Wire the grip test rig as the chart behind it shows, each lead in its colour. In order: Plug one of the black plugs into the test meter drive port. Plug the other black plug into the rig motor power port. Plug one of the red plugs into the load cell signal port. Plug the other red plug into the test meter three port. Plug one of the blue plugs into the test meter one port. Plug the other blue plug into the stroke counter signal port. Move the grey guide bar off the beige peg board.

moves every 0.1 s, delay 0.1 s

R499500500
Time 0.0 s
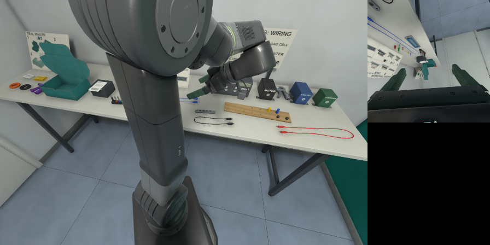C547 R511580371428561532458498409110e491505293

B499497500
B497490500
B494479500
B491469500
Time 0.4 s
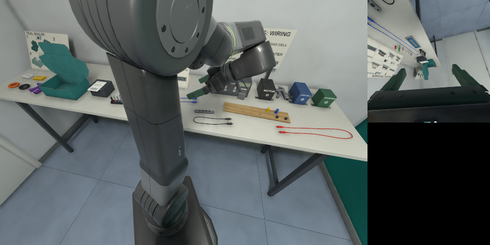C547 R511580371428562532458498409110e492505293

B488459500
B486451500
B484445501
B482441501
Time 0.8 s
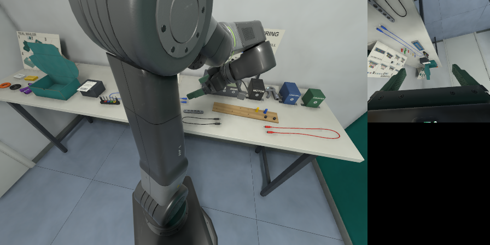C547 R511581371428561532458498409110e491505293

B481437500
B481436500
B481436501
B482438501
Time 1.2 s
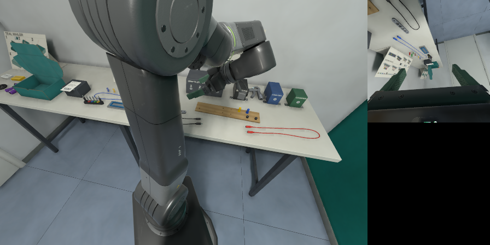C547 R511581371428561532458498409110e487505294

B483441500
B485447500
B487454500
B489463500
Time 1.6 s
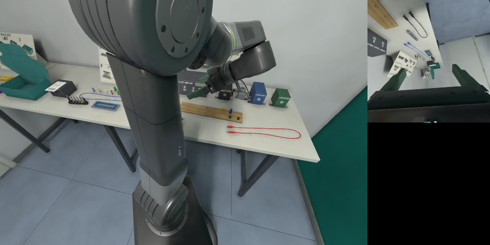C547 R511581371428561532458498409110e490505293

B491472500
B494482500
B498492500
hold
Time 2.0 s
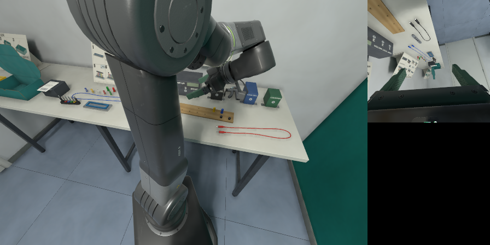C547 R510580371428561532458498409110e490505293

hold
hold
hold
hold
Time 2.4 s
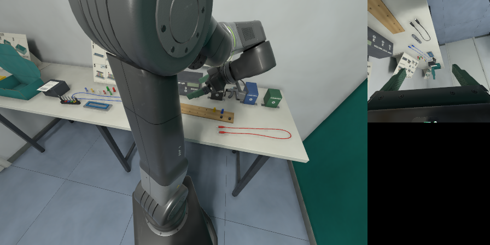C547 R511581371428561532458498409110e491505294

hold
R495508499495499498460
R492517499490497495460
R490523500487496493460
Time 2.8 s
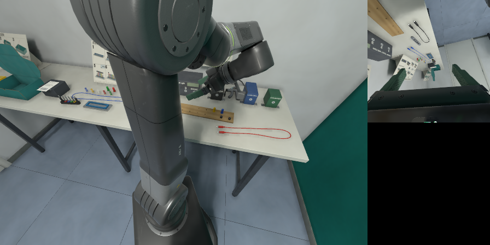C547 R509584371429566526459492409110e491505295

R490525499485495491500
R490526499485495490460
R491525499486495489460
R492524499487495488500
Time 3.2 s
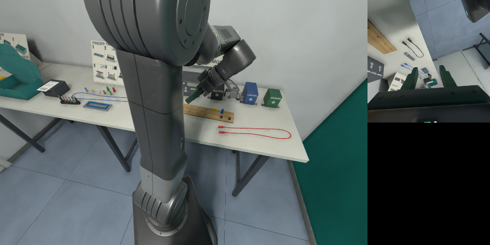C547 R506595371438579505464478409030e492506301

R493523500488496487500
R494523501489496486500
R495522502489495486500
R496520504490494485500
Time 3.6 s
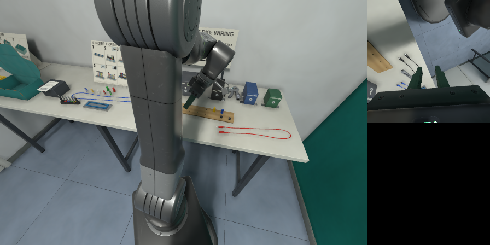C547 R503604371453588489465470411030e491507306

R497520505492494484500
R496519507494495484500
R496518508495494484500
R496518510496494483500
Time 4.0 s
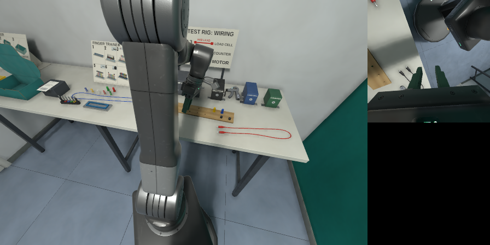C547 R502614375480594474465468412030e488509316

R495518512497494483500
R494517515498493483500
R493517517500492483500
R491517519502491484500
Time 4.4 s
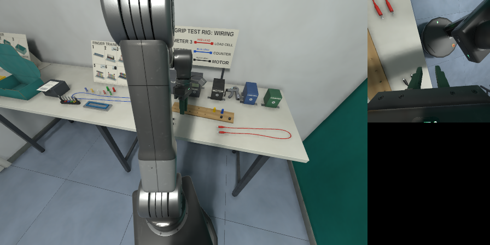C547 R500622381507595470467474409030e482512325

R489517521503491484500
R487518523503491484500
R485520525504490485500
R482523526506489487500
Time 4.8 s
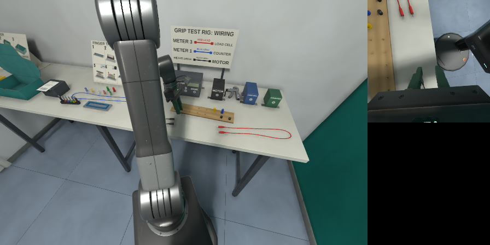C547 R494630392533591476475484404030e474518335

R479525526507488488500
R476527525507488489500
R475529524506488491500
R479525519505490494500
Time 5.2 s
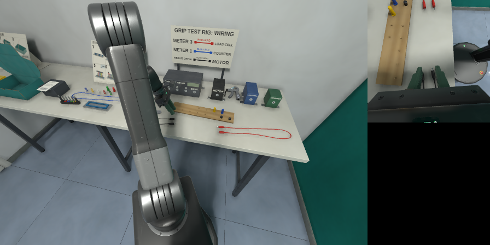C547 R484642403551586492491496400030e463526345

R486518512504493497500
R494509505
R498503501501499500500
hold
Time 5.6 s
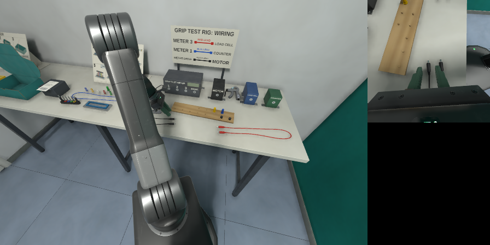C547 R480647407554584498497500400030e458529348

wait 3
R501499499
R501498498
hold
R501499499
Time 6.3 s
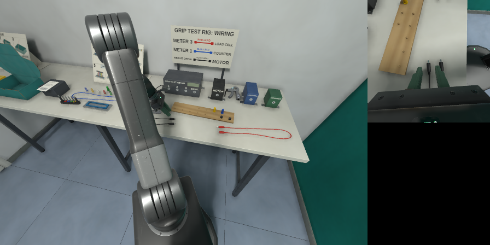C547 R480647406554584498497500400030e459529348

hold
hold
R504508499
R508517500
R508523500
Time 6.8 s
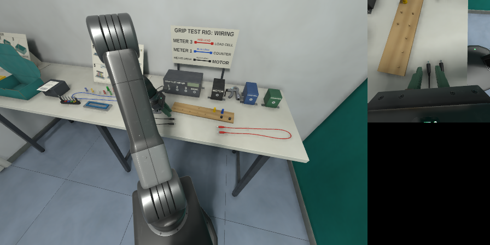C547 R482651407554584498497500400030e459531350

R505523500
R503519499
R501512499
R500506499
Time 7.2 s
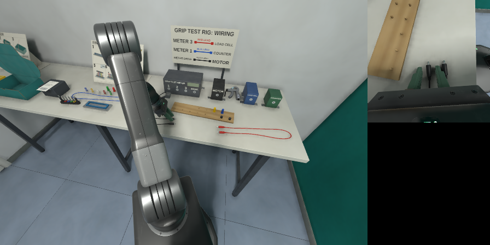C547 R484659406554584498497500400030e458535355

hold
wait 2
R501499500500500500470
hold
R500499499
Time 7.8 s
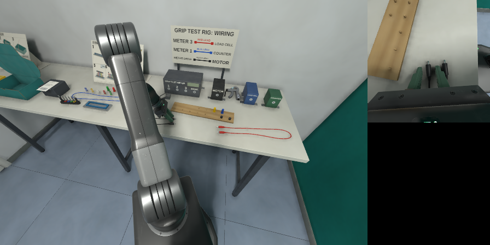C547 R484659407554584498497500400030e458535355

hold
hold
hold
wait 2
R502483497500498500500
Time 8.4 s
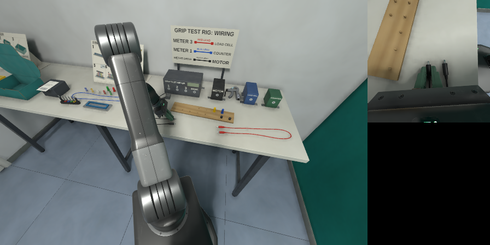C547 R484659407554584498497500400011e458535355

R504466494500495500500
R506461490501490500500
R508466488500484500500
R509474490500481501500
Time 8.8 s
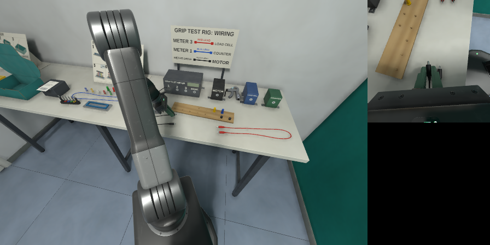C547 R486645403553584507513500401011e463524343

R510481492500481501500
R510487494499481501500
R510490496499481501500
R511493498500481501500
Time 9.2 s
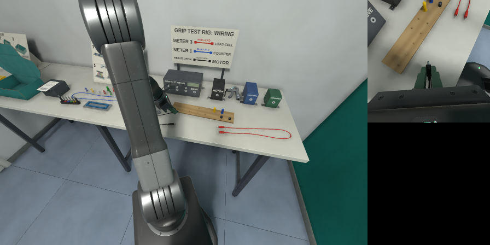C547 R490639401548585521540499409011e469517333

R511495500500481501500
R511497502500481501500
R512499504500481501500
R513500507499481501500
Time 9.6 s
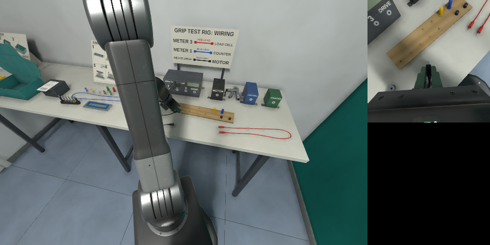C547 R495637402539586533565500424011e475514328

R513501510499481501500
R513503514500481500500
R514504518500481500500
R516506525499480501500
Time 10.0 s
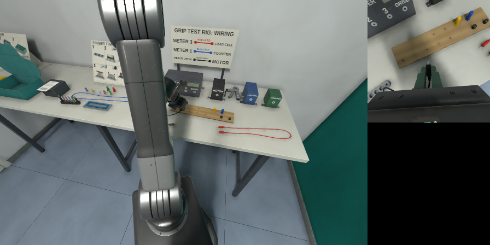C547 R500639407529587541582499443011e479514329

R517507531499481501500
R518508537499483500500
R518508542499485499500
R517509547500487499500
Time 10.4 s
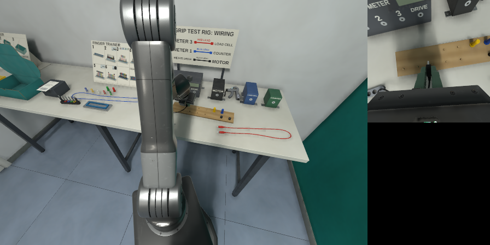C547 R508643424515588545595500469011e485521341

R516510549500490500500
R514509547
R512507542500498500500
R509505533
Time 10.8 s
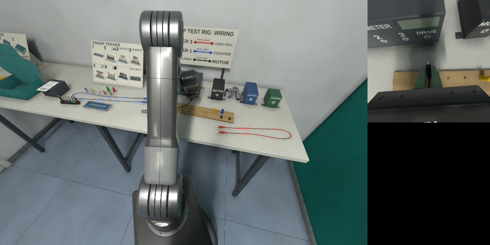C547 R515647445510588546598500478011e489531355

R506503524
R502501513
hold
hold
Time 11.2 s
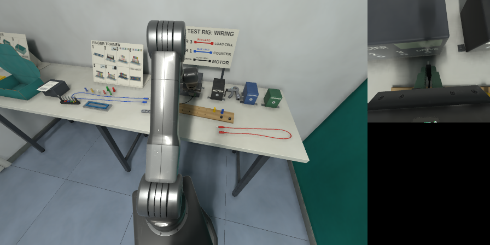C547 R516649452510588546598500478011e489535359

R500499499
hold
R500499501
R501499503
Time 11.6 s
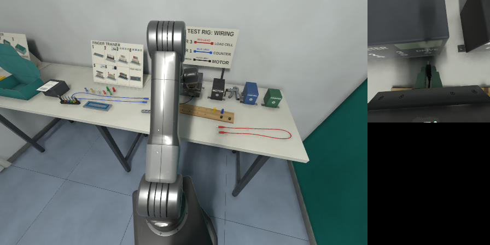C547 R517648452510588546598500478011e490535359

R501499504
R501499504499500500500
R501499504
R502501504
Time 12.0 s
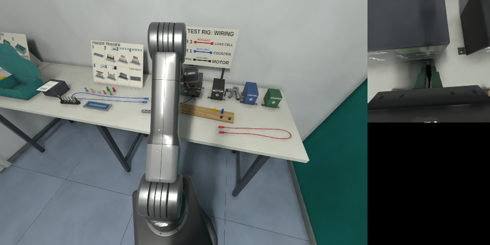C547 R517649454510589545598500478011e490536361

R502501504
R501501504
R501500504502500499500
R501500505505500499500
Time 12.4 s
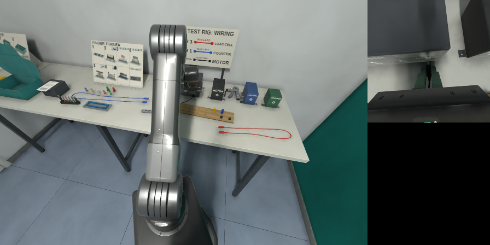C547 R518649457511588546598499478011e490538362

R500500505505500499500
R501499505
R501499506
R501499507
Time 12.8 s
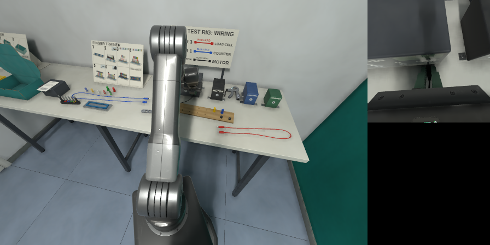C547 R518650459511586549598500478011e490539363

R502499508
R502499510
R502499510
hold
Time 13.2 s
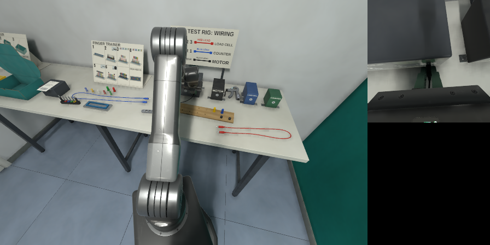C547 R519650460511587548598499478011e491540365

hold
R501498504
R500498501
R500498499
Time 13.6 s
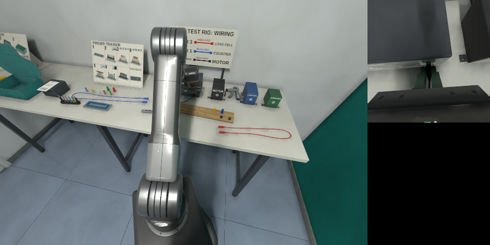C547 R519650460511586549598500478011e490539364

R500498498
hold
hold
R500498498500500500519
hold
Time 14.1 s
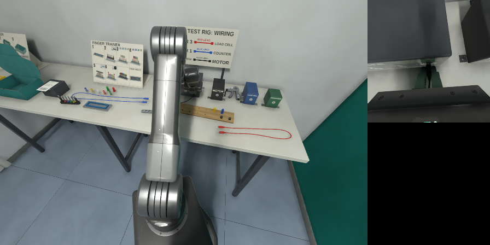C547 R519650459511586550598500478011e490539363

hold
hold
hold
R499499499
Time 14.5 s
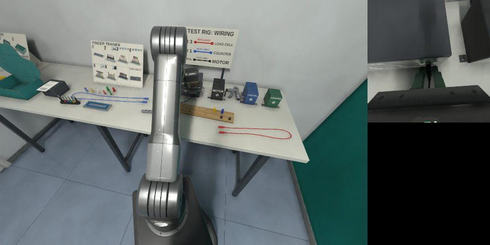C547 R519649459511586550598500478030e490539363

hold
hold
R499493497
R498482494
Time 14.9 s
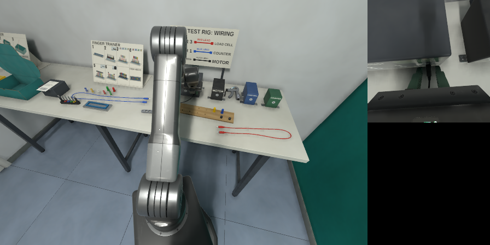C547 R519650459511586550598500478030e490538362

R494475486500504500500
R489474476500510500500
R485478470501515499500
R484484469501518499500
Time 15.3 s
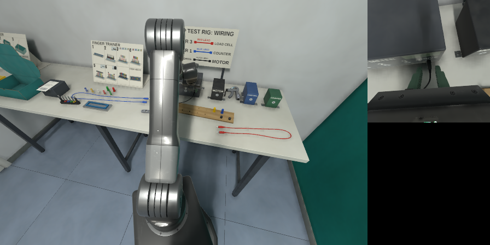C547 R515640452516586548595500469030e486530353

R484490470501518500500
R484494471501518500500
R483496471500518500500
R483497472500518500500
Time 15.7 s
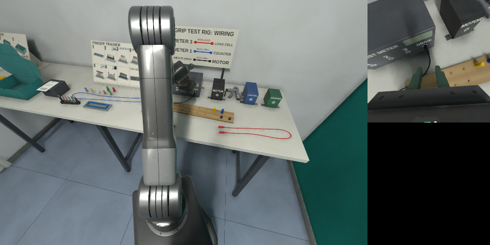C547 R509636439530585543583499444030e481524346

R483498472501518500500
R482499472501518500500
R481501471500519500500
R481501472500519500500
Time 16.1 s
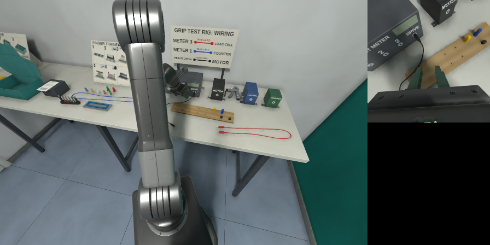C547 R501635428540585535565500424030e475522342

R481502472500518500500
R481502472500518500500
R480504472500518500500
R480505472500518499500
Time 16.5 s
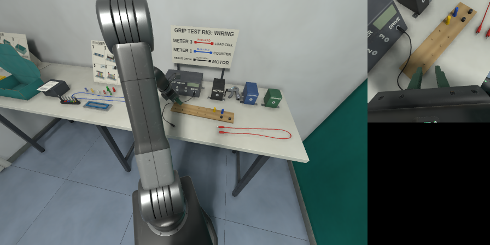C547 R493636416549584523542500409030e468521340

R480506472500518499500
R481507473500518500500
R482509474500517500500
R484512476500517500500
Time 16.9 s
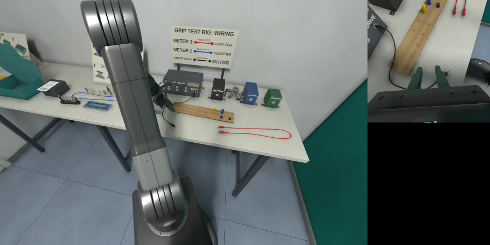C547 R484639404554584509516500401030e462522339

R489514480500514500500
R496516487499510500500
R500513492499506500500
R501506497500502500500
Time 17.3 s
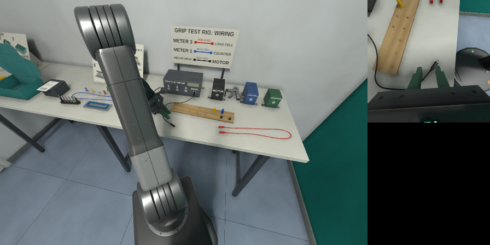C547 R480646397555584499498500400030e458525343

hold
hold
hold
R504501498500504500500
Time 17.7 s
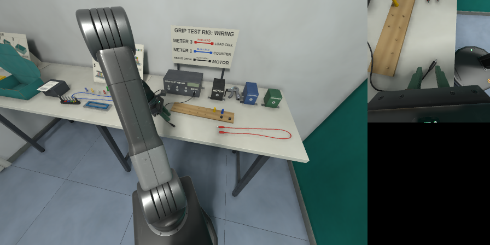C547 R480647397555584498497500400030e458525343

R507503497500509500500
R508504496500514500500
R507504496500517500500
R505504496500518500500
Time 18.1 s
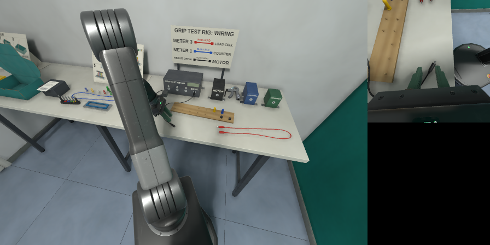C547 R483648396554584490481500402030e459528346

R504503496500518500500
R503503496500518500500
R503504496500519500500
R502504497500518500500
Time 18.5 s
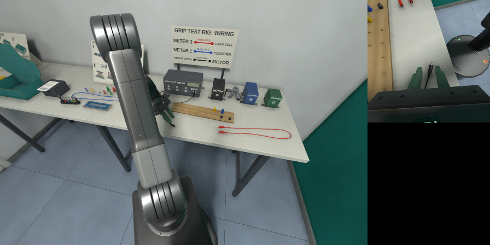C547 R484650395549584475455500411030e461531351

R501506497500517500500
R501511497500514500500
R501516498500509500500
R501517498500504500500
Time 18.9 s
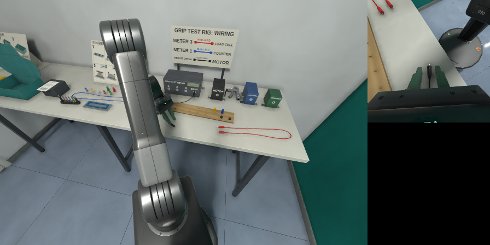C547 R485654394542583465436500423030e462535356

R500514499
R500508499
hold
hold
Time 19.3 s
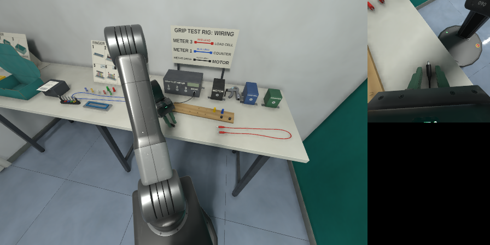C547 R485659394542583464434500424030e462537358

hold
R500499499501501500470
hold
R500499499500500501500
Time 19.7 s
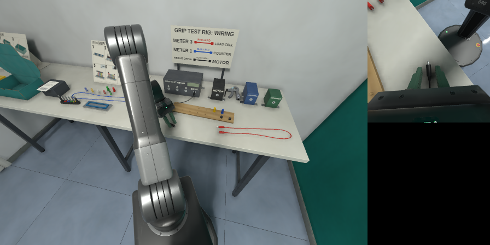C547 R485659393541584464434501425018e462537358

hold
hold
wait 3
R503483500
R506465502
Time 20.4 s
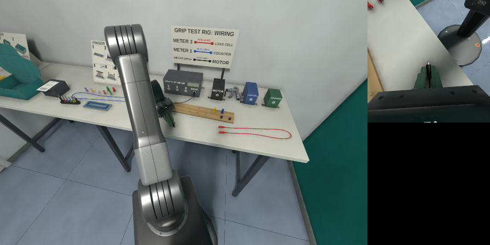C547 R485659393541584464434500425011e463536357

R510453504501496501500
R513450506500492500500
R517450508500488500500
R521454510500484500500
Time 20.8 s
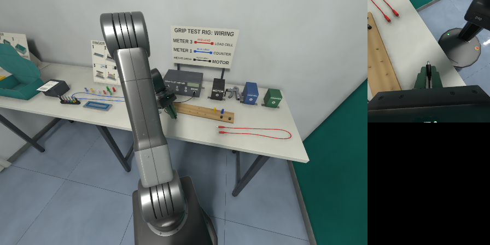C547 R490638396543585468440500420011e468525346

R523461511500482500500
R522469511500481500500
R521475511501481500500
R521480511501481500500
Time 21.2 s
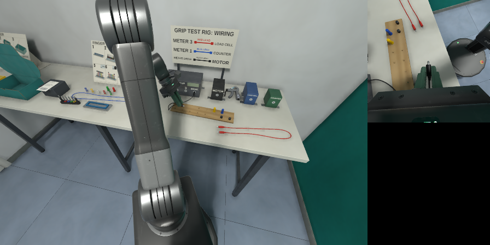C547 R499623401549585481464499407011e473519337

R521484510501481500500
R521487510500481500500
R521489510500481501500
R520491511501481501500
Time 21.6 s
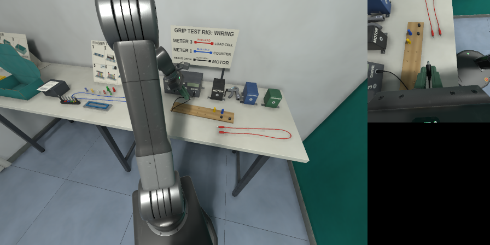C547 R508616406552585496492500400011e477516332

R520493510501481500500
R520495510500481500500
R520497510500481500500
R520498511501481501500
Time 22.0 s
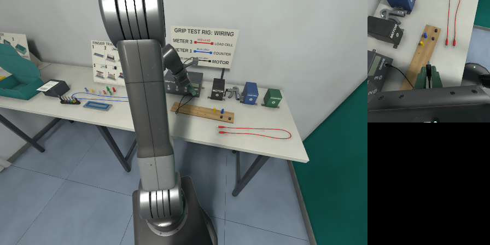C547 R517614411550586510521500402011e481514328

R519499510501482501500
R519501510500482500500
R519503511500481500500
R519505511500481501500
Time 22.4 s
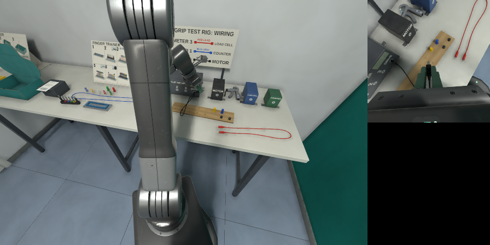C547 R526614416544586524547500412011e486513327

R519506510500481501500
R519507511500481500500
R519509512500481500500
R519510512500481500500
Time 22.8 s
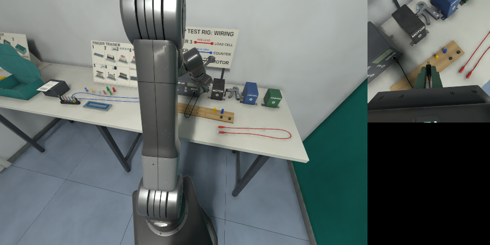C547 R534618422535587535571500429011e491515330

R520513512500481500500
R520515513500481500500
R520519515499481500500
R520522517499482500500
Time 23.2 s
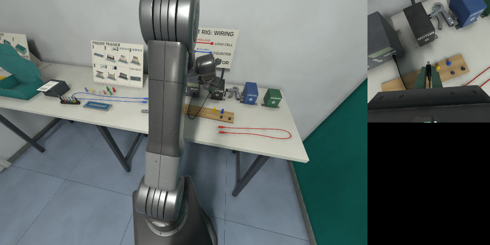C547 R542623427525587542586501449011e496518335

R521529519500482500500
R520534521500483500500
R516535522500489500500
R512532520500495500500
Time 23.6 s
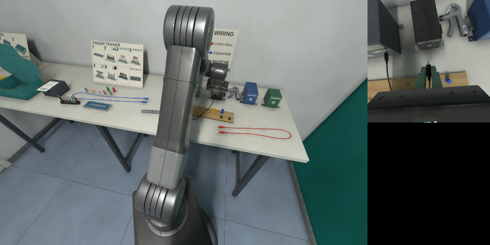C547 R552638437511588546597501475011e507530350

R507525515500498499500
R503517509
R500508504
hold
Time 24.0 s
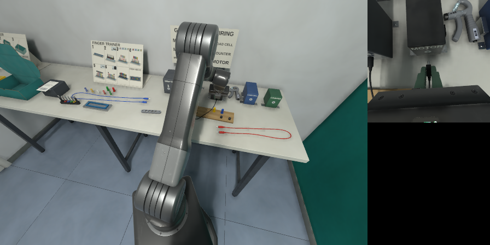C547 R555648443511588546597500478011e510536356

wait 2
R500499499
hold
R500499501
R501499503
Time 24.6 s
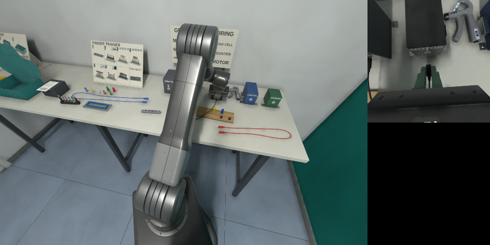C547 R555649443511588547597500478011e510536357

R501499504
R501499504
R501499505
R501500505
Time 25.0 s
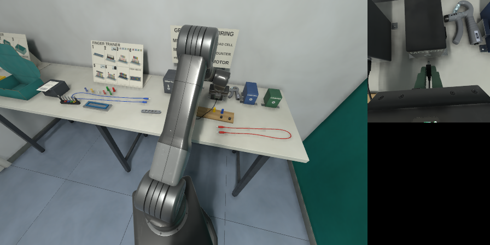C547 R555649445511588547597500478011e510538358

R501500504
R501500504
R501500504503500500500
R500500505505500499500
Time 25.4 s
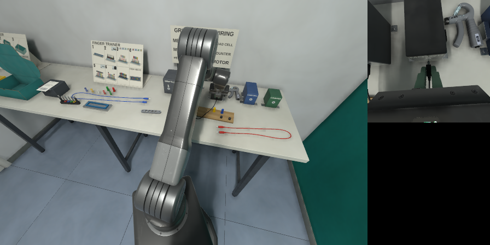C547 R556649448511588547597500478011e511539359

R500500504504500499500
R501499505
R502499506
R502499507
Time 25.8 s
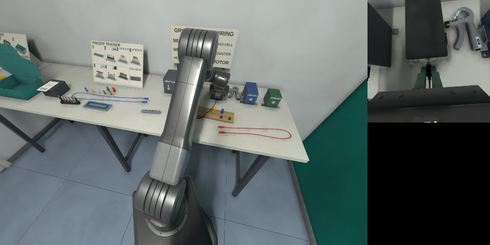C547 R556650450511586550598501478011e511540360

R502499508
R502499510
R502499509
hold
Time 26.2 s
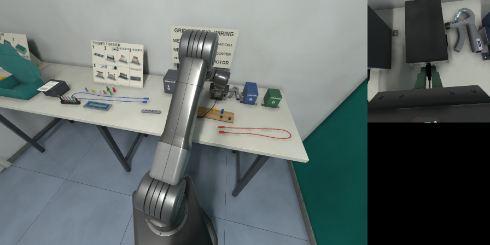C547 R557650451511586549597501478011e511541361

hold
R501498503
R500498500
R500498499
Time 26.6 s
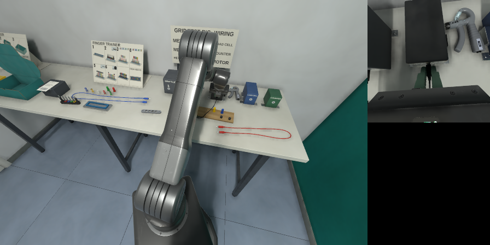C547 R557650451511586550597501478011e511541361

R500498498
hold
hold
R500498498500500500519
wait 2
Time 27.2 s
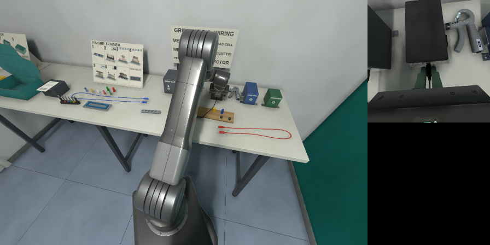C547 R557650451511586550598501478011e511540360

hold
hold
hold
hold
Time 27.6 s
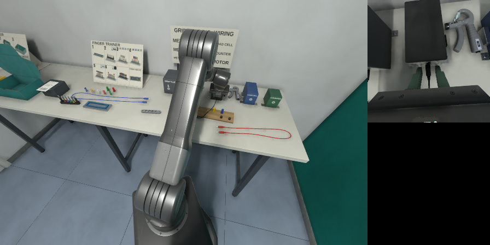C547 R557649450511586551598501478030e511540360

hold
R499493497
R498482493
R498474486501496500500
R498475479501488500500
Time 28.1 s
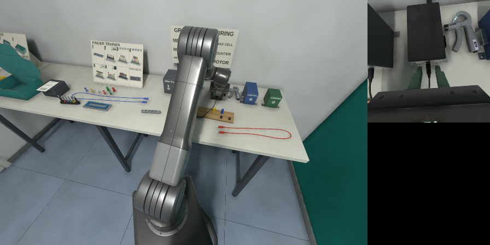C547 R556643448510585551598501480030e510536356

R498480475501483500500
R498486475501482500500
R497491476500481500500
R498494477500481500500
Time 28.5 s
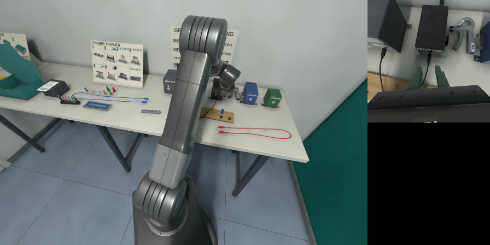C547 R556637438496585553600500507030e513530347

R499495477501481500500
R499497477501481500500
R500498477501481500500
R500498477500481501500
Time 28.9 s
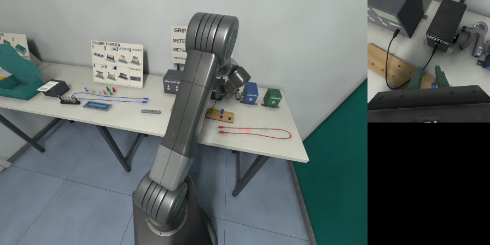C547 R555636428482584551594500534030e518528343

R500498477500481501500
R500499477501481500500
R501500477501481500500
R501501477500482501500
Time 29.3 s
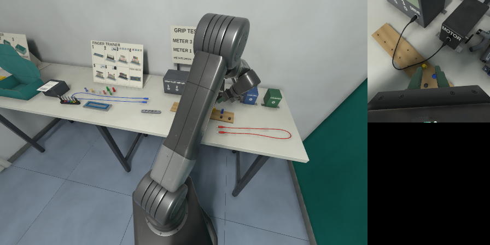C547 R556636420469584545583500556030e521528341

R501502478500482501500
R501502477501481500500
R501502477501481500500
R502503477500481501500
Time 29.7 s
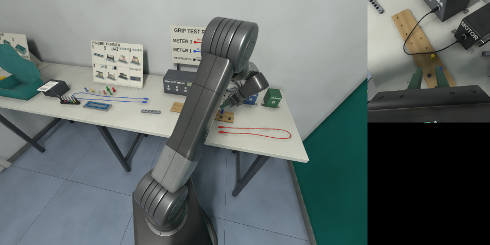C547 R556637409456583534561500579030e527530339

R502504478500481501500
R502504478500482501500
R502505477500482500500
R502506478500481500500
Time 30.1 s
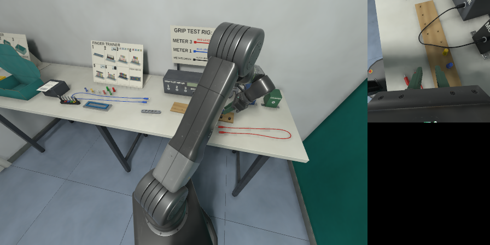C547 R558639399447582521537500593030e531533340

R501508479500481501500
R500511480500482501500
R498513484500485500500
R496514489500490500500
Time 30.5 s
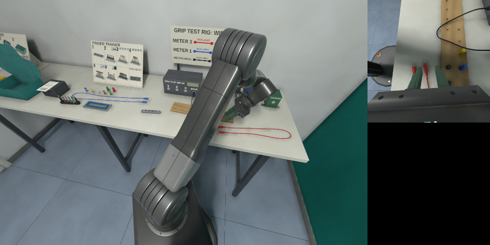C547 R558644391443582506511500599030e534537343

R496511494500495500500
R498505497500498500500
hold
hold
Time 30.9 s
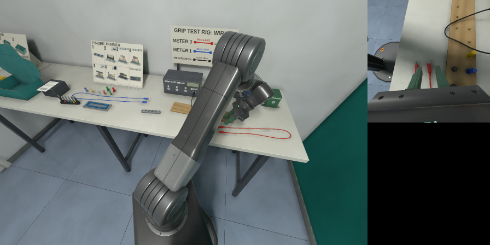C547 R557647390442582504506500600030e534538344

hold
hold
R498499499
hold
hold
R499499500
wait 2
R495508499
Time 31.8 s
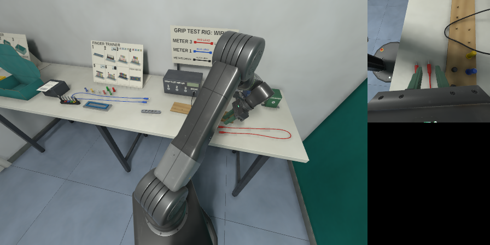C547 R557647390442582504506500600030e534538344

R491518499500499500500
R492523499
R495522499
R497518499
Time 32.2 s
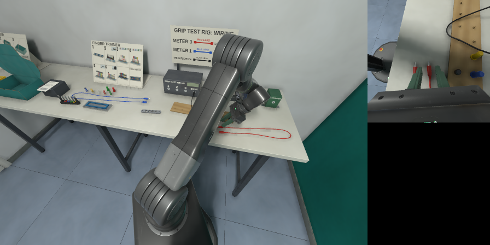C547 R554655390442581503505500600030e536542347

R499512499
R499505499
hold
hold
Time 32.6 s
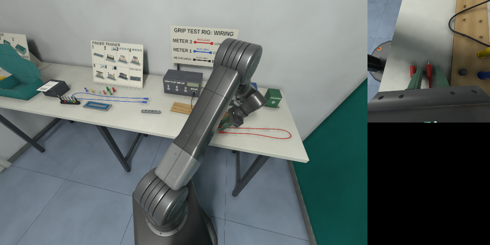C547 R554659390442581503505500600030e536543349

hold
R500500500500500499470
hold
R499499499
hold
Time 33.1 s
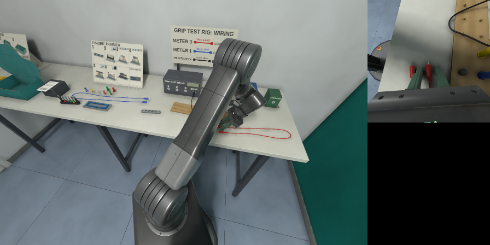C547 R554659390443582503505500600025e536543349

hold
hold
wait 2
R501484500500502500500
R504469502500504500500
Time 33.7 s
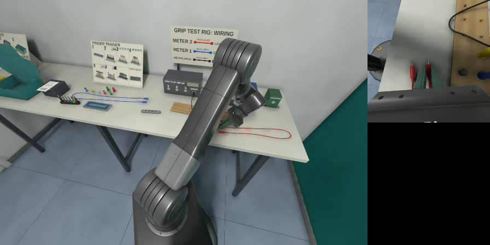C547 R554659390443582503506500600011e535542348

R508464505501510499500
R512469507500515499500
R515475508500518500500
R515481508500518500500
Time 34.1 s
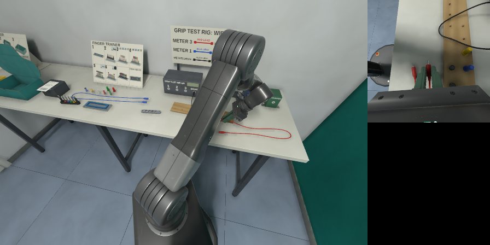C547 R558645393445583513523500597011e534535341

R515486509500518499500
R516489510500518499500
R517491509500518499500
R517493509500518499500
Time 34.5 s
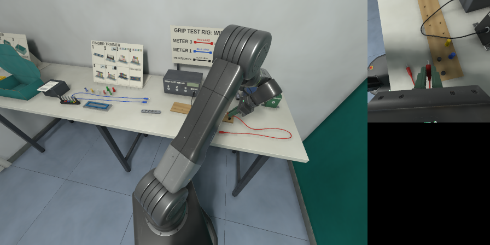C547 R565639397451583527548500588011e534533337

R516494510500518499500
R517495510500518499500
R517497509500518499500
R517498509500518500500
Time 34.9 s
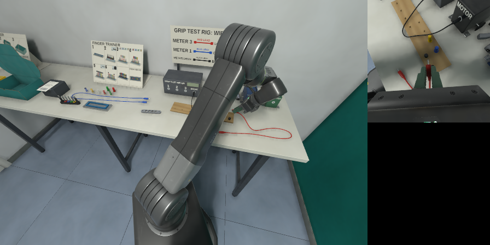C547 R573637402461584538570500571011e534532335

R517498510500518500500
R518499510500518499500
R518500510500518499500
R518501511499518499500
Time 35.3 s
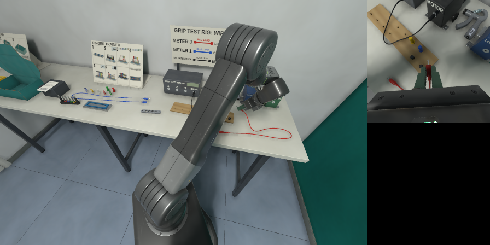C547 R580637406471584546585500553011e534532335

R519502512499519500500
R519502512500519500500
R519503512500518499500
R519504512499518499500
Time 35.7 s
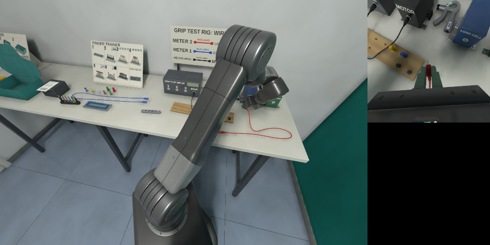C547 R590638412487584552597500524011e535534337

R519505514499518500500
R520506516500518500500
R521508518500518499500
R521510520499517499500
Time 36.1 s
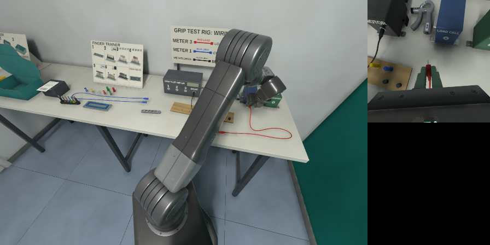C547 R599641418501585552600500497011e536538342

R519512523500514499500
R516513525500510500500
R511511521500505500500
R506507515
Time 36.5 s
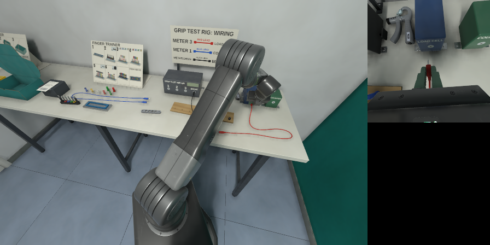C547 R607647429511586550598500479011e539547350

R501503507
hold
hold
hold
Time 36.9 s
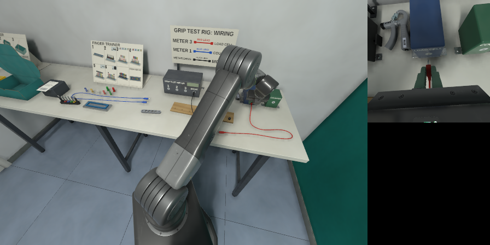C547 R608648432511586551598500478011e539549352

R500499499
R501500500500501500500
R502500502
R502500504499500500500
R502500504
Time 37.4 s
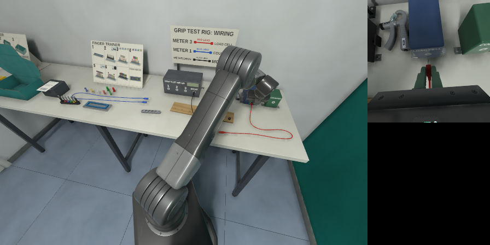C547 R608649433512586550597500478011e540550352

R501501504
R501500504
R500500505503500499500
R500500505505500499500
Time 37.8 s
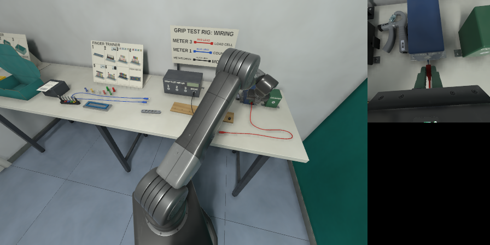C547 R609649435512586550598500478011e540552354

R501500504504500499500
R501499504
R501499506501500500500
R501499507
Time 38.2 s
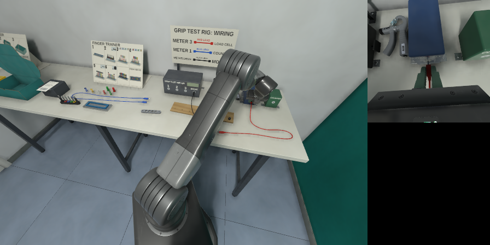C547 R610650437512584553598500478011e541553354

R501499507
R502499508
R502499509
R502499510
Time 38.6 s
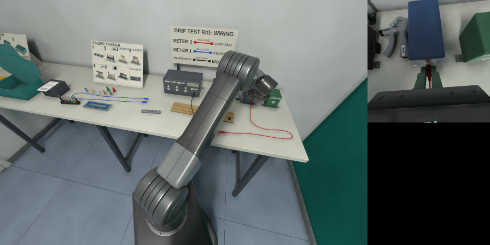C547 R610650439511584553598500478011e541554356

hold
hold
R501499504
R500499500
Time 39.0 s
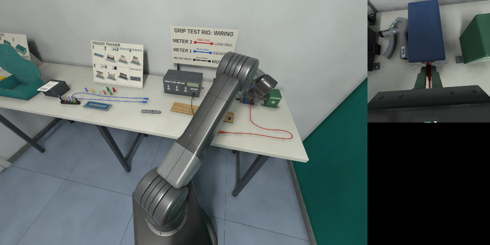C547 R610650439511584553598501478011e541555356

R500499499
R499499498
hold
R499498498
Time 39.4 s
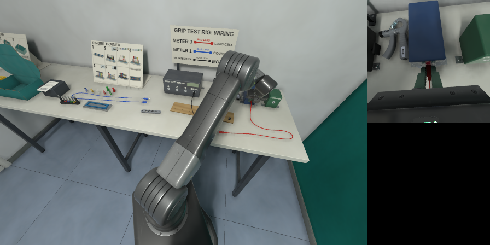C547 R610650439512583554598500478011e541554355

hold
hold
R499498498500500500519
hold
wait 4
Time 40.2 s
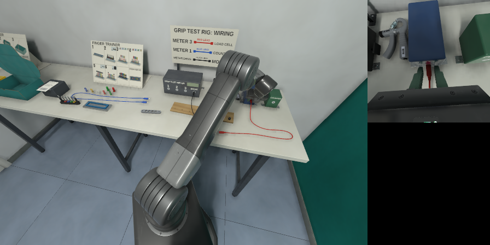C547 R610650438512583554598500478030e541553355

hold
hold
R499493497
R497481493
R492474487500496500500
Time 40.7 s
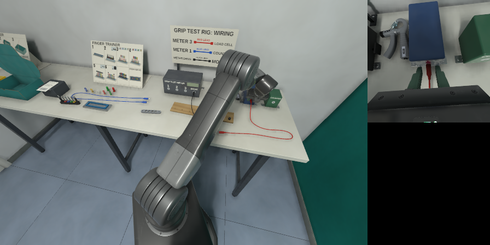C547 R609646437512583554598500478030e540551353

R486474479500488500500
R483480475500483500500
R482486476500481500500
R482491477500481500500
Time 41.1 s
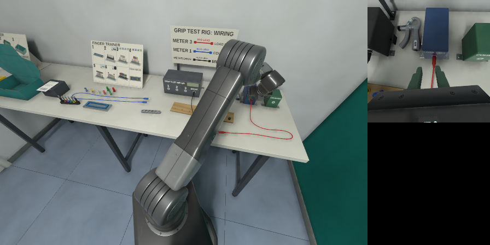C547 R603638428501583555600500499030e538542346

R482493477500481500500
R482495477500481500500
R481496478499481500500
R481497478499481500500
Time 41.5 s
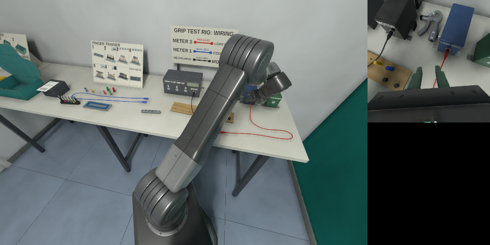C547 R595636419485583553596499528030e538538340

R481498478500481500500
R481499478500481501500
R480500478499481500500
R480500478499481500500
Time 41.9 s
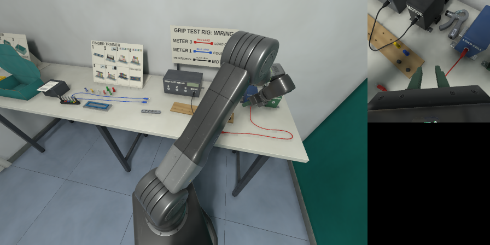C547 R587636410471584546584499554030e538536337

R480500478500481500500
R480501478500481500500
R480502478500481500500
R479502478499481500500
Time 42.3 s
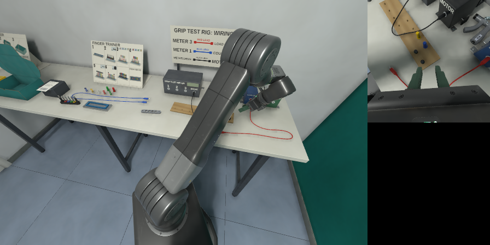C547 R579636400459584536566499575030e538534336

R480503478499482500500
R479504479500482500500
R479504479500481500500
R478505479500481500500
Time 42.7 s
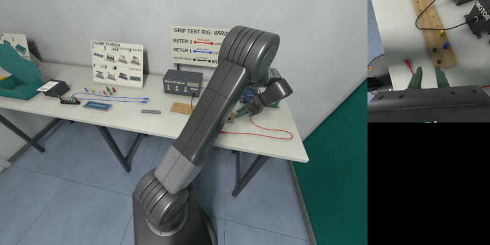C547 R570638391451584524542499591030e536533336

R478507479500481500500
R478509480499481500500
R478511482499482500500
R480513485500485500500
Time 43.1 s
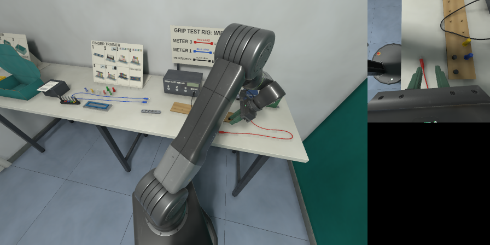C547 R561642383446584509516500599030e533532337

R484514490500490500500
R490512494500494500500
hold
hold
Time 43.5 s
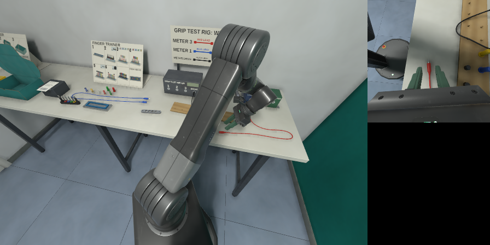C547 R556647380446584503505500600030e533533339

R499499499
hold
R497504500
R493512500
R491520499
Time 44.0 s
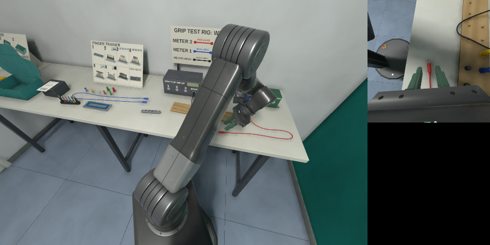C547 R556648380446584503505500600030e533534340

R494523499500500499500
R497521499
R498516499
R499509499
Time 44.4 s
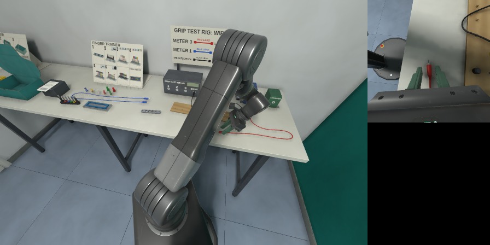C547 R553658380446584503505500600030e535538343

R499503499
hold
hold
R500499500500500500470
hold
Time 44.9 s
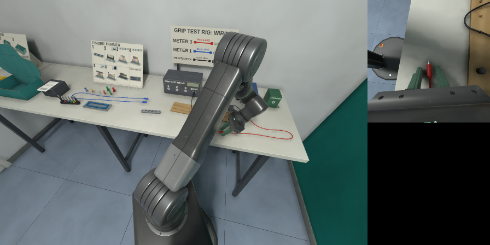C547 R553659380446584503505500600030e535538344

hold
hold
hold
hold
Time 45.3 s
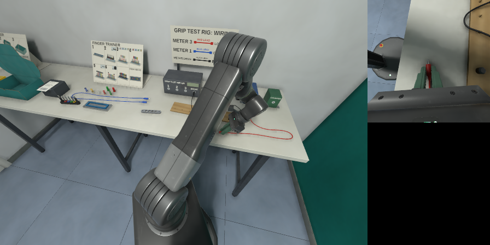C547 R553659380446584503505500600011e535538344

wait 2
R497484502500502500500
R494468505500504500500
R488462511500509499500
R484466518500515499500
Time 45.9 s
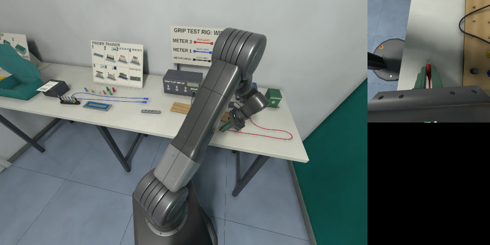C547 R552651382447584505510500600011e530532340

R481472521500518500500
R480479522500518500500
R480485522500518499500
R479488522500518499500
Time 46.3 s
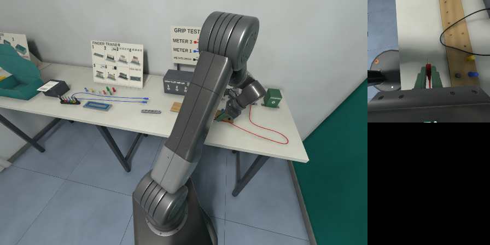C547 R544640392451585518535500594011e521525335

R479490522500519500500
R480493522500519500500
R480495522500518499500
R479495522500518499500
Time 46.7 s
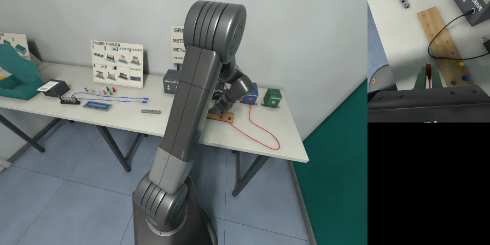C547 R536637402459586531560500580011e513521334

R479496522500518499500
R480498521499518499500
R480499521499518500500
R480499522500519500500
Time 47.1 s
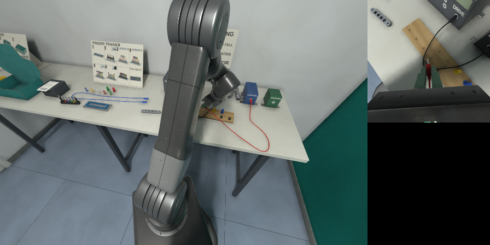C547 R527636411469587539579500561011e505519334

R480500522500519499500
R479501522500518499500
R479502522500518499500
R480503522499518500500
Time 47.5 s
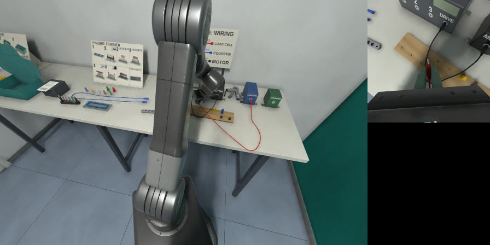C547 R519636421482587546593500537011e497519337

R480504522499519500500
R481505523500519500500
R481507525500518500500
R481508527500518500500
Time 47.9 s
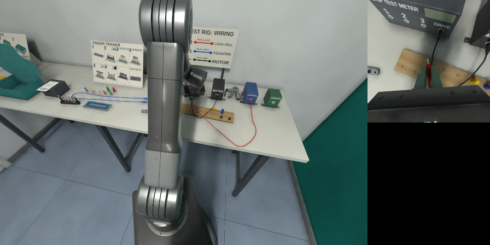C547 R510639432495588548600500510011e489522343

R481510530500519500500
R482512532500518500500
R486514533500514500500
R491514531500509500500
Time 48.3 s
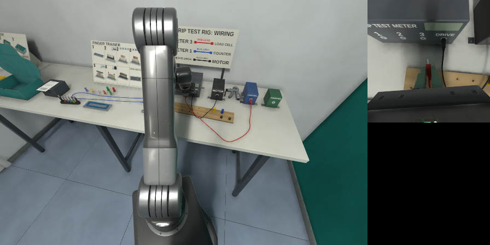C547 R503644446508588546599500484011e483530354

R497512524500505500500
R500508516
R501504507
hold
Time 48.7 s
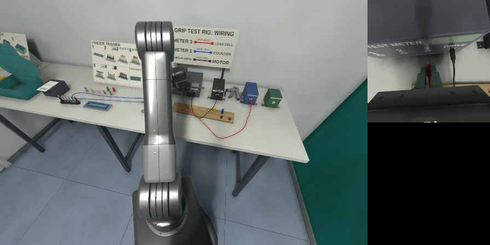C547 R501649455511588545597499477011e482536361

hold
hold
R500499499
hold
hold
R500499499
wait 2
R501499500
R501498502
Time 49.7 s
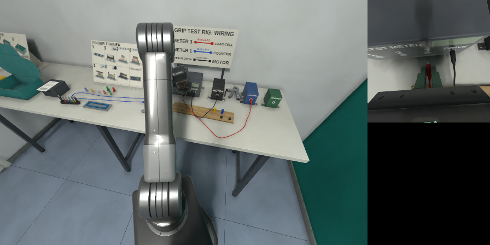C547 R502649456511588545597499478011e482536361

R502498504
R502499504501500501500
R501501504
R501501504
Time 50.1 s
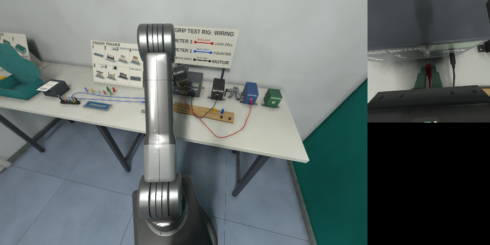C547 R503649457510588546597500478011e482537362

R501500505502500499500
R501500505505500498500
R500500504
R501499505502500500500
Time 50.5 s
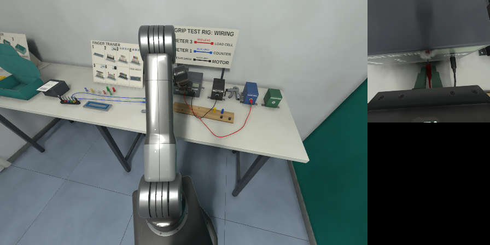C547 R503650460512586550597500478011e482538363

R502499506
R502499506
R502499506
R502499507
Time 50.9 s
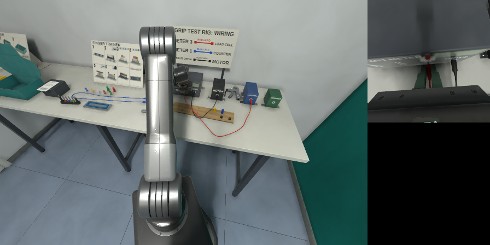C547 R503650462511586550597500478011e483539364

R503499509
R503499511
hold
R502499508
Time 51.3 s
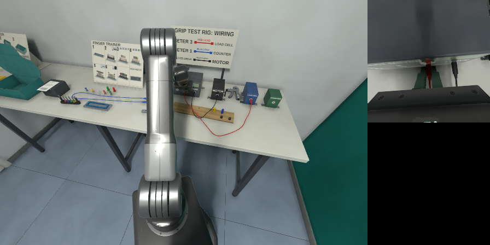C547 R504650463511587548597500478011e483541366

hold
hold
R502499504
R501499501
R501499499
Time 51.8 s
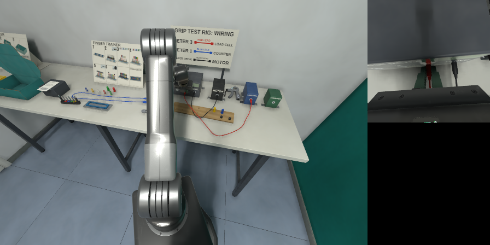C547 R504650463511587549597500478011e483540365

R501499498
hold
hold
R501499498500500500519
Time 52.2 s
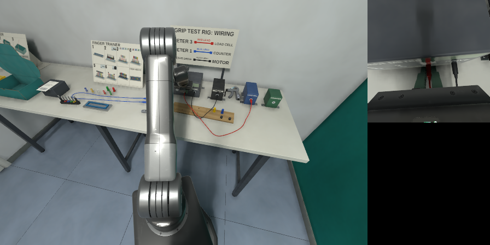C547 R504650463511586550598500478011e483540364

hold
hold
hold
R500498499
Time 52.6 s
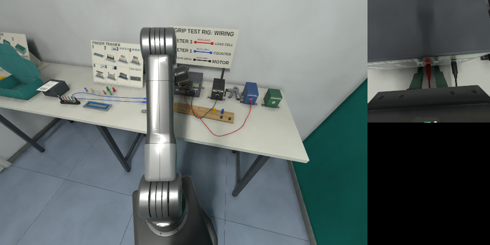C547 R504650462511586550598501478030e483540364

hold
hold
hold
R498493498
R496482495
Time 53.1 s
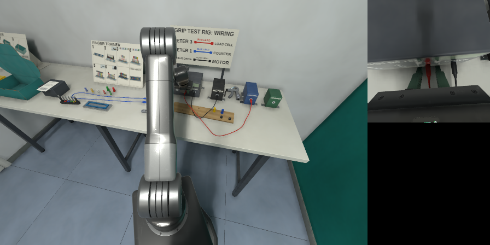C547 R504649462511586550598500478030e483539363

R490474491500504500500
R482474488501511500500
R475478487501516499500
R473485489500518499500
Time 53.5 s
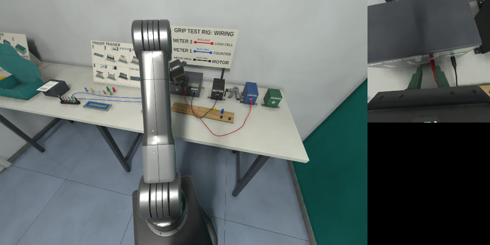C547 R497639458518585549593500464030e478533357

R473491491500519500500
R472494493501519500500
R471495493501519500500
R470497494501518500500
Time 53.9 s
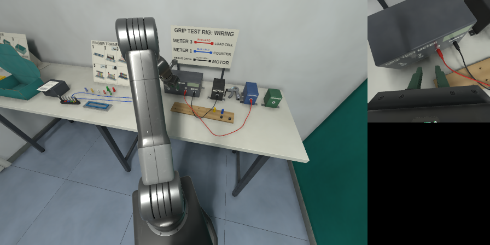C547 R485636455532585542580500440030e469533356

R470499496500518500500
R469500496500518500500
R467500497500519499500
R467500498500519499500
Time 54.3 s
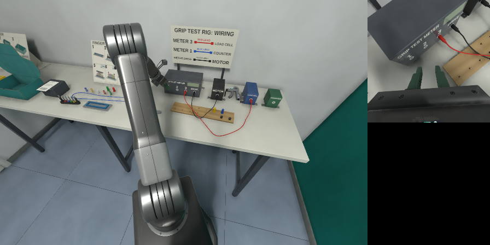C547 R471636454543585532560500420030e459538358

R466502499500518500500
R466503499501518500500
R465503500501518499500
R464504501500518499500
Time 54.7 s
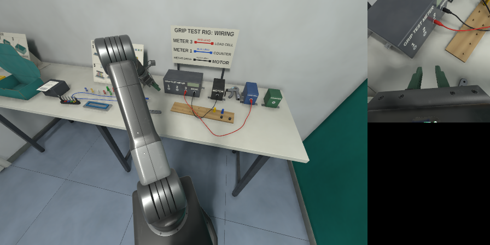C547 R456637454551584520536501407030e448548363

R464505503500518500500
R464507504500518500500
R466509504500518500500
R469512504500518499500
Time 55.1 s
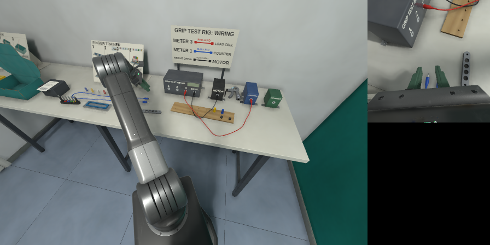C547 R440640456554584505509500400030e438565369

R476515502500514499500
R487517501500509500500
R496512500500506500500
hold
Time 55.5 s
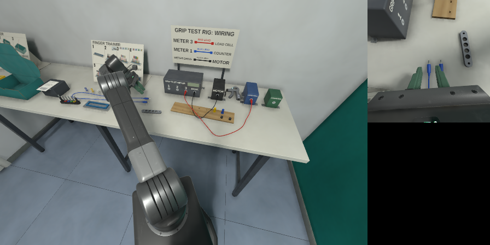C547 R433646457555583496492500400030e433582374

R501501499
hold
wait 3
R502499500
hold
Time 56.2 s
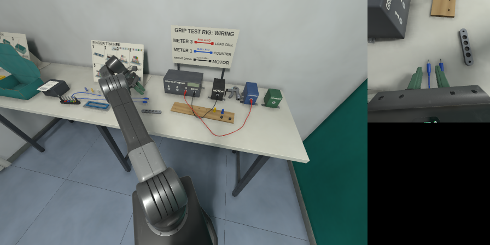C547 R433647457555583496492500400030e433583374

hold
hold
R505508499500501501500
R508517499500502501500
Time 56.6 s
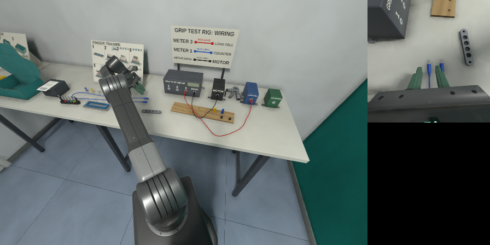C547 R434648457555583496492500400030e433583375

R508522499500502500500
R505523499
R503518499
R501512499
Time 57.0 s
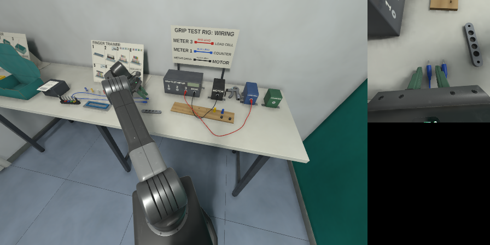C547 R436658457555583494490500401030e434586376

R501505498
hold
R500499499
hold
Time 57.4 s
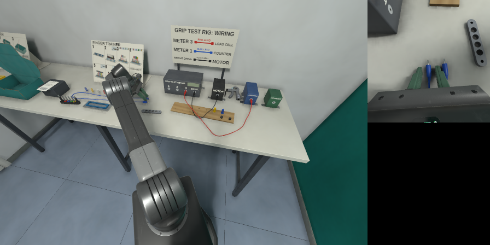C547 R436659457555583494490500401030e434587376

hold
R501499499500500500470
hold
hold
hold
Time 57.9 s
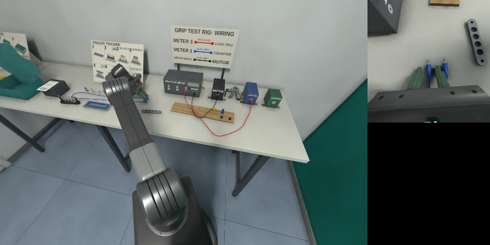C547 R436659457555583494490500401014e434587376

hold
hold
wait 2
R502483494
R503466488
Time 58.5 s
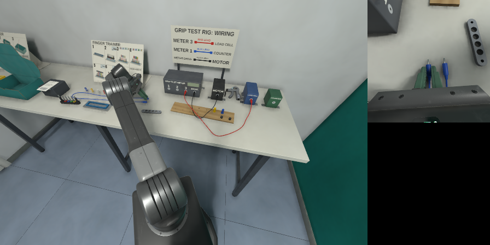C547 R436657456555583494490500401011e434584375

R503453484500499501500
R504452482500498500500
R504450481500497500500
R504450480500495500500
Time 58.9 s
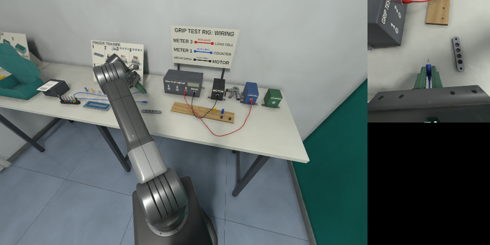C547 R437637449555584497493500400011e437564368

R505451479500493500500
R505452478499492500500
R506452477499490501500
R507453476500488501500
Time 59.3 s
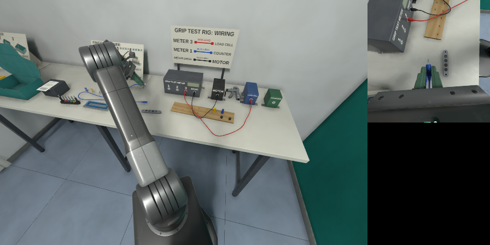C547 R439616440554584503506500400011e441544355

R508455475500486501500
R509458476500484500500
R509465478500483500500
R510472481500482501500
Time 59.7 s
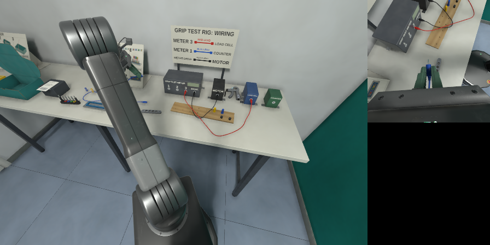C547 R443598430551584516529500404011e449527339

R510479484499482501500
R511485486499482501500
R511491489499482501500
R512496491500482501500
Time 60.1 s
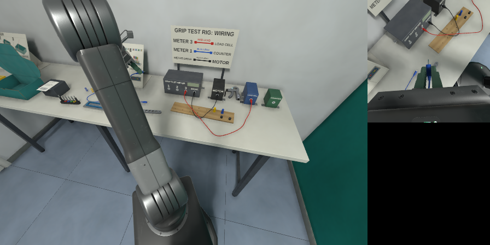C547 R447592424544585528554500416011e457517327

R512501494500482501500
R512505497500482501500
R513511501499482501500
R514516503499482500500
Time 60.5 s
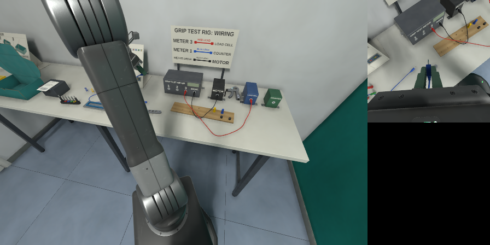C547 R452594424534586538575500434011e463513321

R515522508500482500500
R516527512500482501500
R517534517499482501500
R517539522499484501500
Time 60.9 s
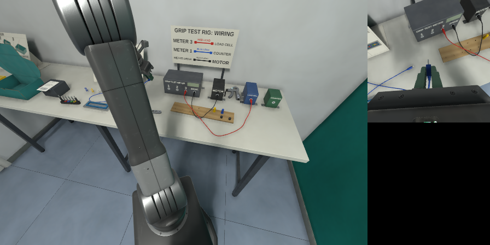C547 R459606429522587545590500457011e466514324

R516541526500487500500
R515541528500489500500
R514540529500491500500
R513539530500493500500
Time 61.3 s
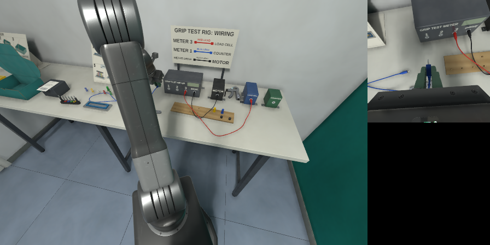C547 R465625441513587547596500473011e467521339

R512538531501495500500
R511537532
R509534530500499501500
R508529527
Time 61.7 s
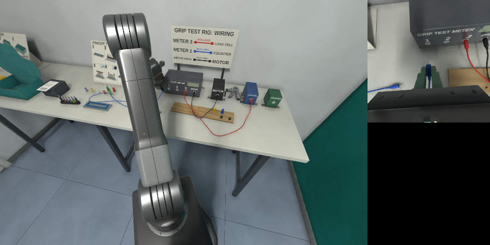C547 R469639453511587548597500478011e466530351

R506522521
R504516515
R502507508
hold
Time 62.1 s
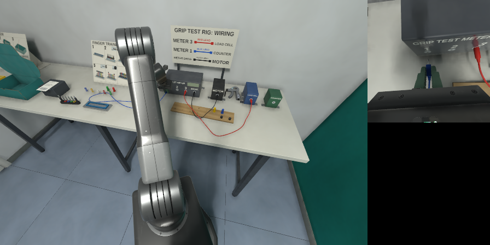C547 R472649462510587548598500478011e467540362

hold
R500499499
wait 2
R499499499
hold
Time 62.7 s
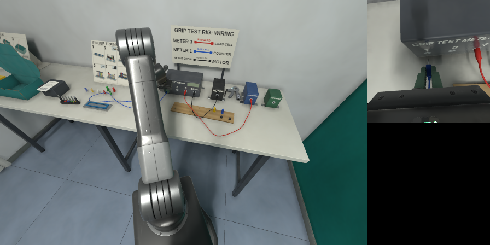C547 R472649462510587548598501478011e467540362

R499499499
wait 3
R500499500
R501499502
R502500504500500499500
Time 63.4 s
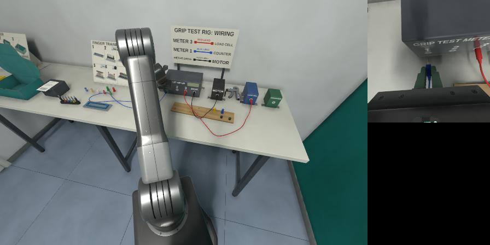C547 R471649463510587548598501478011e467540363

R503500504
R502501504
R501501504
R501501505501500500500
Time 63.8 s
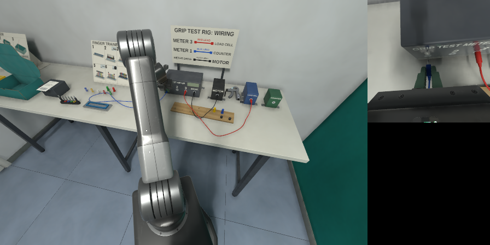C547 R472649465511587548597500478011e467542364

R502500505504500499500
R502500505505500499500
R501499504
R501499505
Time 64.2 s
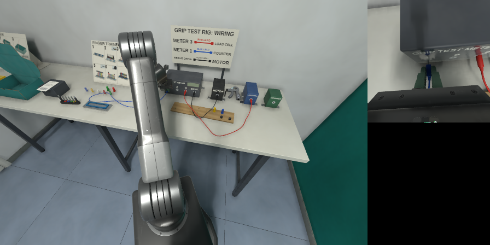C547 R473650467512585551598500478011e467543365

R501499506501500500500
R502499507
R502499507
R502499509
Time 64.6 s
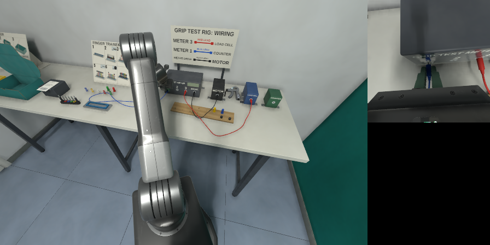C547 R473650469512585551598500478011e467544366

R502499510
R502499509
hold
hold
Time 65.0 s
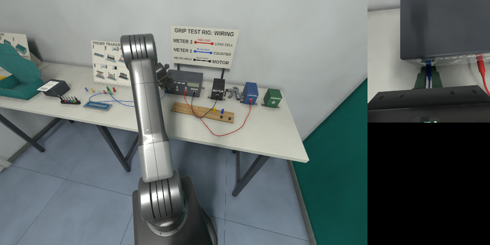C547 R474650471512586550597500478011e467545368

R501499504
R500499500
R500499499
R500499498
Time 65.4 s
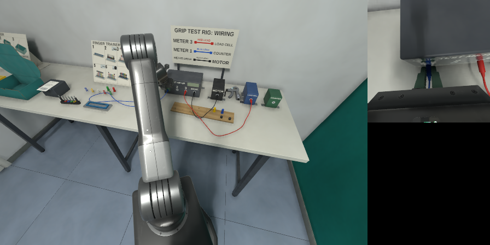C547 R473650470512585551598500478011e467544366

hold
hold
R500499498500500500519
hold
hold
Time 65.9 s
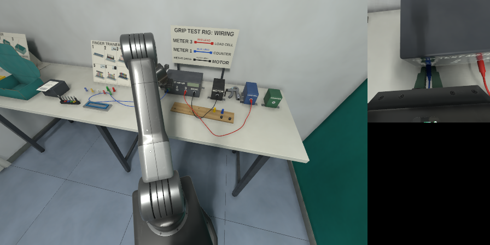C547 R473650469512585552598500478011e467544366

hold
hold
hold
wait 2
R499492498
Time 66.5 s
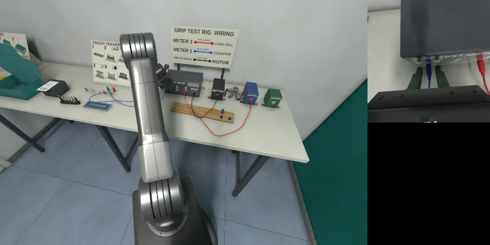C547 R473650469512585552598500478030e467544366

R497481495
R493474489500504500500
R489474484501512500500
R485480482501517499500
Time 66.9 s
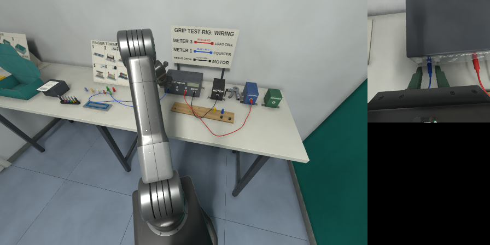C547 R471642466514585551596500473030e465538360

R484487484501519499500
R484492485501519499500
R483495487501519500500
R483496488501519500500
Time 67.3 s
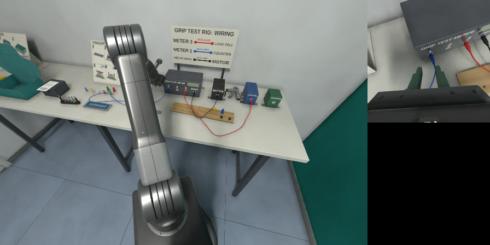C547 R464637460529583547585500448030e459537357

R483498488501519499500
R482499489501518499500
R481500489501518499500
R481500490501519499500
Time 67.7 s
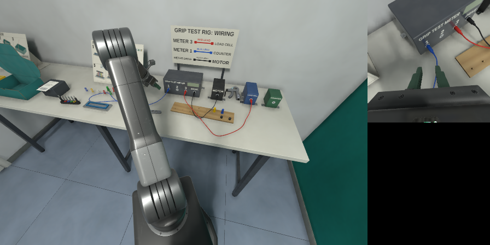C547 R457636455542582538567500426030e451541358

R480501491500519499500
R480502492500518499500
R480503492501518499500
R480503492501519499500
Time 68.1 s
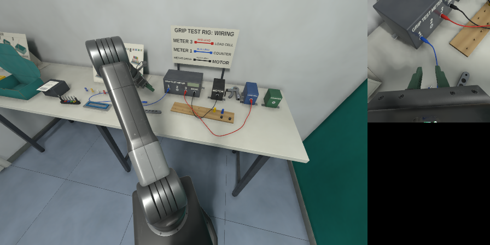C547 R448637452552581526544500410030e443548360

R479504492500519499500
R480505494500519499500
R480507494500518499500
R481509495500518499500
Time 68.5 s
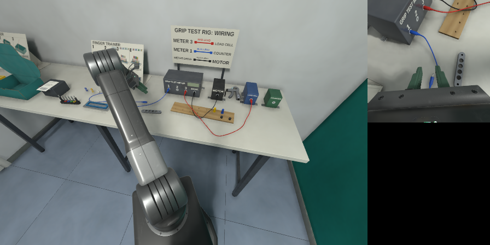C547 R439639449559580510517500401030e435560365

R483510496500518499500
R488513496500515499500
R494515497500510499500
R499511498500506500500
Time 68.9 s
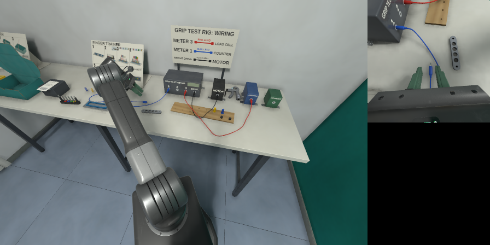C547 R432645447561579496493500400030e431573369

R501505499
hold
hold
hold
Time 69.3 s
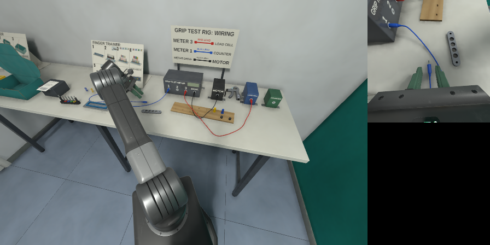C547 R432647447560579493489500401030e431574370

R501499499
R502499499
hold
hold
R501499499
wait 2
R505508499
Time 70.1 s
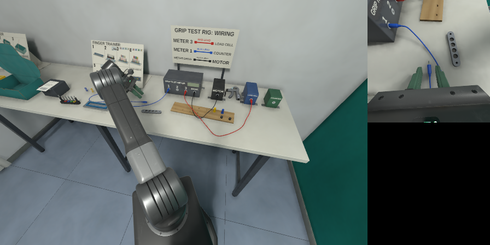C547 R432647447560579493489500401030e431574370

R509517498
R509522498
R506522499
R503518499
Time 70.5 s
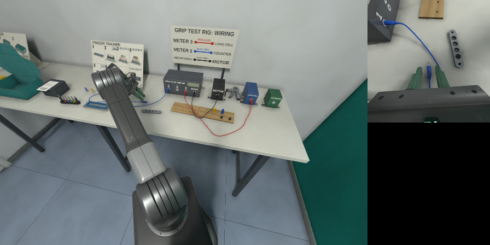C547 R435654447560579494489500401030e431576371

R502513499
R501505499
hold
hold
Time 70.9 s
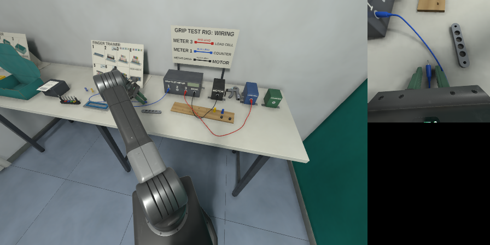C547 R435659447560579493489500401030e431578372

R501499499500500500470
hold
hold
hold
hold
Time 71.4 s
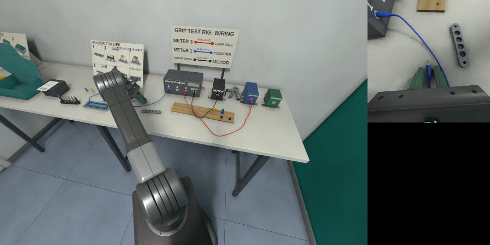C547 R435659447561579493489500401012e431578372

hold
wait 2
R507484492
R514469483
R520459476
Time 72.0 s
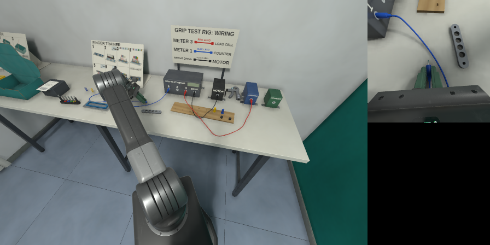C547 R437655444561579494489500401011e434569368

R523458474500499500500
R525458473500498500500
R526460472500497500500
R527462470500496500500
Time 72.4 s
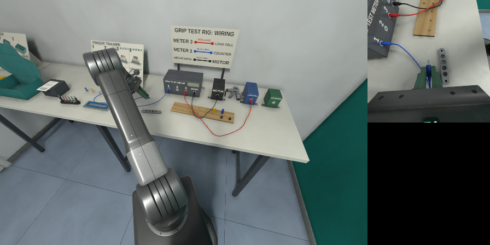C547 R447637434560580496492501400011e441546358

R528463470500495500500
R530465469499494500500
R532468469499493500500
R534470468500493500500
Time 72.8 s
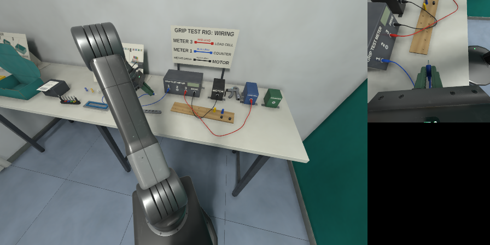C547 R459622421560580500501500400011e452528343

R535472468500493500500
R536474468500492500500
R537476469500491501500
R539478469500491501500
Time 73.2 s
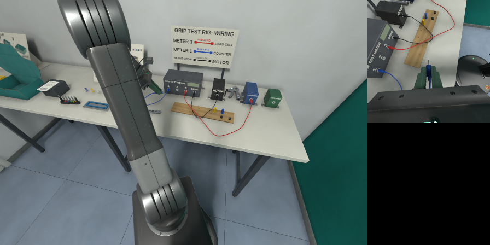C547 R474611407559580508513501401011e464515325

R541480469500490500500
R542483470500490500500
R542485470499490500500
R544487472499489500500
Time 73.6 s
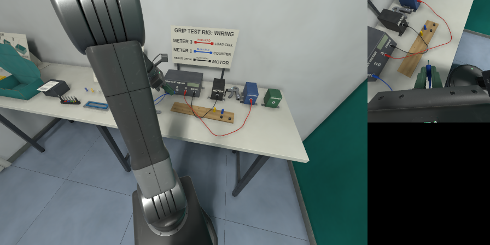C547 R492603395557581517527501404011e476507306

R545488473500489500500
R546490474500489500500
R546492475500488500500
R547495477500488500500
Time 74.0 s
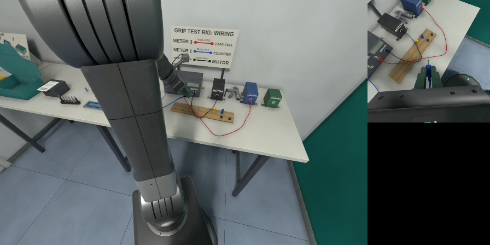C547 R511598383552581526544500410011e484505287

R548497479500488500500
R549498481500488500500
R550500483500488500500
R551502485499488500500
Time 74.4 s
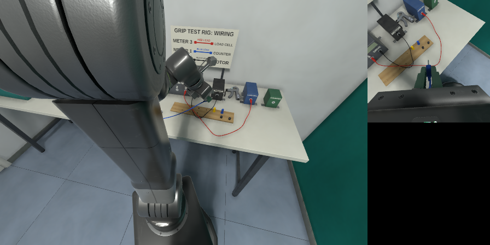C547 R532597374546582535560501420011e483505277

R552503487499489499500
R552505490500489499500
R552507493499488500500
R553509495499488500500
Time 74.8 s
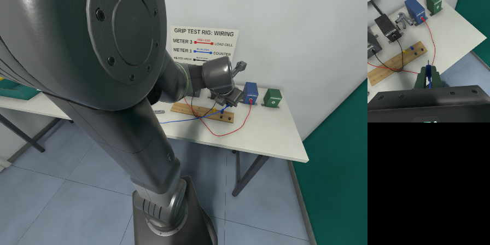C547 R555599369539582543573501432011e483505284

R553511498499489500500
R552512501499489500500
R551513504499489500500
R551515506500489500500
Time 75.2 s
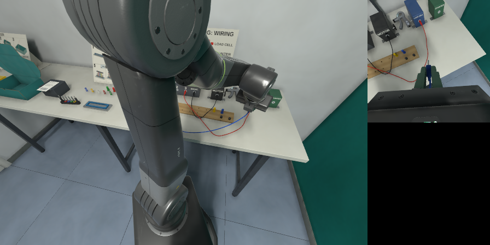C547 R577604368530583547584500446011e497506298

R550517509500490500500
R548518513499490500500
R545519516499491499500
R544520519500492499500
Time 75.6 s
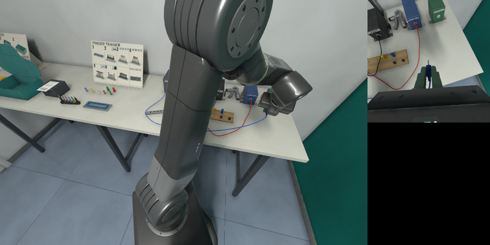C547 R599612373522583551591501459011e518513310

R542521522500492499500
R540523526500493500500
R537523529500494500500
R534524531500494500500
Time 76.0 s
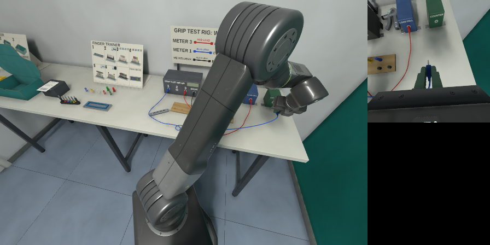C547 R617622383516584552595501470011e536526321

R531524534500495499500
R529525537501496499500
R526525539501497499500
R523525540
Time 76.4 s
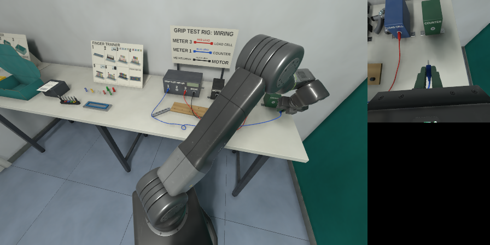C547 R631633398512584554597500477011e550542332

R519525542
R516524541
R512521538
R508516531
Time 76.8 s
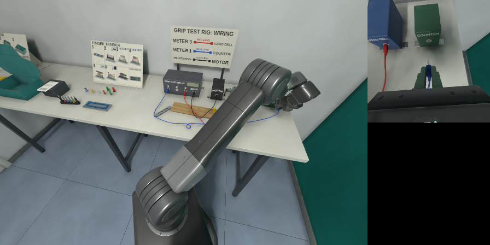C547 R640644415512584553598500478011e557560344

R505511523
R502505512
R500500503500500500500
hold
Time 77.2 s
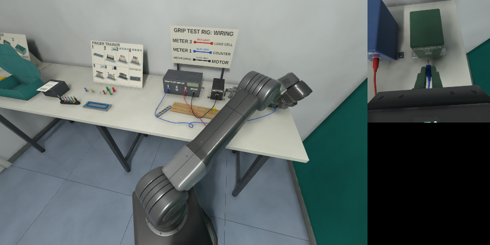C547 R642649424512584554598500478011e558567348

hold
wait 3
R498499500
hold
hold
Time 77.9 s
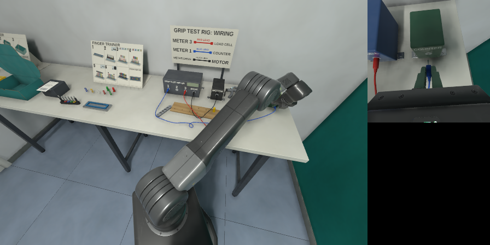C547 R641649424512584554598500478011e558567348

hold
R500499500
R501499502
R502499503499500500500
R502499503
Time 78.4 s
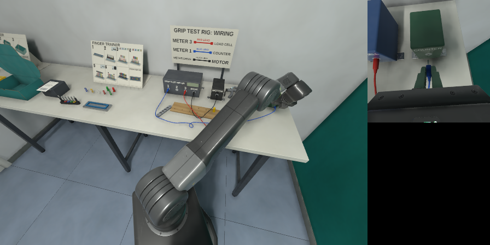C547 R642649425512584553598500478011e559569349

R501500504
R500501504
R500501505501500500500
R501500505504500499500
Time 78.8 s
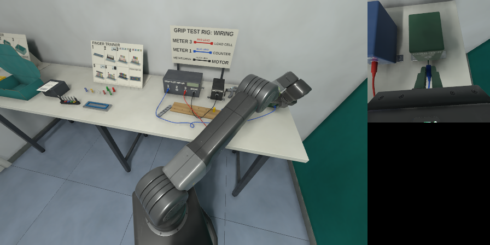C547 R643649427512584553598500478011e559571350

R501500505505500499500
R500499505503500499500
R500499505
R501499506
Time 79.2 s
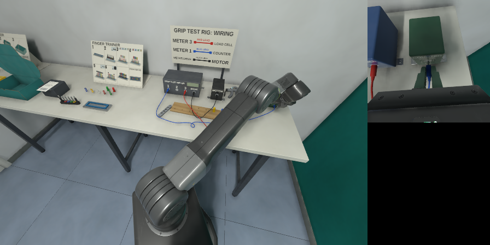C547 R643650429513582556598500478011e559572350

R501499507
R501499507
R501499508
R501499510
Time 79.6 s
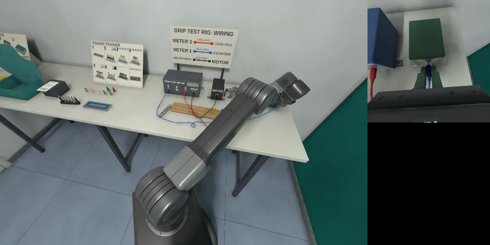C547 R644649431512582556598500478011e560575352

R501499510
R500499507
hold
hold
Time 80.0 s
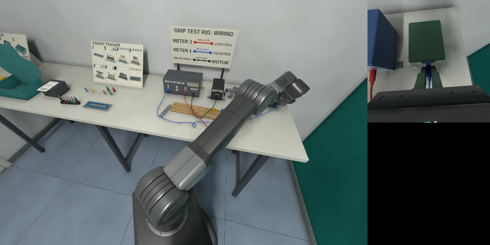C547 R644650432512582555598500478011e560576352

R500499503
R499499500
R498499499
R498499498
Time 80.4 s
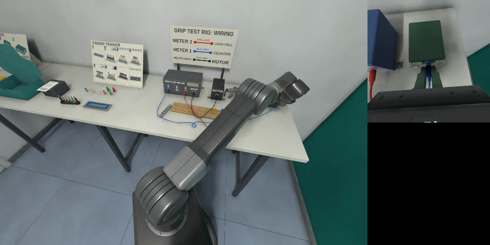C547 R644650431513582556597500478011e560575351

R498498498501500500500
hold
hold
R498498498500500500519
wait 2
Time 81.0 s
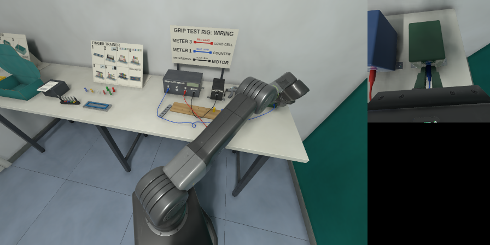C547 R644650431513581557597500477011e559574351

hold
hold
hold
hold
hold
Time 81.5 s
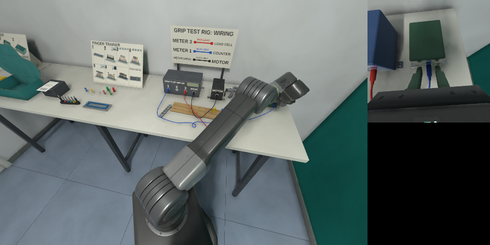C547 R644649431513581557597500477030e559573351

R499494498
R499484497
R498471492
R496461485499500500500
R495457477498500500500
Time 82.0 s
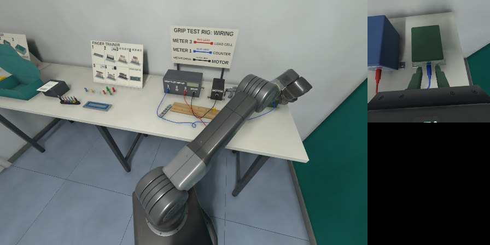C547 R643641429513581557597500477030e557566348

R493459471498500501500
R492465466498500501500
R491471464498499501500
R491479467498499501500
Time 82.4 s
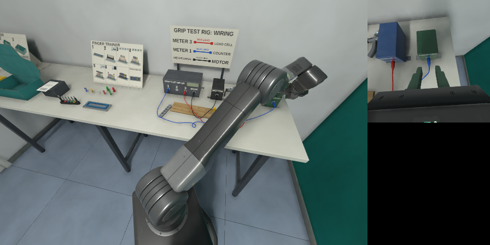C547 R641625416513583554597500477030e553550339

R494486473
R496493483499500500500
R498497493
hold
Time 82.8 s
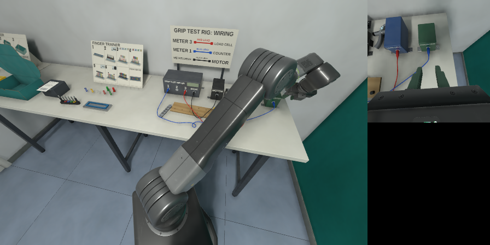C547 R638620407512584553598500478030e551544335

R499499500
hold
R490499498500500500509
R474499498
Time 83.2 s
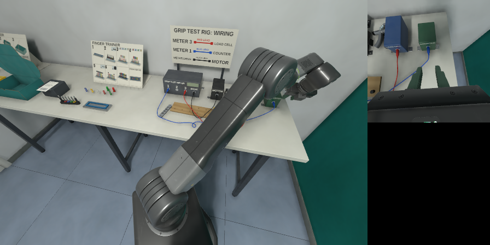C547 R638620406512584553598500478030e550543334

R458499498500501500500
R449499498
R446500498500501500500
R446501499500502500500
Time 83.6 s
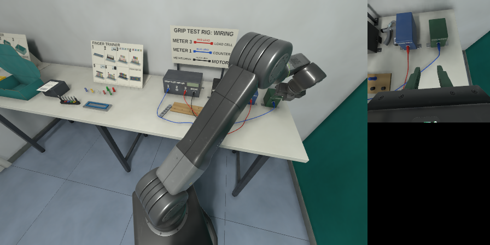C547 R620620406513584553597500477039e537531331

R446501499
R445501500499501500500
R445501500499502500500
R445502501500502501500
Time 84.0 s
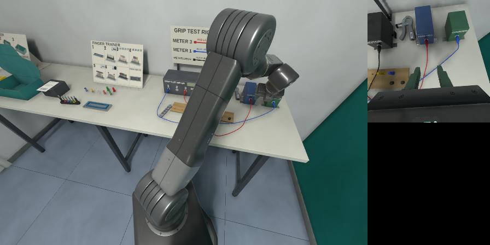C547 R597621406514584552597500474039e522521328

R446502501500502501500
R446502501500502500500
R445502502500502500500
R446503502500502500500
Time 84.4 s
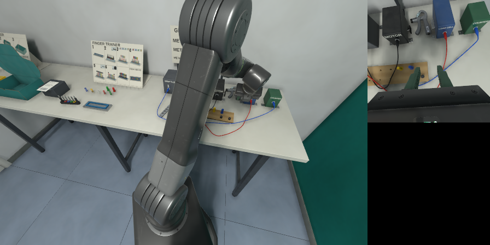C547 R573622407516584552596500471039e509515324

R446504503500502500500
R446504503500502501500
R446504503500502501500
R446505503500503500500
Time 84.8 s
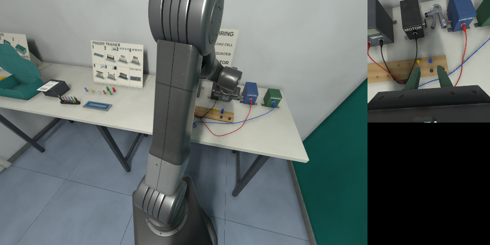C547 R550624408517584551595500468039e498512322

R445505504500503500500
R446505504500503501500
R447506505500503501500
R447507505500503500500
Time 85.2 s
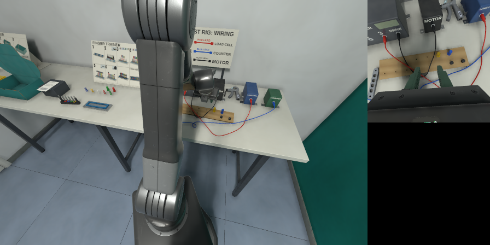C547 R527626410520584550593500463039e489511322

R446508505500503500500
R447509505500503501500
R448510506500503501500
R448512507500503501500
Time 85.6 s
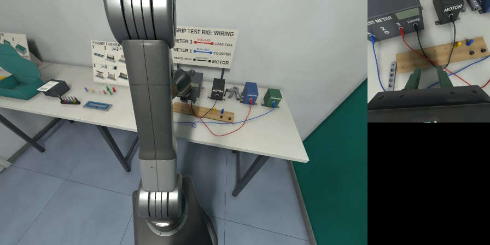C547 R504630413522585548591499459039e482513325

R448513508500503501500
R450515508500503501500
R452518508500503500500
R456522510500503500500
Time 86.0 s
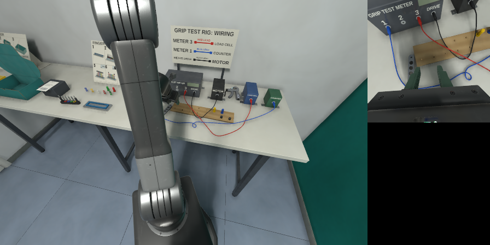C547 R482636417524585547589500455039e472517333

R465523509500503501500
R479522507
R491516504
R498507502
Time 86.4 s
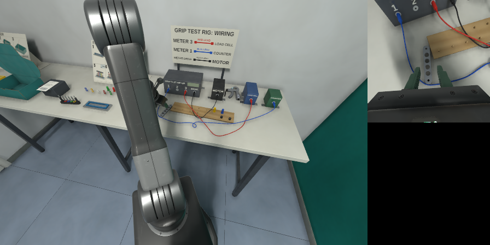C547 R470646420526585546588499452039e465523342

hold
hold
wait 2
R501500499
hold
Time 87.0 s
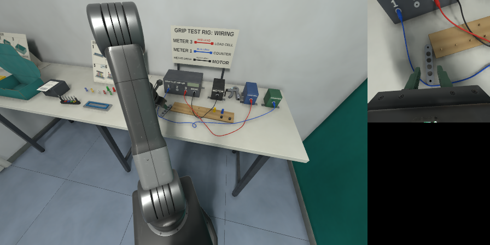C547 R469647421525585546588500452039e465523342

hold
R501499499
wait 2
R503508504
R505517508500501500500
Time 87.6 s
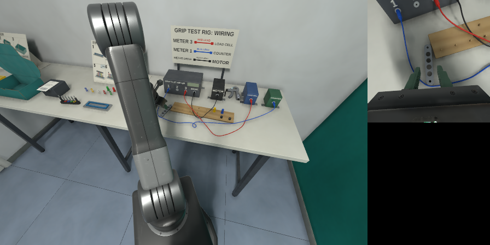C547 R469647421525585546588500452039e465524344

R505522507
R502522504
R502518501
R501512499501500500500
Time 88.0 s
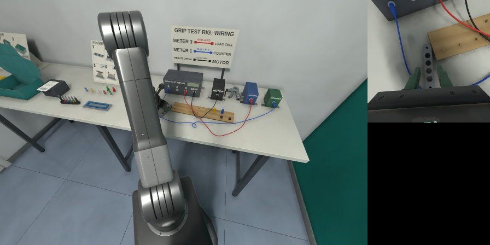C547 R471657424526585546587500451039e465530352

R500506499
hold
hold
hold
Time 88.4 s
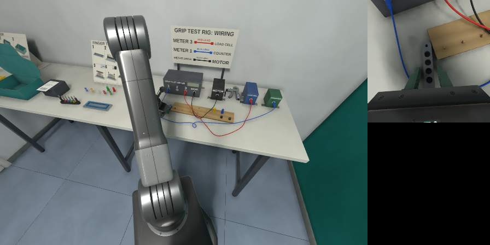C547 R471659424526585546587500451039e466531353

R500499499500500500461
hold
hold
hold
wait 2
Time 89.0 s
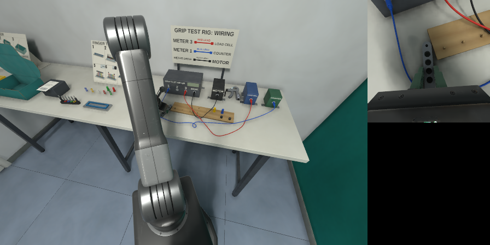C547 R471659424526585546587500451023e466531353

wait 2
R499487499500502500500
R496475499500506500500
R493476498500512500500
R491485499500516500500
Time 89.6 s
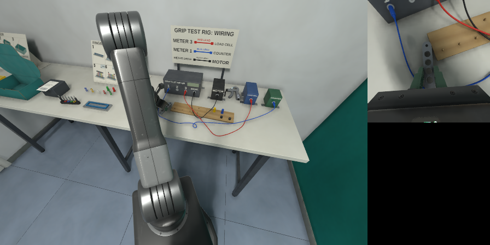C547 R470652424530585544582501443023e462528348

R489491499500518499500
R488494498500519499500
R486495497500519500500
R485497498500519500500
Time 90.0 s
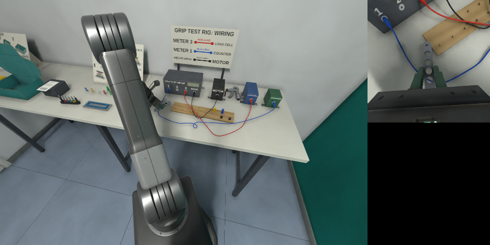C547 R464649424541585534564500423023e455530347

R485498498500518500500
R484499499500518500500
R483500498500519500500
R482501498500519500500
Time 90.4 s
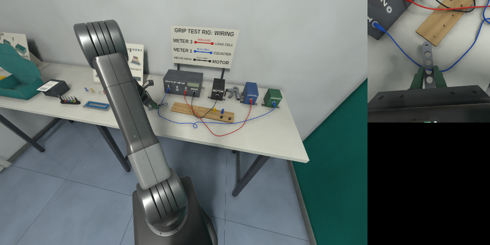C547 R457649423549585521540500408023e448534350

R481502498500518500500
R481502499500518500500
R479504499500518500500
R479506498500518500500
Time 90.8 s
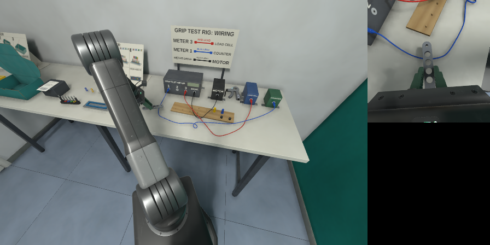C547 R448650423553585507513500401023e442541353

R480508498500516500500
R483509499500513500500
R489510499500509500500
R494510499500505501500
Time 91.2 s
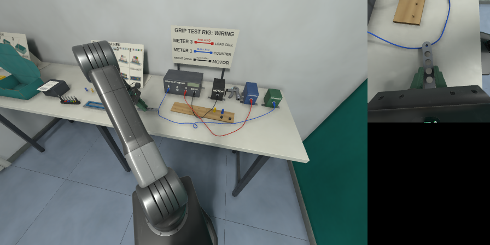C547 R441654422553584497494500400023e438547356

R498506499
hold
R500499500500500500500
R501499500
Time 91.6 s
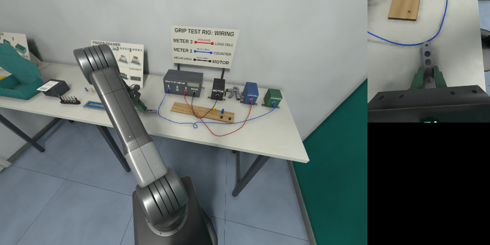C547 R440656422553585495491500400023e436550358

R501500499
R501503499
R501506499
R501506500
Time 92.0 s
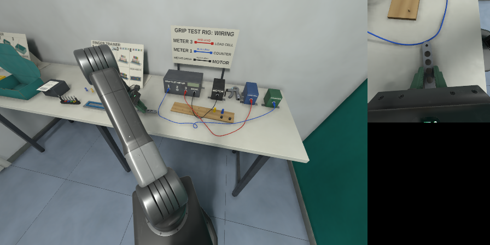C547 R440658422553585495491500400023e436551358

R501505500
hold
hold
hold
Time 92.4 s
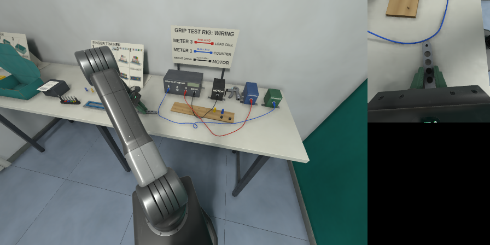C547 R440659423553585495491500400023e435552359

R500500499500500500527
hold
hold
hold
hold
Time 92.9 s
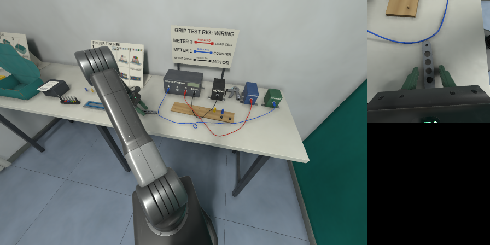C547 R440660423553585495491500400050e435552359

hold
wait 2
R501493499
R500484499
R498473497500499500500
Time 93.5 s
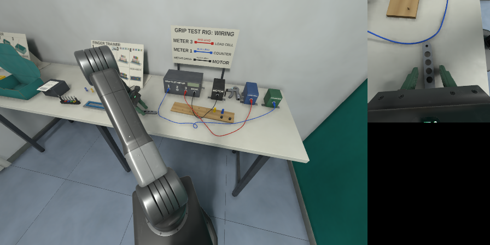C547 R440657422553585495491500400050e436550358

R495463494500497500500
R492458489500496500500
R488457485500495500500
R486461482500494500500
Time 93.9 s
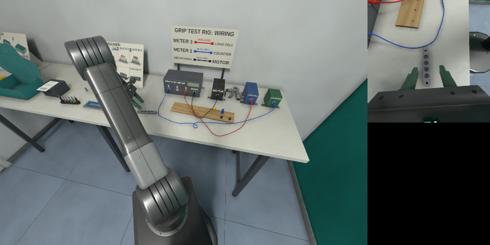C547 R436640418553585498497500400050e438540349

R486466479500494500500
R489473479500495500500
R493481482500497500500
R496489489
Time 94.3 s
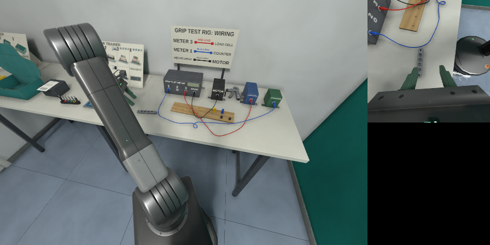C547 R431628410553585503505500400050e439532340

R499495495
hold
hold
hold
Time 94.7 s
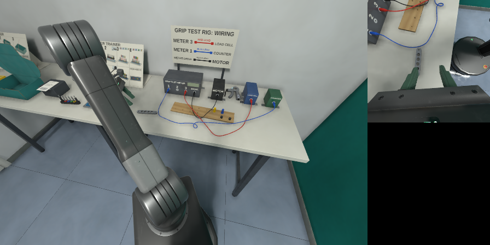C547 R430627409553585503505500400050e439531339

hold
hold
hold
hold
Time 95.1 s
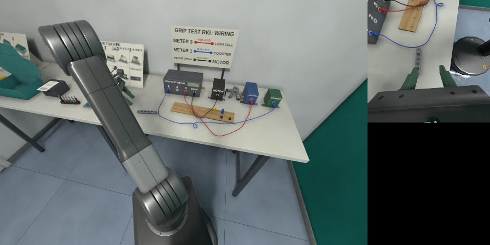C547 R431627409553585503505500400050e439531339

hold
hold
hold
hold
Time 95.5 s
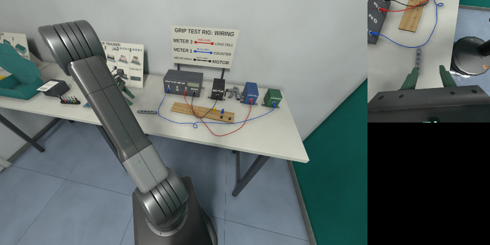C547 R431627409553585503505500400050e439531339

done
